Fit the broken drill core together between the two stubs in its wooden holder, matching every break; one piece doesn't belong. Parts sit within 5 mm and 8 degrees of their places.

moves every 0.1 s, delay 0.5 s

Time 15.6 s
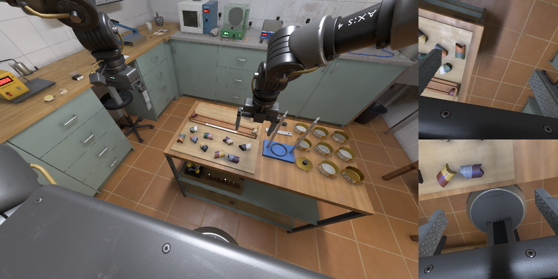C551 R541602342500600500596500473110e574499296 L431580354500600500404500527110e387495311

hold
B501500495
B502500484
B503500468
R503500500 L503500501 B505500452
B507500440
L504499501 B508500432
R502501500 B508499429
B508499430
B508500435
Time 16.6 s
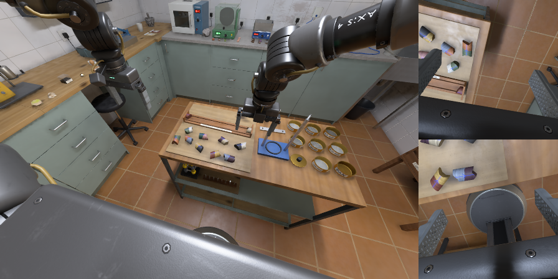C551 R541601342500600500596500473110e573499297 L431580354500600500404500527110e386495309

B507500443
L499500499 B505500453
B504500467
R498499499 B502500484
R497499500 L497500498
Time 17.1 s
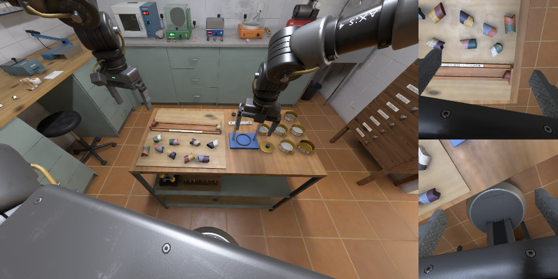C551 R542602342500600500596500473110e572499297 L431580354500600500404500527110e385495308

hold
hold
hold
hold
hold
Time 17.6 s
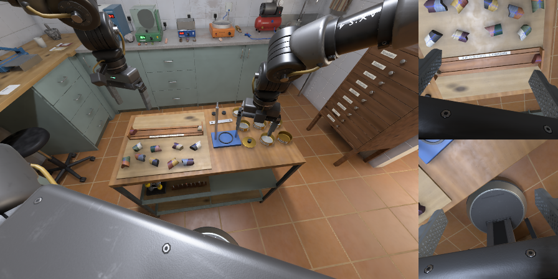C551 R541602342500600500596500473110e573499296 L431580354500600500404500527110e387495312

hold
hold
L492506495500501500500
L485513490500502500494
L476520484500504500500
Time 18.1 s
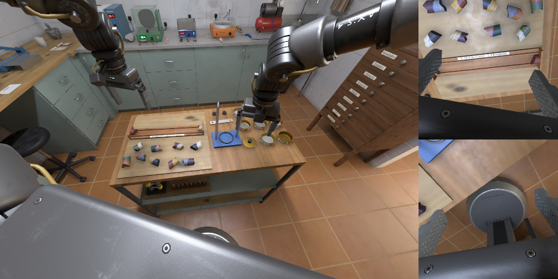C551 R541602342500600500596500473110e574499296 L431580354500600500404500527110e387495311

L468526479500505500489
L463530476500506500500e467519481
L462532475500506500495e468521479
L464532475500506500500e469523478
L464534475500505500496e469526476
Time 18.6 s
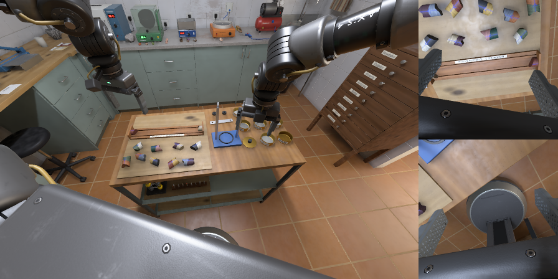C551 R541602342500600500596500473110e574499296 L426583351500600500404500529104e384497310

L464534476500505501500e472526476
L464535476500506501495e474527475
L465536476500506500500e479523475
L467538477500506500496e480524475
L471540477500505501500e483525479
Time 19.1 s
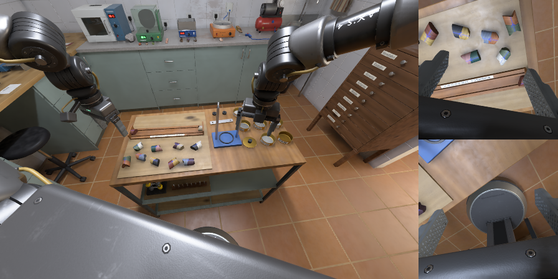C551 R541602342500600500596500473110e574499296 L408600339501600500408500539090e367508301

L475544477500505501495e488521484
L486547481500506501500
L501548486499506501495
L520541494499506501500
L534531503500505500496
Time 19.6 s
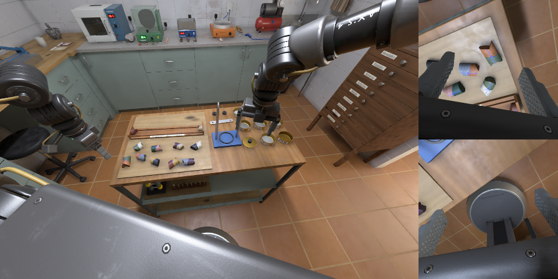C551 R541602342500600500596500473110e574499296 L389620327501600500413501549081e353522287

L533518506500503500500e505580511
L524509505500502500500e509543514
L520503506501502501500e510516519
L519503504500502501500e509508519
L518502505500502500500e509505518
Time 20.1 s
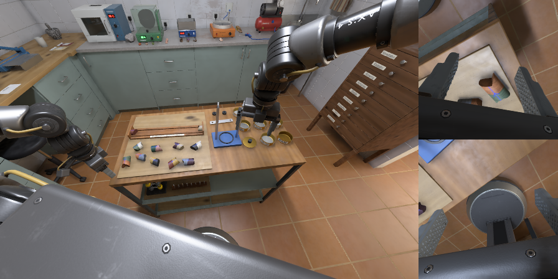C551 R541601342500600500596500473110e574499296 L390642320500600500419500558067e348542285

L517503505500502500495e509503518
L523504507500503500500e513505524
L532503509500504500500e519503533
L539503511500504500494e527504540
L545502514500505500500e534502545
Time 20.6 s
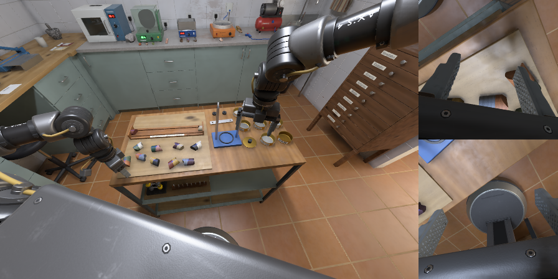C551 R541602342500600500596500473110e574499296 L402647323500600500421500562067e352565293

L551502516499505500495e541501549
L552501517500505500500e546496548
L553500516500506500496e549492545
L549499514500506500500e546489538
L542499512500505500500e543485531
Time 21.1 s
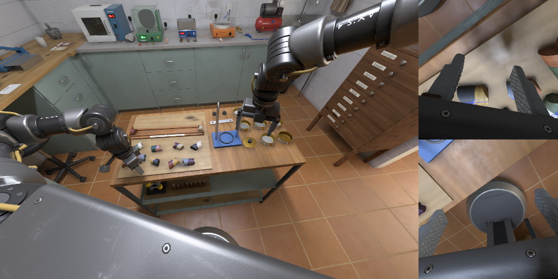C551 R541602342500600500596500473110e574499296 L418649328500600500425500566058e361567308

L532499509500503500500e532485522
L521499507500502500500e522487514
L510499503e511491507
L503499501
hold
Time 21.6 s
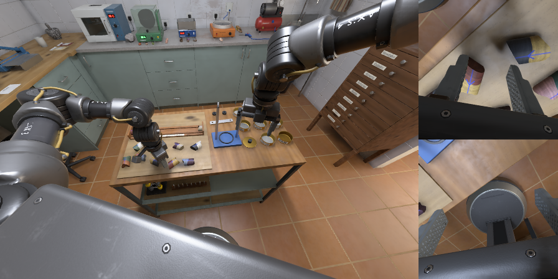C551 R541602342500600500596500473110e574499296 L445649336500600500432500574049e385564332

hold
L501511500e501502501
L501521500e505505502
L500522500e503508501
L500516501e501508500
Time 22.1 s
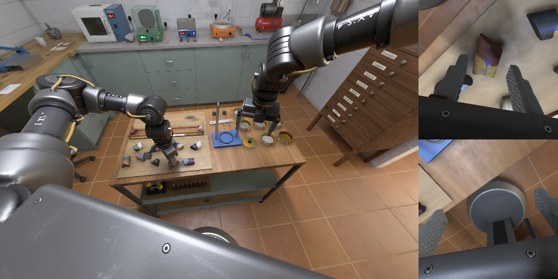C551 R541602342500600500596500473110e574499296 L452649338500600500434500575049e396558339

L500509500e500505500
hold
hold
L500499500500501500478
hold
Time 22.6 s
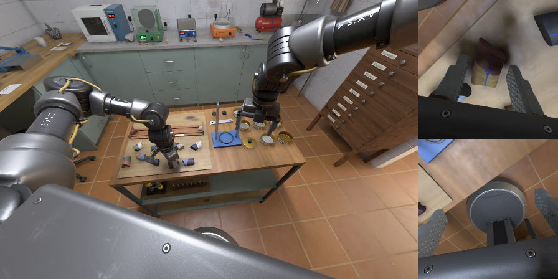C551 R541602342500600500596500473110e574499296 L452656338500600500434500575049e398561339

hold
hold
hold
hold
L500497499
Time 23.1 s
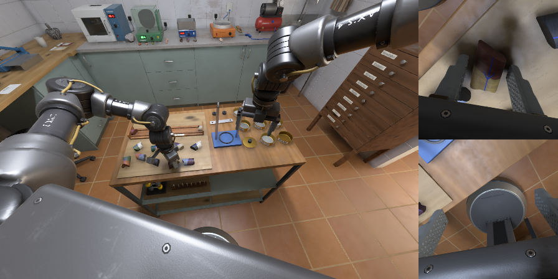C551 R541602342500600500596500473110e574499296 L452657339500600500435500576047e398562339

L500484499
L499470501e497474501
L493467507500502500500e494468499
L486474514500505500500e487473494
L476483524500508500500e478484489
L467491532500511500500e475492486
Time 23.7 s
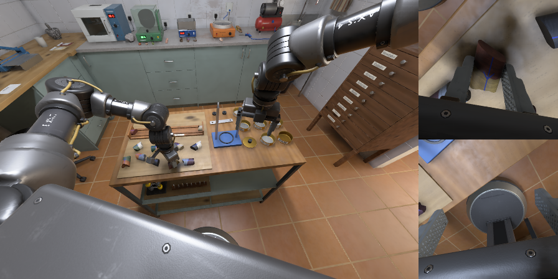C551 R541602342500600500596500473110e574499296 L452657338500600500435500576035e398562339

L462497536500513500500e476494486
L462498537500513500500
L461499538501513500500
L461500538501514501500
L460500538501514501500
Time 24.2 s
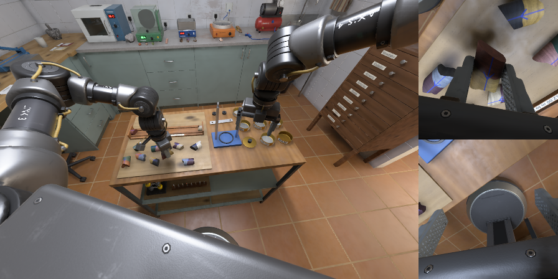C551 R541601342500600500596500473110e574498296 L445643346500600500442500581035e392549337

L460500538500514500500
L461499539500514500500
L462499538501514500500
L466501534501512501500
L470502529501510501500
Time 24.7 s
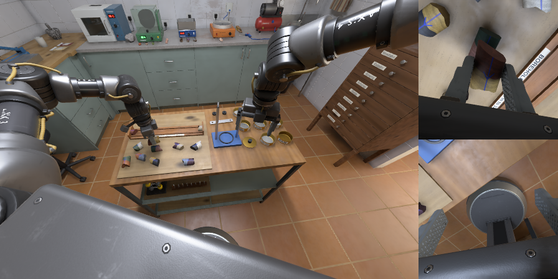C551 R541602342500600500596500473110e574499296 L425643366500600500463500593035e383548331

L478505522501508501500
L486510514501506500500
L492519507
L495524502
L498517500
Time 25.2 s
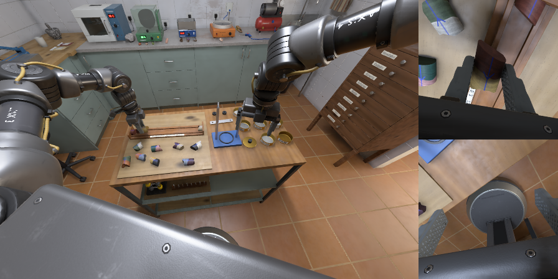C551 R541602342500600500596500473110e574499296 L405644385501600499486501599035e385548332

hold
hold
hold
hold
L496503499
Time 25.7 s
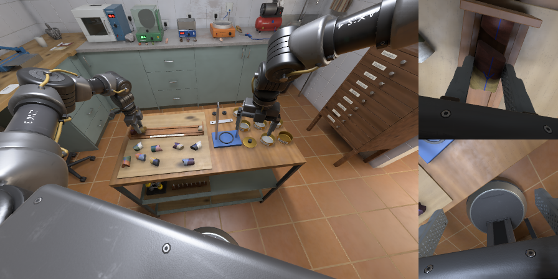C551 R541602342500600500596500473110e574499296 L398652390500600500493500600035e390554336

L492506499
L492505499500501500500
L494502499
L497501499
L499501499500500500513
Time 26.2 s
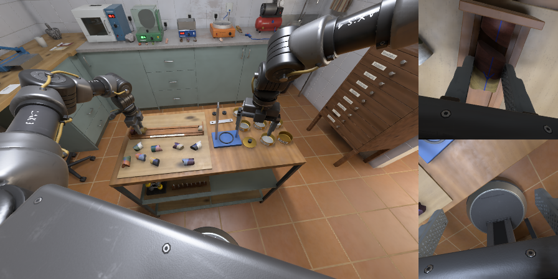C551 R541602342500600500596500473110e574499296 L398653390500600500493500600035e390555336

hold
L500500500
hold
L500497500
L501485500
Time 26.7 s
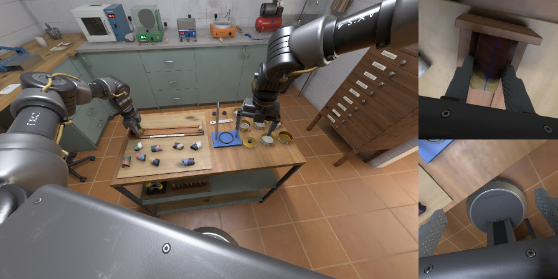C551 R541602342500600500596500473110e574499296 L395655390501600500494500600035e389556335

L502474499
L507474492500502500500
L512484483500504501500e487482491
L518492473500507501500e481486488
L524496465499510500500
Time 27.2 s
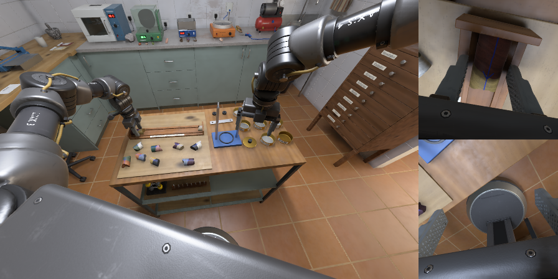C551 R541602342500600500596500473110e574499296 L395654390500600500494500600048e389556335

L528498460499512499500
L530499458500512499500
L530500457500512500500
L530500457499512500500
L530500457499512500500
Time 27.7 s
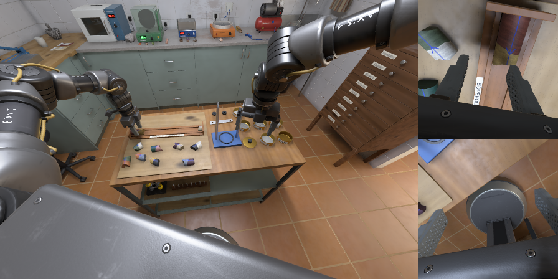C551 R541602342500600500596500473110e574499296 L401645382499600501501499600048e383548331

L529501458499512500500e501497501
L527502461499511500500
L523503467500509499500
L517508476500507499500
L511512484499505500500
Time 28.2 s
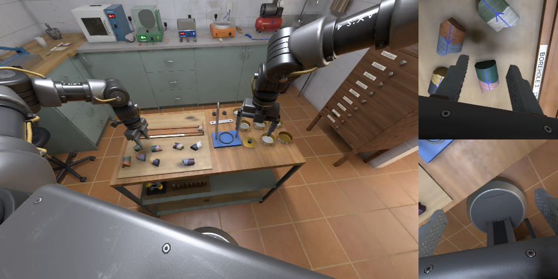C551 R541602342500600500596500473110e574499296 L417645360500600501523500597048e375548325

L506509492
hold
hold
hold
L500510499
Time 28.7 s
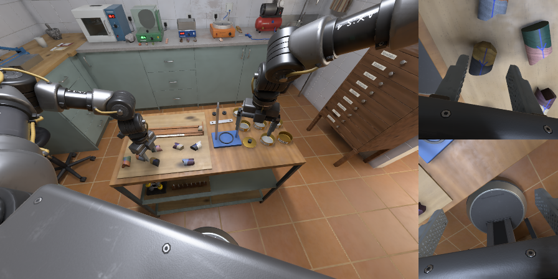C551 R541602342500600500596500473110e574499296 L428647343500600501539499592048e377548327

L500521499
L500523499
L501516500
L501508500
hold
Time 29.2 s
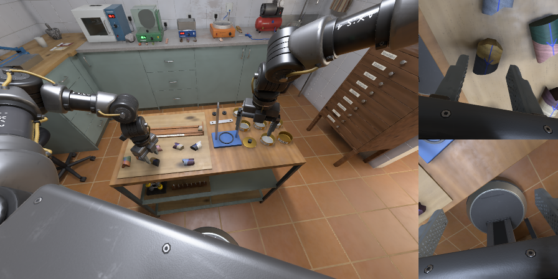C551 R541602342500600500596500473110e574499296 L429649341500600500540500592048e378550328

hold
L500500500500500500479
hold
hold
hold
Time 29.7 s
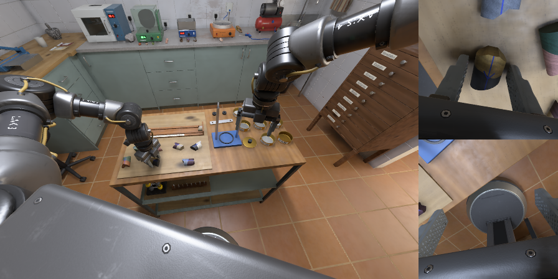C551 R541602342500600500596500473110e574499296 L429658341500600500540500592048e380555329

L500497500
L500484500
L499470501500499500490
L497467509500497500500
L493473520500494500500e495483496
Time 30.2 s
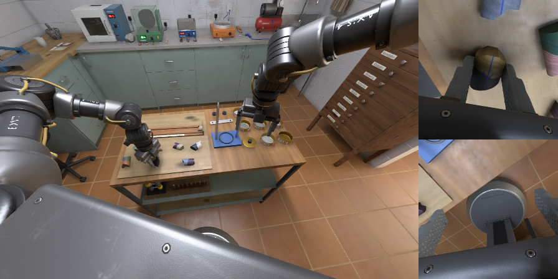C551 R541602342500600500596500473110e574499296 L429658341500600500540500592035e380555329

L488484534500491500500e499487499
L483492544500488500500e503492502
L481496551500486500500
L480499552501485500500
L480500553501485501500
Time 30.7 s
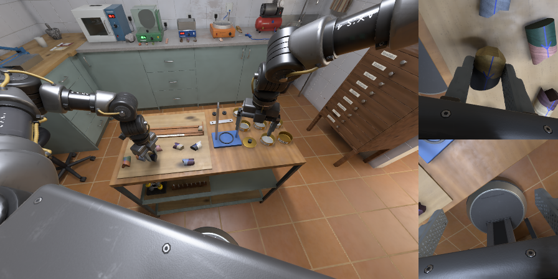C551 R541602342500600500596500473110e574499296 L428647344500600500537500593035e378550328

L481499552501486501500
L483500548501487500500
L485503541501488500500
L488506532500491501500
L492510520500494501500
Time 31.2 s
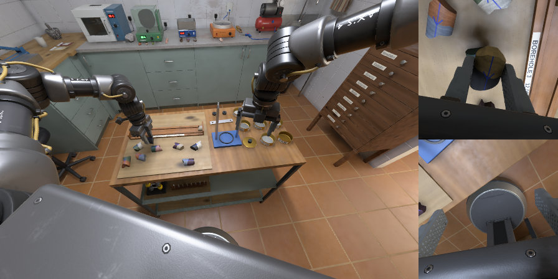C551 R541602342500600500596500473110e574499296 L419643368501600499514500599035e380546329

L495518510
L495524502
L497518499
hold
hold
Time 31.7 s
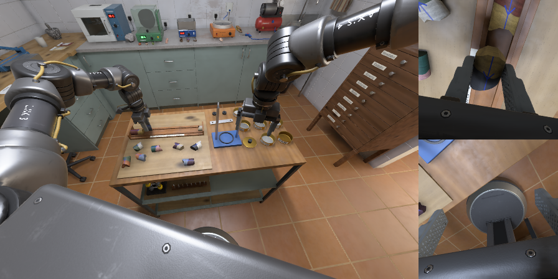C551 R541602342500600500596500473110e574499296 L411645389500600499494501600035e392549337

hold
hold
L496503500
L491506500
L491506499
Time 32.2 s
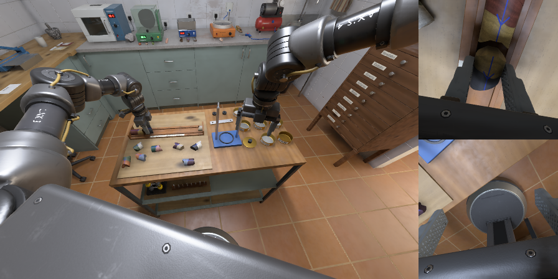C551 R541602342500600500596500473110e574499296 L410653391500600500492500600035e395555338

L494503499
L497501499
L499500499500500500513
hold
L500500500
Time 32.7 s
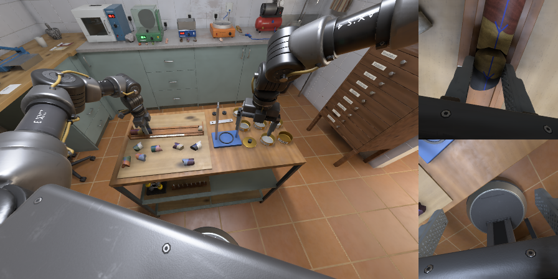C551 R541602342500600500596500473110e574499296 L407654391500600500492500600035e395556338

hold
L500498500
L501485499e497487499
L503473499
L510474497500498500500
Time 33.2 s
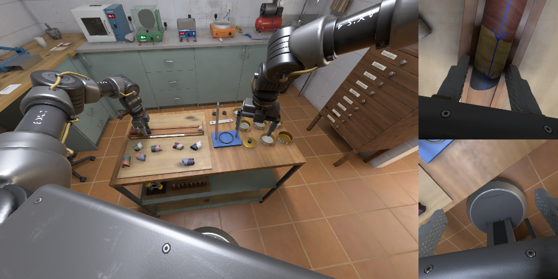C551 R541602342500600500596500473110e574499296 L406655391500600500492500600048e394556338

L518485493500496500500
L530492490500493500500
L539496487500491500500
L546499485500490500500
L548500484500490500500
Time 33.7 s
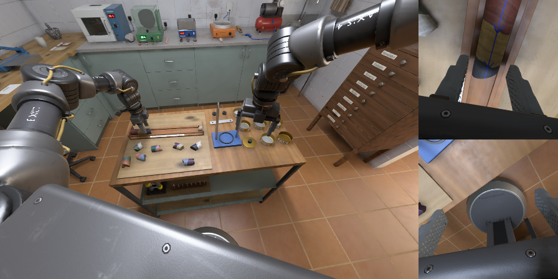C551 R541602342500600500596500473110e574499296 L407648391500600500492500600048e393552337

L549499484500490500500e517500509
L549499484500490500500e521498510
L549500483499489500500
L548500483499489499500
L548500484500490499500
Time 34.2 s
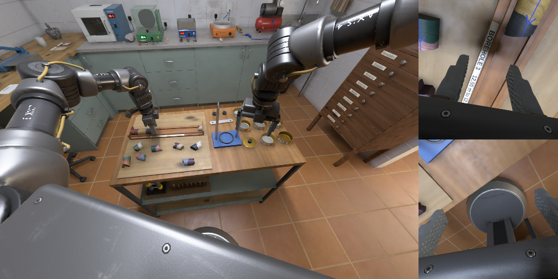C551 R541602342500600500596500473110e574499296 L426645384500600500478500597048e394550338

L549500484500490500500
L548500484500489500500e535495510
L547500484500489500500e536494509
L543501485500491500500e534498507
L538503487499492500500e530505506
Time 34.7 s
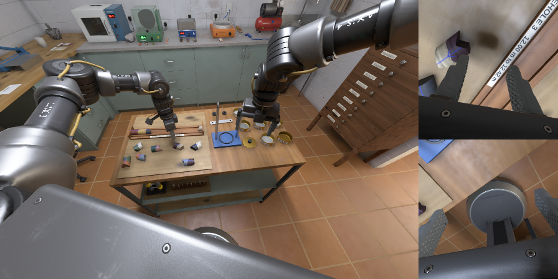C551 R541602342500600500596500473110e574499296 L451645375500600500459500591048e405551342

L528507491500494499500
L518512494500496499500
L508508497
hold
L500500500500500500500
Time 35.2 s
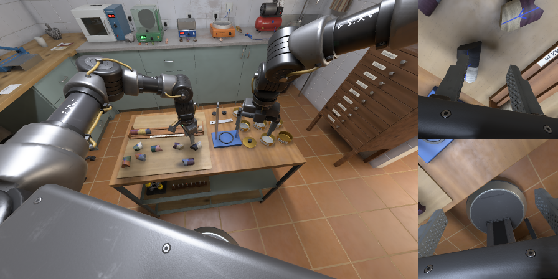C551 R541602342500600500596500473110e574499296 L475645367500600500444500583048e422551347

hold
L500501500
L499510500
L499520500
L500522500
L501516501
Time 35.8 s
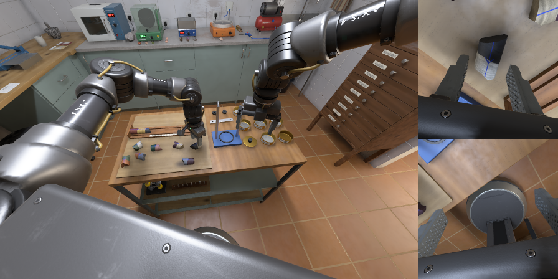C551 R541600342500600500596500473110e574498295 L482647365500600500439500580048e430553348

L500509500
hold
hold
L500500500500500500479
hold
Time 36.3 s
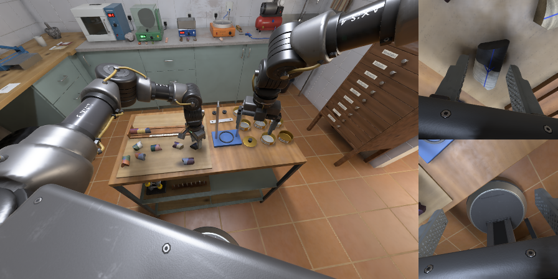C551 R541600342500600500596500473110e574498295 L482653365500600500439500580048e431557348

hold
hold
hold
hold
L500497499
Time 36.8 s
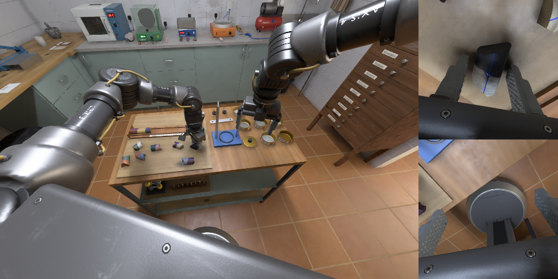C551 R541600342500600500596500473110e574498296 L482656365500600500439500580048e431559348

L500484499
L499470501
L491467505500502500500
L480473508500505500500
L467483514500509500500e475482496
L457491519500512500500
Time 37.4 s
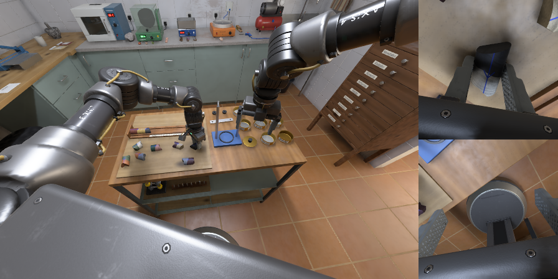C551 R541600342500600500596500473110e574498295 L482655365500600500440500580035e431558348

L451496522500514500500
L449498523500514500500
L447500523500514501500
L448500523500514501500e476494493
L449500523501515500500e481494493
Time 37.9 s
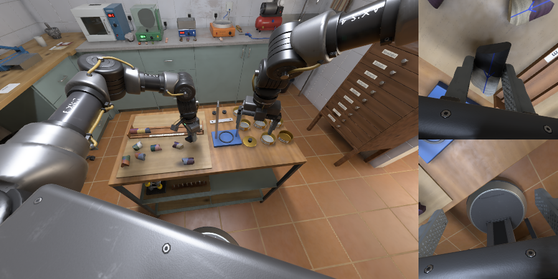C551 R541599342500600500596500473110e574497295 L474642369500600500445500584035e423548347

L450499523501515500500
L453501520500513500500
L459501518500511500500
L471505513501508501500
L481509509501506501500
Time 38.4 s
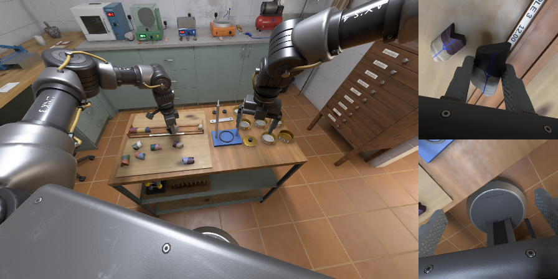C551 R541599342500600500596500473110e574497295 L448641381500600499468501595035e407546343

L490518504
L494524500
L497518499
hold
hold
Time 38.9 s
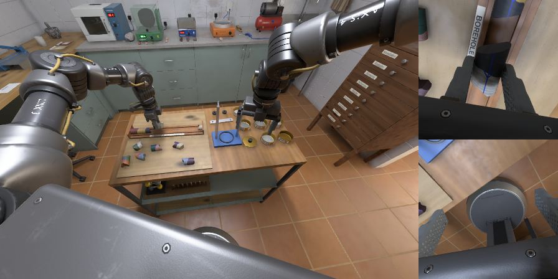C551 R541600342500600500596500473110e574498295 L425643391500600500490500599035e401546341

hold
hold
hold
L495503500
L491506499
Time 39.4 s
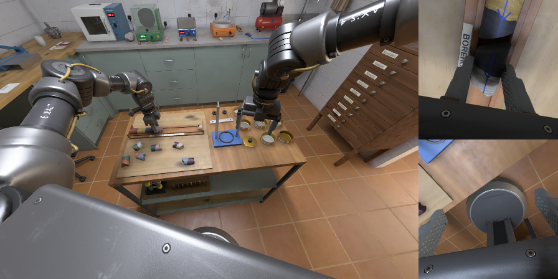C551 R541600342500600500596500473110e574498295 L422651392500600500492500600035e402552341

L492505499
L494503499
Le497505500
L498501500500500500512
hold
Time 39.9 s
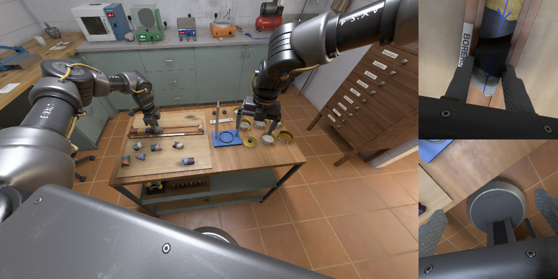C551 R541600342500600500596500473110e574498295 L421651392500600500492500600035e401552341

hold
hold
hold
hold
hold
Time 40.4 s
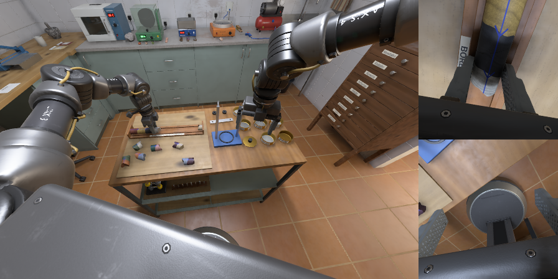C551 R541600342500600500596500473110e574498295 L418653392500600500492500600035e400554341

hold
L501497499
L501485499
L500474499500502500500
L498475497500509500500
L496484492500519500500
L492492486500531500500
L489496483500540500500e480493489
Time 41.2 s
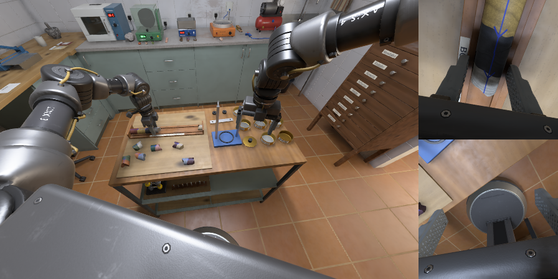C551 R541600342500600500596500473110e574498295 L418653392500600500492500600047e400554340

L487498481500546500500
L487500479499549500500e480498488
L488499480500550500500e479498487
L488500479500550500500e479501486
L488500479500550500500e479502485
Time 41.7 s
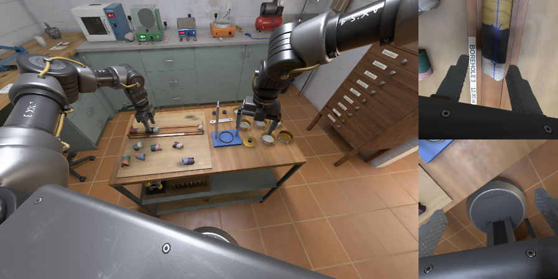C551 R541600342500600500596500473110e574498296 L417643389500600500519500598047e394547338

L487500479500551500500e482499486
L487500480500550500500e481500485
L488500480500549500500e481502484
L489502481500545500500e483502485
L490503484500539500500
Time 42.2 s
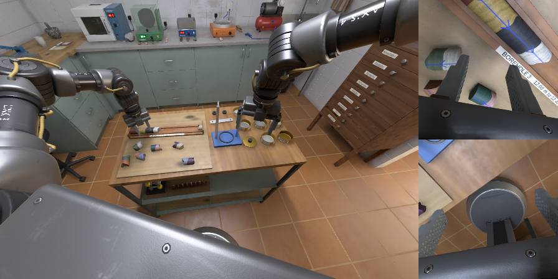C551 R541600342500600500596500473110e574498296 L410643378500600500588500548047e383545331

L492508488500529500500
L496511492499519500500e495510496
L498508496500509500500
L499504499500503500500
hold
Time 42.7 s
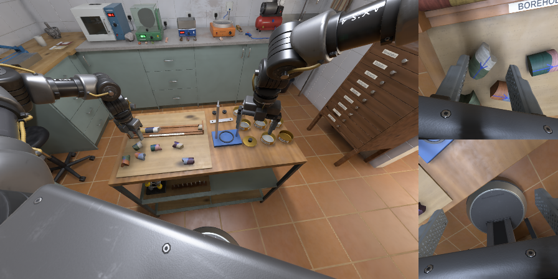C551 R541600342500600500596500473110e574498295 L403643368500600500592500462047e373545323

hold
hold
hold
L500510500
L500520499
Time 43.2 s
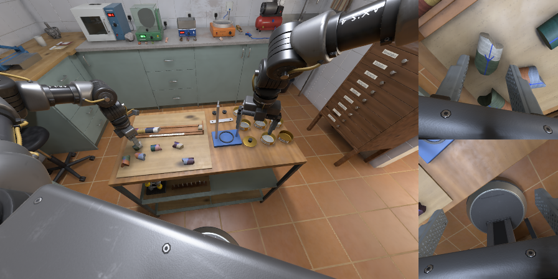C551 R541600342500600500596500473110e574498295 L401647364500600500576500435047e370548320

L500522499
L500516500500500500479
L500508500
hold
hold
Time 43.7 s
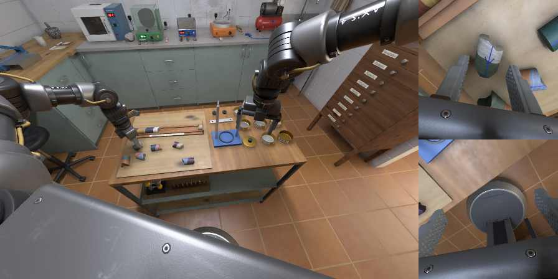C551 R541600342500600500596500473110e574498296 L401650364500600500576500435047e370549321

L500500500
L500500500
hold
hold
hold
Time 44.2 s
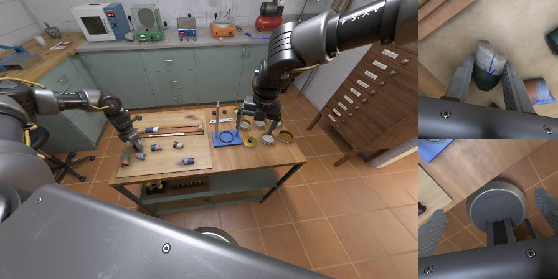C551 R541600342500600500596500473110e574498295 L401655364500600500576500435035e372552322

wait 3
L500497500
L500484500
L501470500500498500500
L505468503500490500500
L510474508500481500500
L517483514500469500500
L521491518500460500500e520497517
L524497521499454500500e522499520
L525498522500451500500e524503520
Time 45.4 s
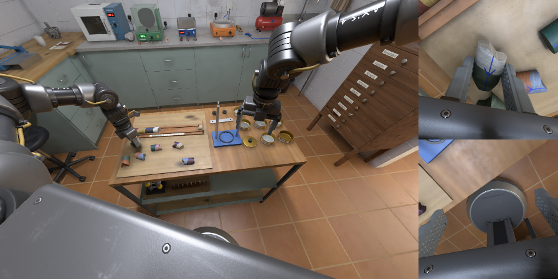C551 R541600342500600500596500473110e574498295 L401648364500600500578500437035e370549320

L525500521500450501500e525505520
L525499521500450501500
L525500521500450500500
Re500501500 L525500521501450500500e527504516
L526500521501449500500e529501516
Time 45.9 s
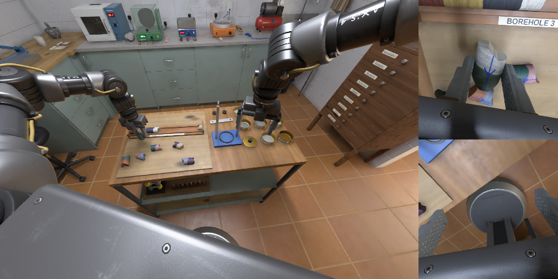C551 R541600342500600500596500473110e574497295 L411641372501600500600499498035e377547327

L525498521500451500500e530502516
L523500519500455500500e531500513
L520502516500461500500e527502511
L515504513501471500500
L509510507500481500500
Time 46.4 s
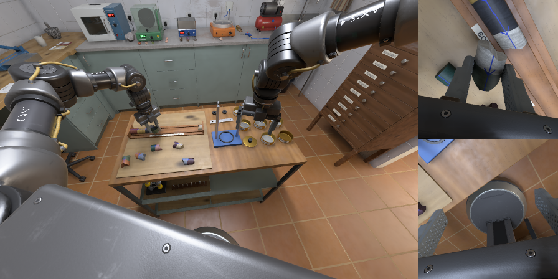C551 R541600342500600500596500473110e574498295 L424642384500600500562500578035e391550336

L502518503500490500500
L498523501
L497517500
L499506500
hold
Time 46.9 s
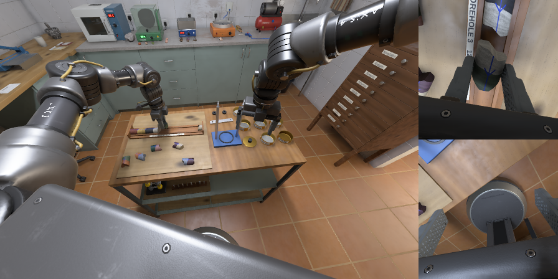C551 R541600342500600500596500473110e574498296 L434644392500600500498500600035e405552343

L500499499
hold
hold
L495503500
L491506500
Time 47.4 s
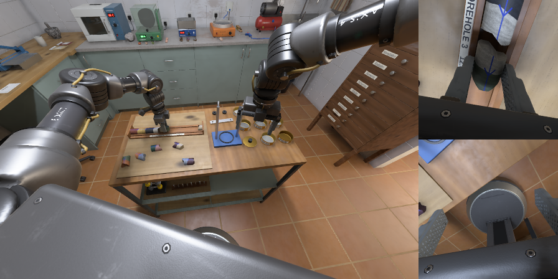C551 R541600342500600500596500473110e574498295 L434651393500600500492500600035e408557343

L491506499
L494503499
L497501500
L499500500500500500513
hold
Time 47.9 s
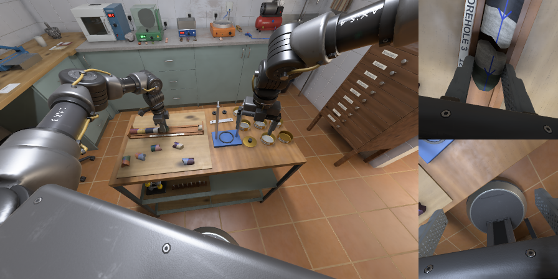C551 R541600342500600500596500473110e574498296 L433652393500600500492500600035e408558343

hold
hold
L500498500
L500486500
L502474498
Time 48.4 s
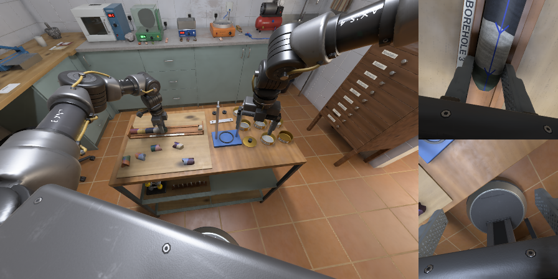C551 R541600342500600500596500473110e574498296 L431654393500600500493500600036e407559343

L507474492500503500500
L515484485500507500500
L523493476500510500500
L530496468500513500500e494493498
Re500500499 L535498463500516500500e499493500
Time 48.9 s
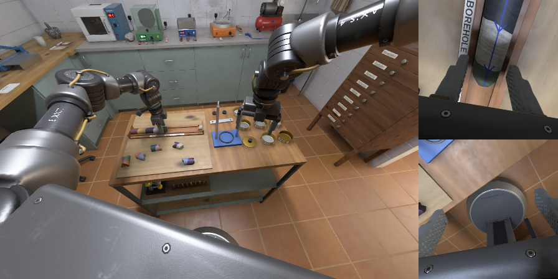C551 R541600342500600500596500473110e574498295 L431650393500600500492500600048e406558343

L536499462500516500500e505490502
L534501464499515500500e510492504
L529504469499513500500e512498504
L521509478499510500500e509506504
L514512486500506499500e506506503
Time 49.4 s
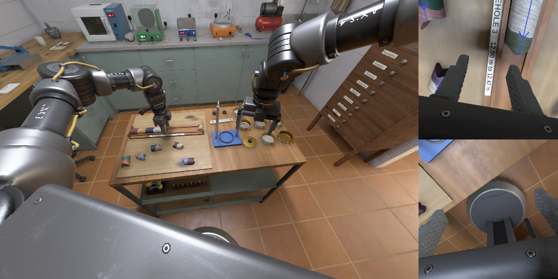C551 R541600342500600500596500473110e574498296 L441643381500600500509500600048e402552341

L507509492500503499500e503504501
Le501501502
hold
hold
L500511500
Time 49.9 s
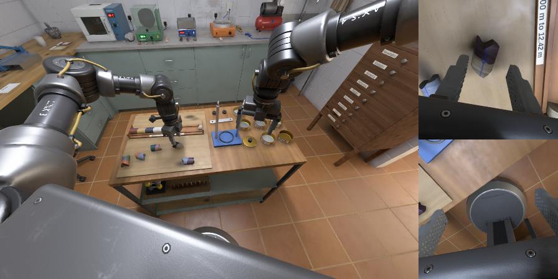C551 R541600342500600500596500473110e574497295 L456645366500600500532500595048e406549343

L501521501
L500522500
L500516500
L500509500
hold
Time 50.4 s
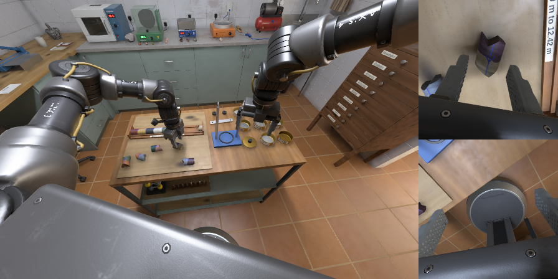C551 R541601342500600500596500473110e574498296 L457648365500600500533500594048e407552343

hold
L500500500500500500479
L500500500
hold
hold
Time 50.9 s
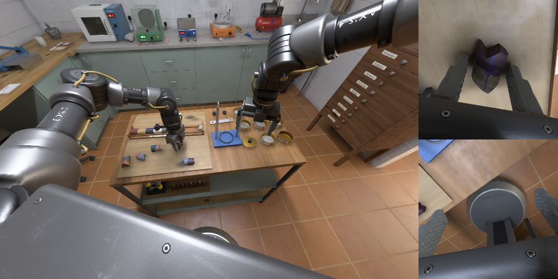C551 R541601342500600500596500473110e574498296 L457657365500600500533500594048e409558343

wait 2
L500497499
L500483499
L501469501
L504467508500497500500
L509474517500494501500
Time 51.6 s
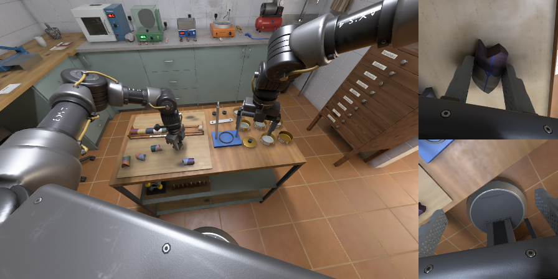C551 R541601342500600500596500473110e574498296 L457657365500600500533500594035e409558344

L515483528499490501500
L520490536500486500500e532493509
L522497540500484500500
L522499542501484500500
L521501538501485500500
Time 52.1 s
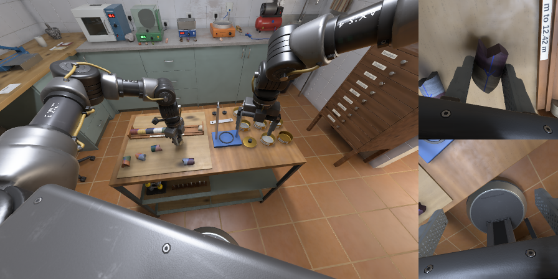C551 R541601342500600500596500473110e574498296 L458646367501600500531500595035e408552344

L518502534501487500500
L513506524500491500500
L509510516500494500500
L506518508501497500500
L504524503
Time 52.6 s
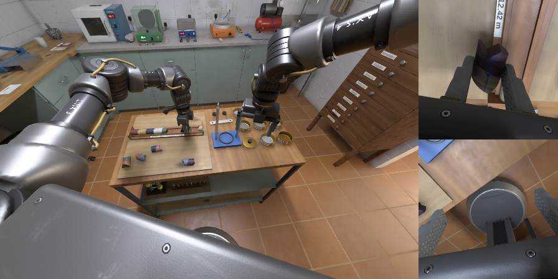C551 R541602342500600500596500473110e574499296 L469644386500600500505500600035e425551347

L502519500
hold
hold
hold
hold
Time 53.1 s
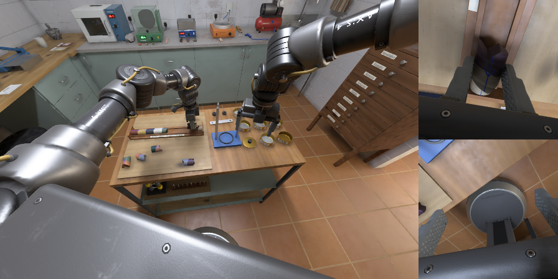C551 R541602342500600500596500473110e574499296 L475650396500600500493500600035e443557348

hold
L504503501
L508505501
L509505501
L507503501
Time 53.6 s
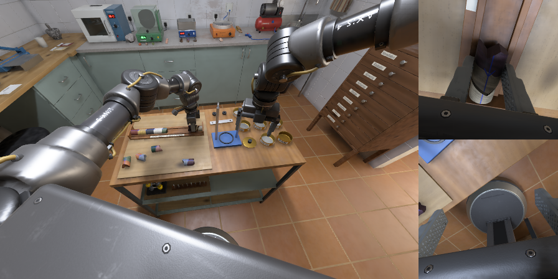C551 R541602342500600500596500473110e574499296 L475653396500600500493500600035e445561347

L504502500
L501501500500500500513
hold
hold
hold
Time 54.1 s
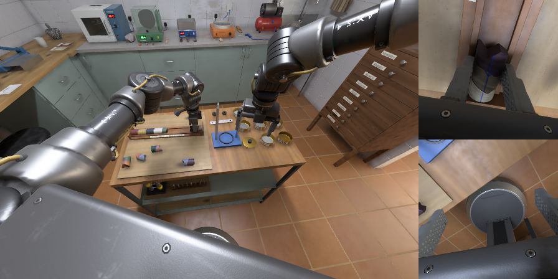C551 R541602342500600500596500473110e574499296 L478655396500600500493500600035e449562347

L500498499
L499486499
L499474498
L498475491
L498484481
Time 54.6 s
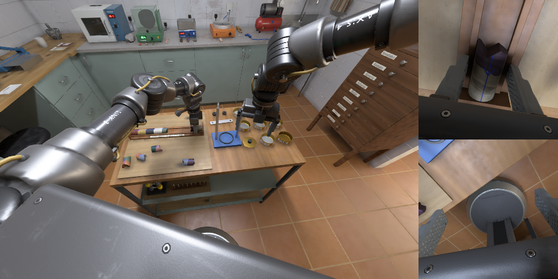C551 R541602342500600500596500473110e574499296 L478655396500600500493500600048e451563346

L497491469e464484501
L496495460e463485501
L494498454499501500500
L495499451e469495498
L496501450e476492497
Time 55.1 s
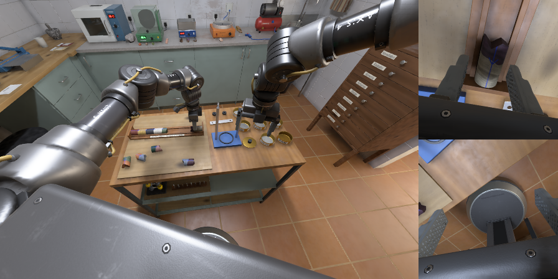C551 R541602342500600500596500473110e574499296 L478647394500600500493500600048e445557348

L495501449499501500500
L495500450
L495501451
L496502455
L496504461499501500500e496503500
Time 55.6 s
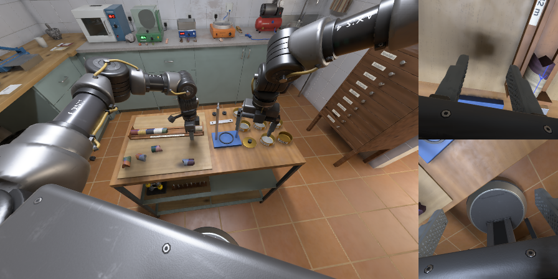C551 R541602342500600500596500473110e574499296 L476645372500600500494500600048e427552348

L497509471
L498512482
L499509491
L500503497
hold
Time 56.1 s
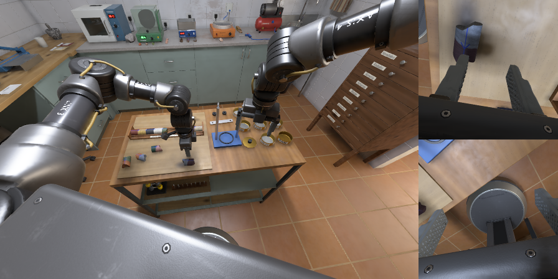C551 R541602342500600500596500473110e574499296 L473645347500600500495500600048e418552346

hold
L501511500
L501521500
L500522500
L500516500
L500509499501501500500
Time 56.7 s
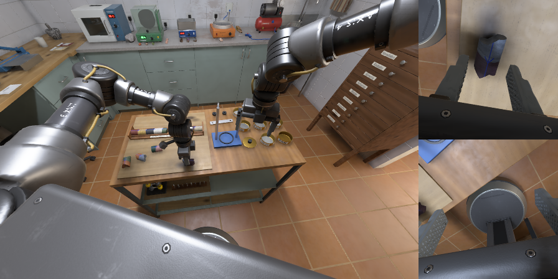C551 R541602342500600500596500473110e574499296 L472649340500600500495500600048e418554346

hold
hold
L500500500500500500479
hold
hold
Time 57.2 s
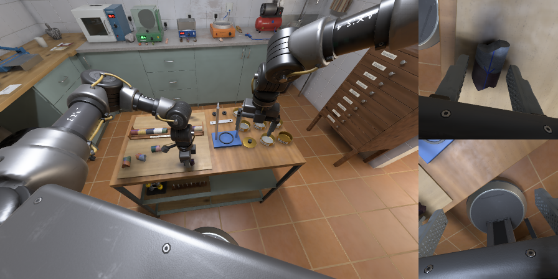C551 R541602342500600500596500473110e574499296 L473657340500600499495501600048e419560346

hold
hold
hold
L500497500
L500484500
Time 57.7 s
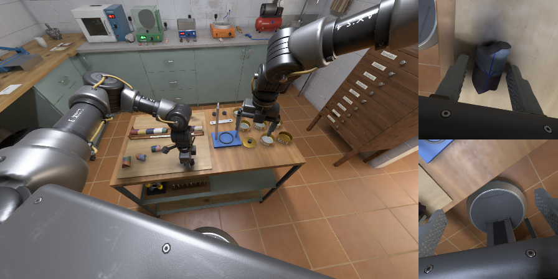C551 R541602342500600500596500473110e574499296 L473658340500600500496500600045e419561346

L500470501
L499467508
L496474518
L494484530500499500500e494482499
L492491539e495487499
L491496546500499500500
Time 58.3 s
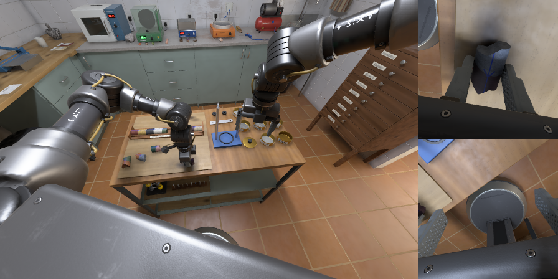C551 R541602342500600500596500473110e574499296 L473655340500600500496500600035e419559346

L490499547
L490500547
L490499548501499500500
L491499548
L491500547501499501500
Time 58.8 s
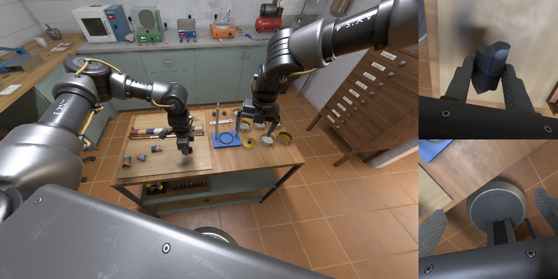C551 R541603342500600500596500473110e574499297 L470645352500600500495500600035e415550346

L491501543
L493502537
L495505527
L497509517500499500500
L500518508
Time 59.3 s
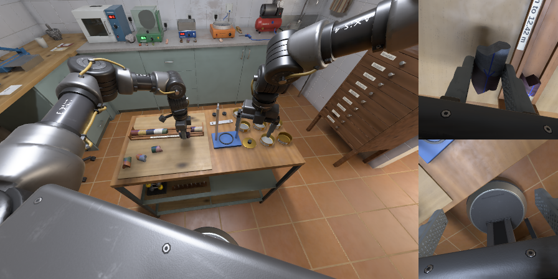C551 R541603342500600500596500473110e574500297 L465645377501600499494501600035e419551346

L503525503
L504518500
hold
hold
hold
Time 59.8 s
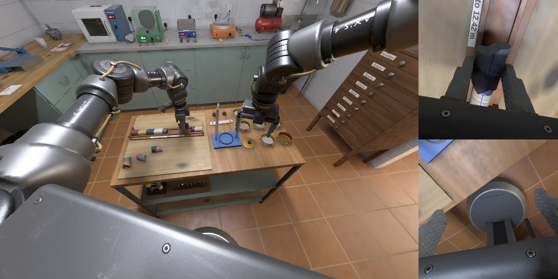C551 R541603342500600500596500473110e574500297 L462647394500600499493501600035e430554348

hold
hold
L504503501
L507506501500501500500
L508506500
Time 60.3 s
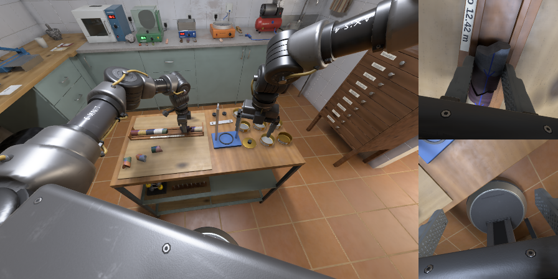C551 R541603342500600500596500473110e574500297 L463654395500600500492500600035e433559348

L506504500
hold
L502501500501500500512
hold
L501500500500500500500
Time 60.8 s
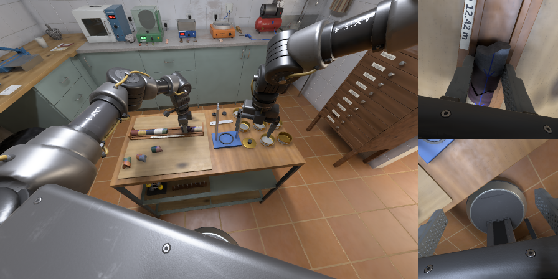C551 R541603342500600500596500473110e574500297 L464655395500600499493501600035e436560348

hold
L500497500
L499485500
L498473499
L492475493500501500500
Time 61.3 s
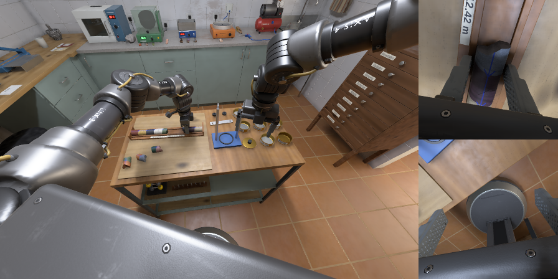C551 R541603342500600500596500473110e574500297 L466657395500600500493500600047e437561348

L484484486500503500500
L473492478500505500500
L466496472500506500500
L460499466499507500500
Re500500500 L460499465499508499500e448492485
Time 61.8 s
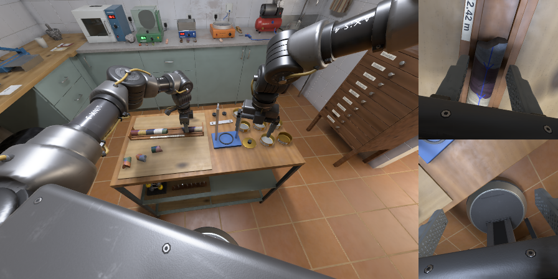C551 R541603342500600500596500473110e574500297 L466651395500600500493500600047e435557348

L459499465499508500500
L459500465500508500500
L459500465500508500500
L459500464499508500500
L459500464499508500500
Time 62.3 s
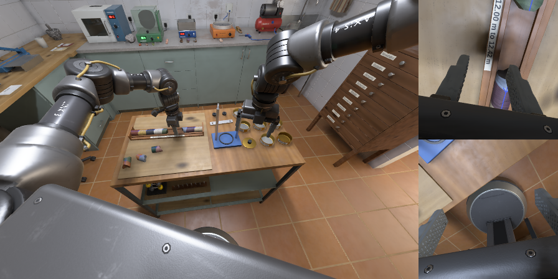C551 R541603342500600500596500473110e574500297 L452646383500600500502500600047e412552345

L460501466499508500500
L463502469500507500500
L469503473500506500500e471501472
L477508480500504500500e480501480
L485512487499503500500
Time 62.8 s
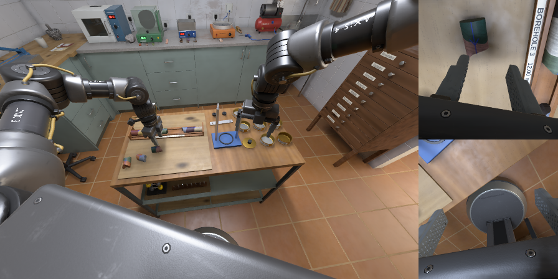C551 R541603342500600500596500473110e574500297 L429646365500600500517500598047e385550333

L493509494
hold
hold
L500499499
L500501499
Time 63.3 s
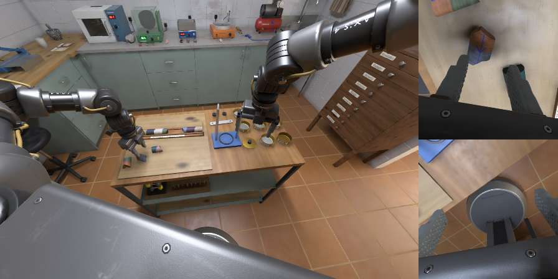C551 R541603342500600500596500473110e574500297 L412648350501600501529499596047e368551318

L500510500
L500520500
L500521499
L500517499
L501508500
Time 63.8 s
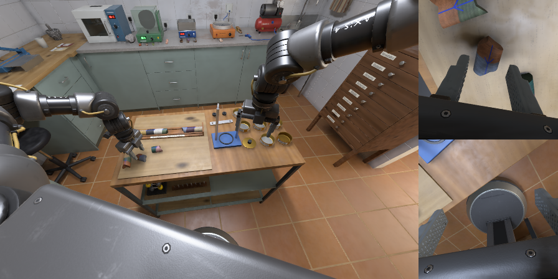C551 R541603342500600500596500473110e574500297 L410650348500600500530500595047e367551317

hold
hold
L500500500500500500479
hold
hold
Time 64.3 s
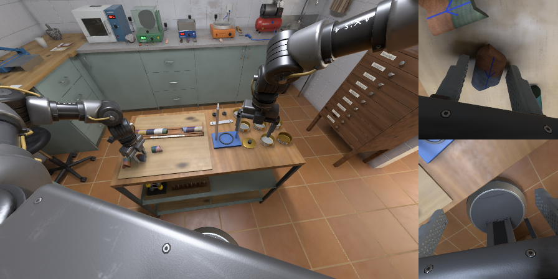C551 R541603342500600500596500473110e574500297 L410659348500600499530501595047e368555318

hold
L500497500
L500484500
L501470501
L507468507500498500500
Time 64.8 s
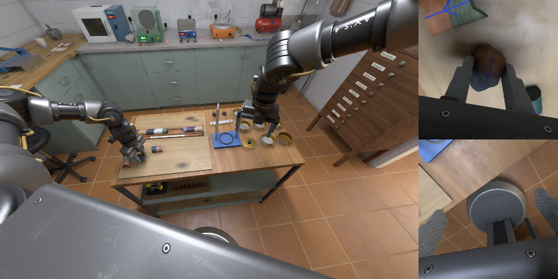C551 R541603342500600500596500473110e574500297 L410659348500600500530500595035e368555319

L514474515500496501500
L523483526500494501500e522488523
L529491534500492500500
L533497538500491500500
L534499539500491500500
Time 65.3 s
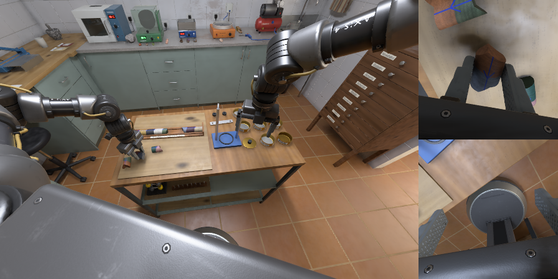C551 R541603342500600500596500473110e574500297 L410651348501600500530500595035e367553317

L535499540501491500500
L535499540501491500500
L535499540501491500500
L534500539500491500500e549502522
L532501536500491500500e549501520
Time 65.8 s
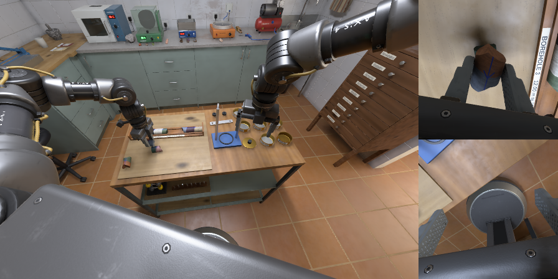C551 R541603342500600500596500473110e574500297 L424645364500600499517501599035e379549328

L527502531501492500500e543504513
L519504522501494500500
L512509515
L507518507501499500500
L505524502
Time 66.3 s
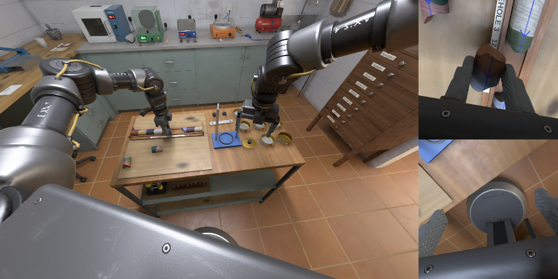C551 R541603342500600500596500473110e574500297 L442645385500600499500501600035e404551342

L503518500
hold
hold
hold
hold
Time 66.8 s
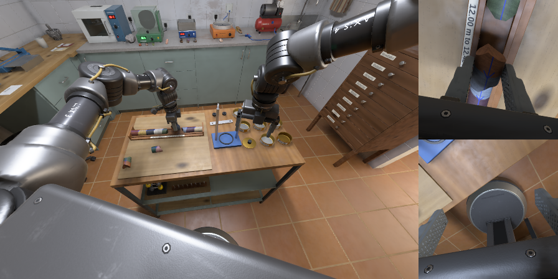C551 R541603342500600500596500473110e574500297 L450651394500600500493500600035e420555347

L504503501
L508506501
L508506501
L506503500
L503501500
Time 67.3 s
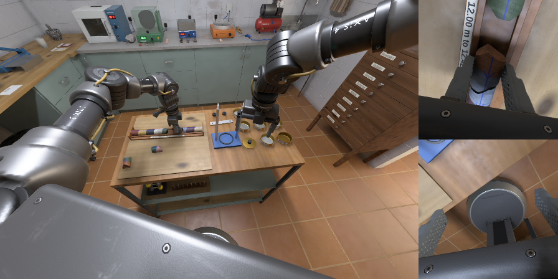C551 R541603342500600500596500473110e574500297 L451654394500600500493500600035e422558347

L502501500500499500513
hold
hold
hold
hold
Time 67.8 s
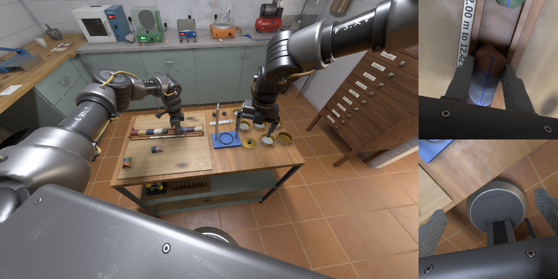C551 R541603342500600500596500473110e574500297 L454656394500600500493500600035e425560347

hold
hold
hold
hold
hold
L500497500
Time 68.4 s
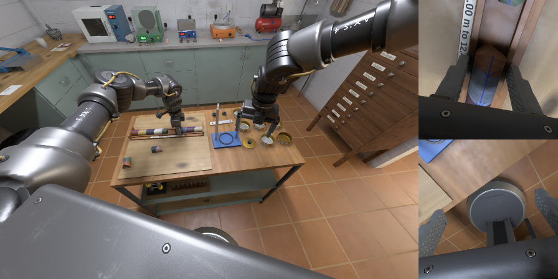C551 R541603342500600500596500473110e574500297 L454657394500600500492500600048e425560347

L499485500
L498473499500501500500
L492475493500505500500
L485484486500510500500
L475493477499516500500
L468497472499521500500
L464499468500524500500e453489484
L462499465500525500500e452489481
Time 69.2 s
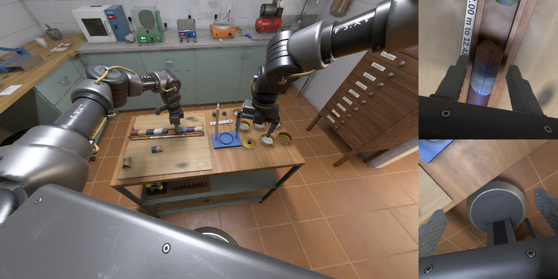C551 R541603342500600500596500473110e574500297 L453650394500600500493500600048e423556347

L461499464500525500500e453491478
L462500465499525500500e457494477
L462500466499526500500e459495475
L462500466500526500500e460497472
L462500465500525500500
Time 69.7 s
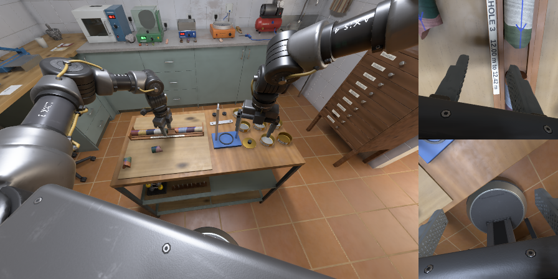C551 R541604342500600500596500473110e574500297 L438647381500600500528500596048e404550342

L461500465500525500500e460506465
L461500465499525500500
L462500466499525500500
L467501470500523500500
L471504473500520501500
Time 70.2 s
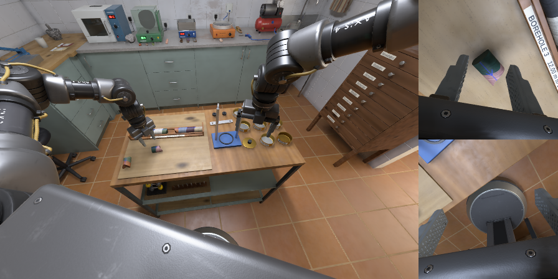C551 R541603342500600500596500473110e574500297 L418646362500600501569499573048e380546329

L478508480500515501500
L486511487500509500500
L493508494500505500500
hold
hold
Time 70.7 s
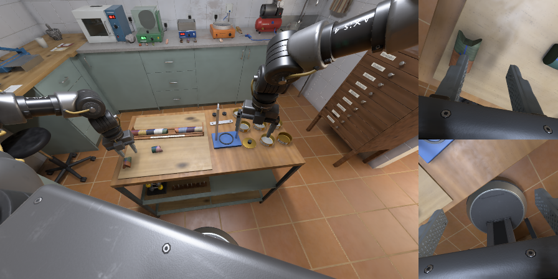C551 R541603342500600500596500473110e574500297 L398647345500600500593499537048e361549310

hold
hold
L500500500
L500506500
L500516500
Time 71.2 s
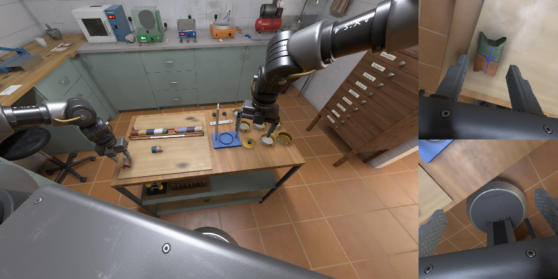C551 R541604342500600500596500473110e574500297 L393651340500600500597500524048e356551302

L500521499
L500519499e503510504
L500513500500500500479e502508502
Le500504500
hold
hold
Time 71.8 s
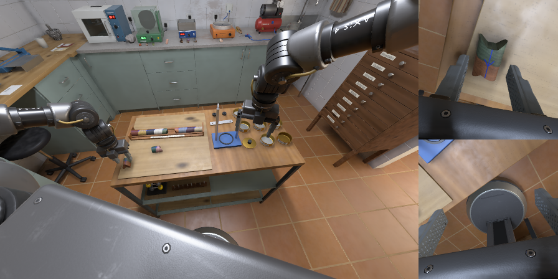C551 R541603342500600500596500473110e574500297 L393655340500600500597500525048e357552304

hold
hold
hold
hold
hold
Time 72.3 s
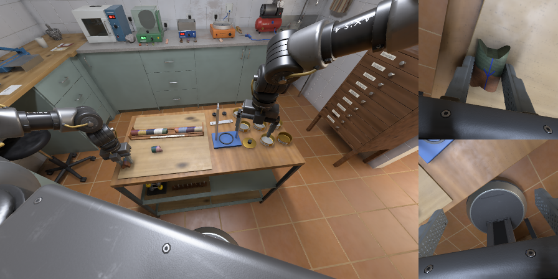C551 R541603342500600500596500473110e574500297 L393659340500600500597500525035e357555305

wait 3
L500491500
L500476500
L505468503500497500500
L511470510500492500500
L519478520500485500500
L527487530499478500500
L532495535499474500500
L536498539500472500500
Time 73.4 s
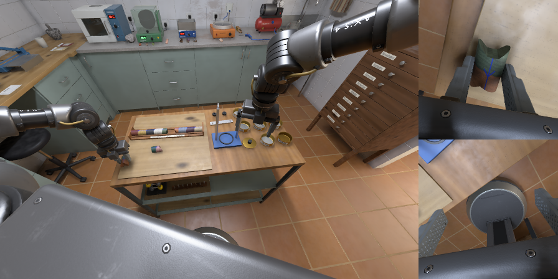C551 R541603342500600500596500473110e574500297 L393653340500600500597500525035e357554303

L536499539501471500500
L537499539501470500500
L536499538500470500500e540500533
L536499539500470500500e542501532
L537499540500470500500e545503530
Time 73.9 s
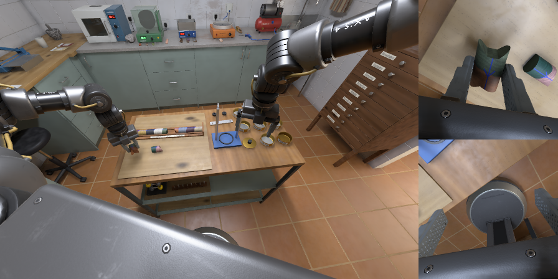C551 R541603342500600500596500473110e574500297 L405645354500600499582500557035e364551314

L536500539500471501500e548506527
L534499537501472501500e547505523
L531500532501475500500e544503520
L525501525501480500500e538500515
L517502519501486500500e529500510
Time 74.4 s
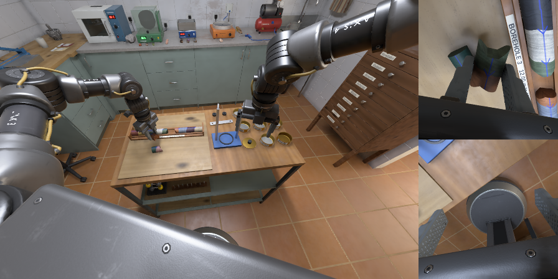C551 R541603342500600500596500473110e574500297 L425645375500600499540500592035e385551333

L509504511501492500500
L503507504
L500507500
hold
L500500500
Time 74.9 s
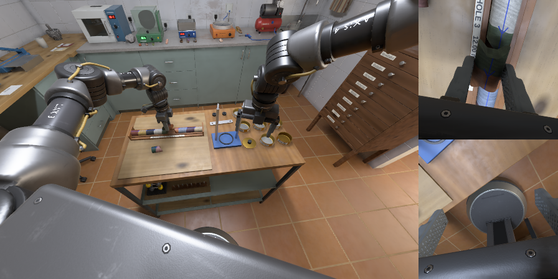C551 R541604342500600500596500473110e574500297 L441646391500600500497500600035e409554344

hold
hold
L500501500
L500502500
L500503500
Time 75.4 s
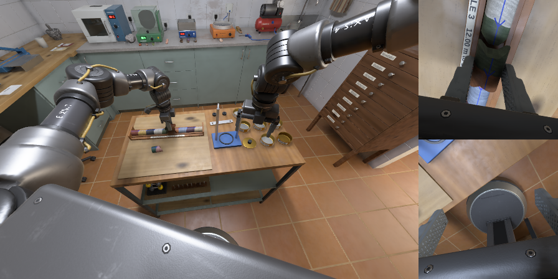C551 R541603342500600500596500473110e574500297 L442648393500600500492500600035e414555345

L500504500
L500507499
L500510499
L500512500
L500512500
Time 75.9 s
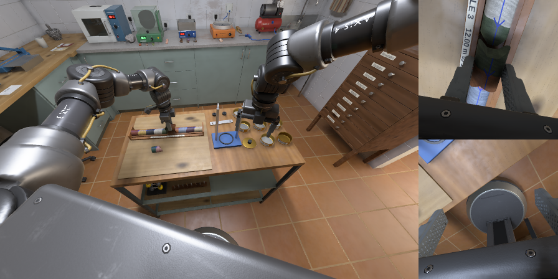C551 R541603342500600500596500473110e574500297 L442649394500600500492500600035e414555345

L500510500
L500507500
hold
hold
hold
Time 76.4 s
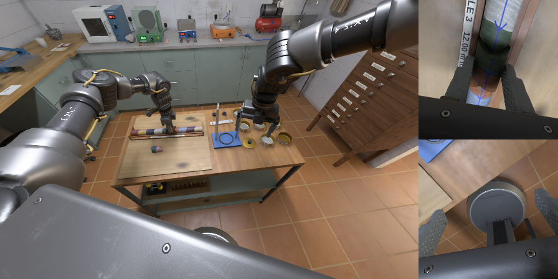C551 R541603342500600500596500473110e574500297 L442654394500600500492500600035e415558345

hold
L500500500500500500517
hold
hold
hold
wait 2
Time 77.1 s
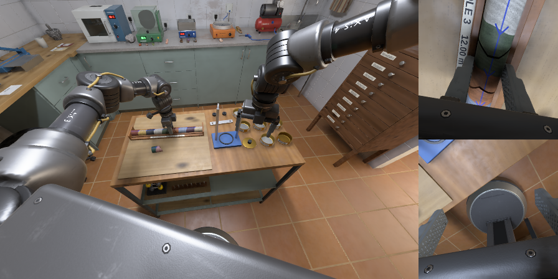C551 R541603342500600500596500473110e574500297 L442656394500600500492500600035e416561345

L500497499
L500485499
L500471499500500500520
L499460491
L498456482500501500540e476465494
L496459473500500500536e471463490
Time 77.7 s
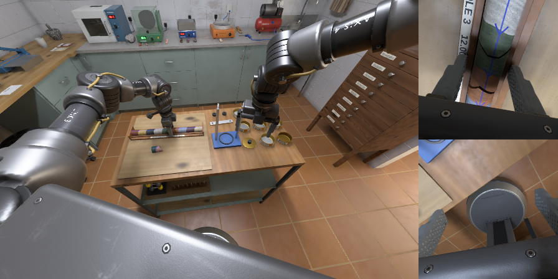C551 R541603342500600500596500473110e574500297 L442657394500600500492500600052e416561345

L495468466499500500534e472469488
L494480468
L496487476e482488491
L498495487e491492495
hold
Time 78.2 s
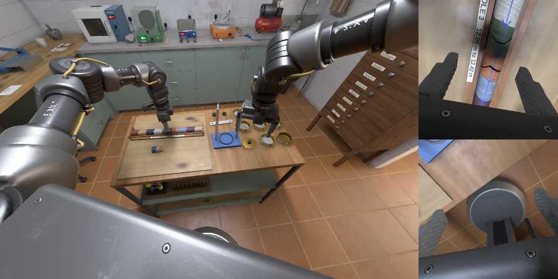C551 R541604342500600500596500473110e574500297 L442640389500600501493499600080e408551344

hold
hold
hold
L500500499
hold
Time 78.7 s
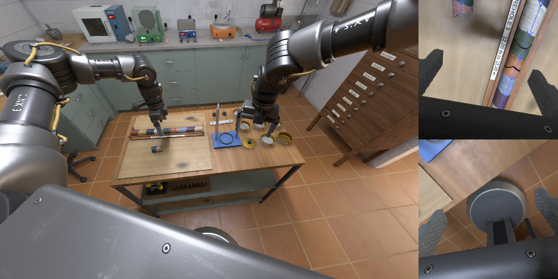C551 R541603342500600500596500473110e574500297 L440631377500600500493500600107e398540339

hold
hold
L500500500
hold
hold
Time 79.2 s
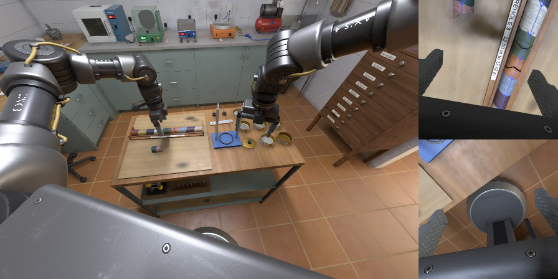C551 R541603342500600500596500473110e574500297 L440631377500600500493500600107e398540339

hold
hold
hold
hold
hold
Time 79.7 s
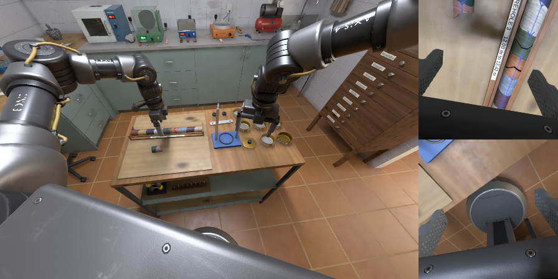C551 R541603342500600500596500473110e574500297 L440631377500600500493500600107e398540339

done
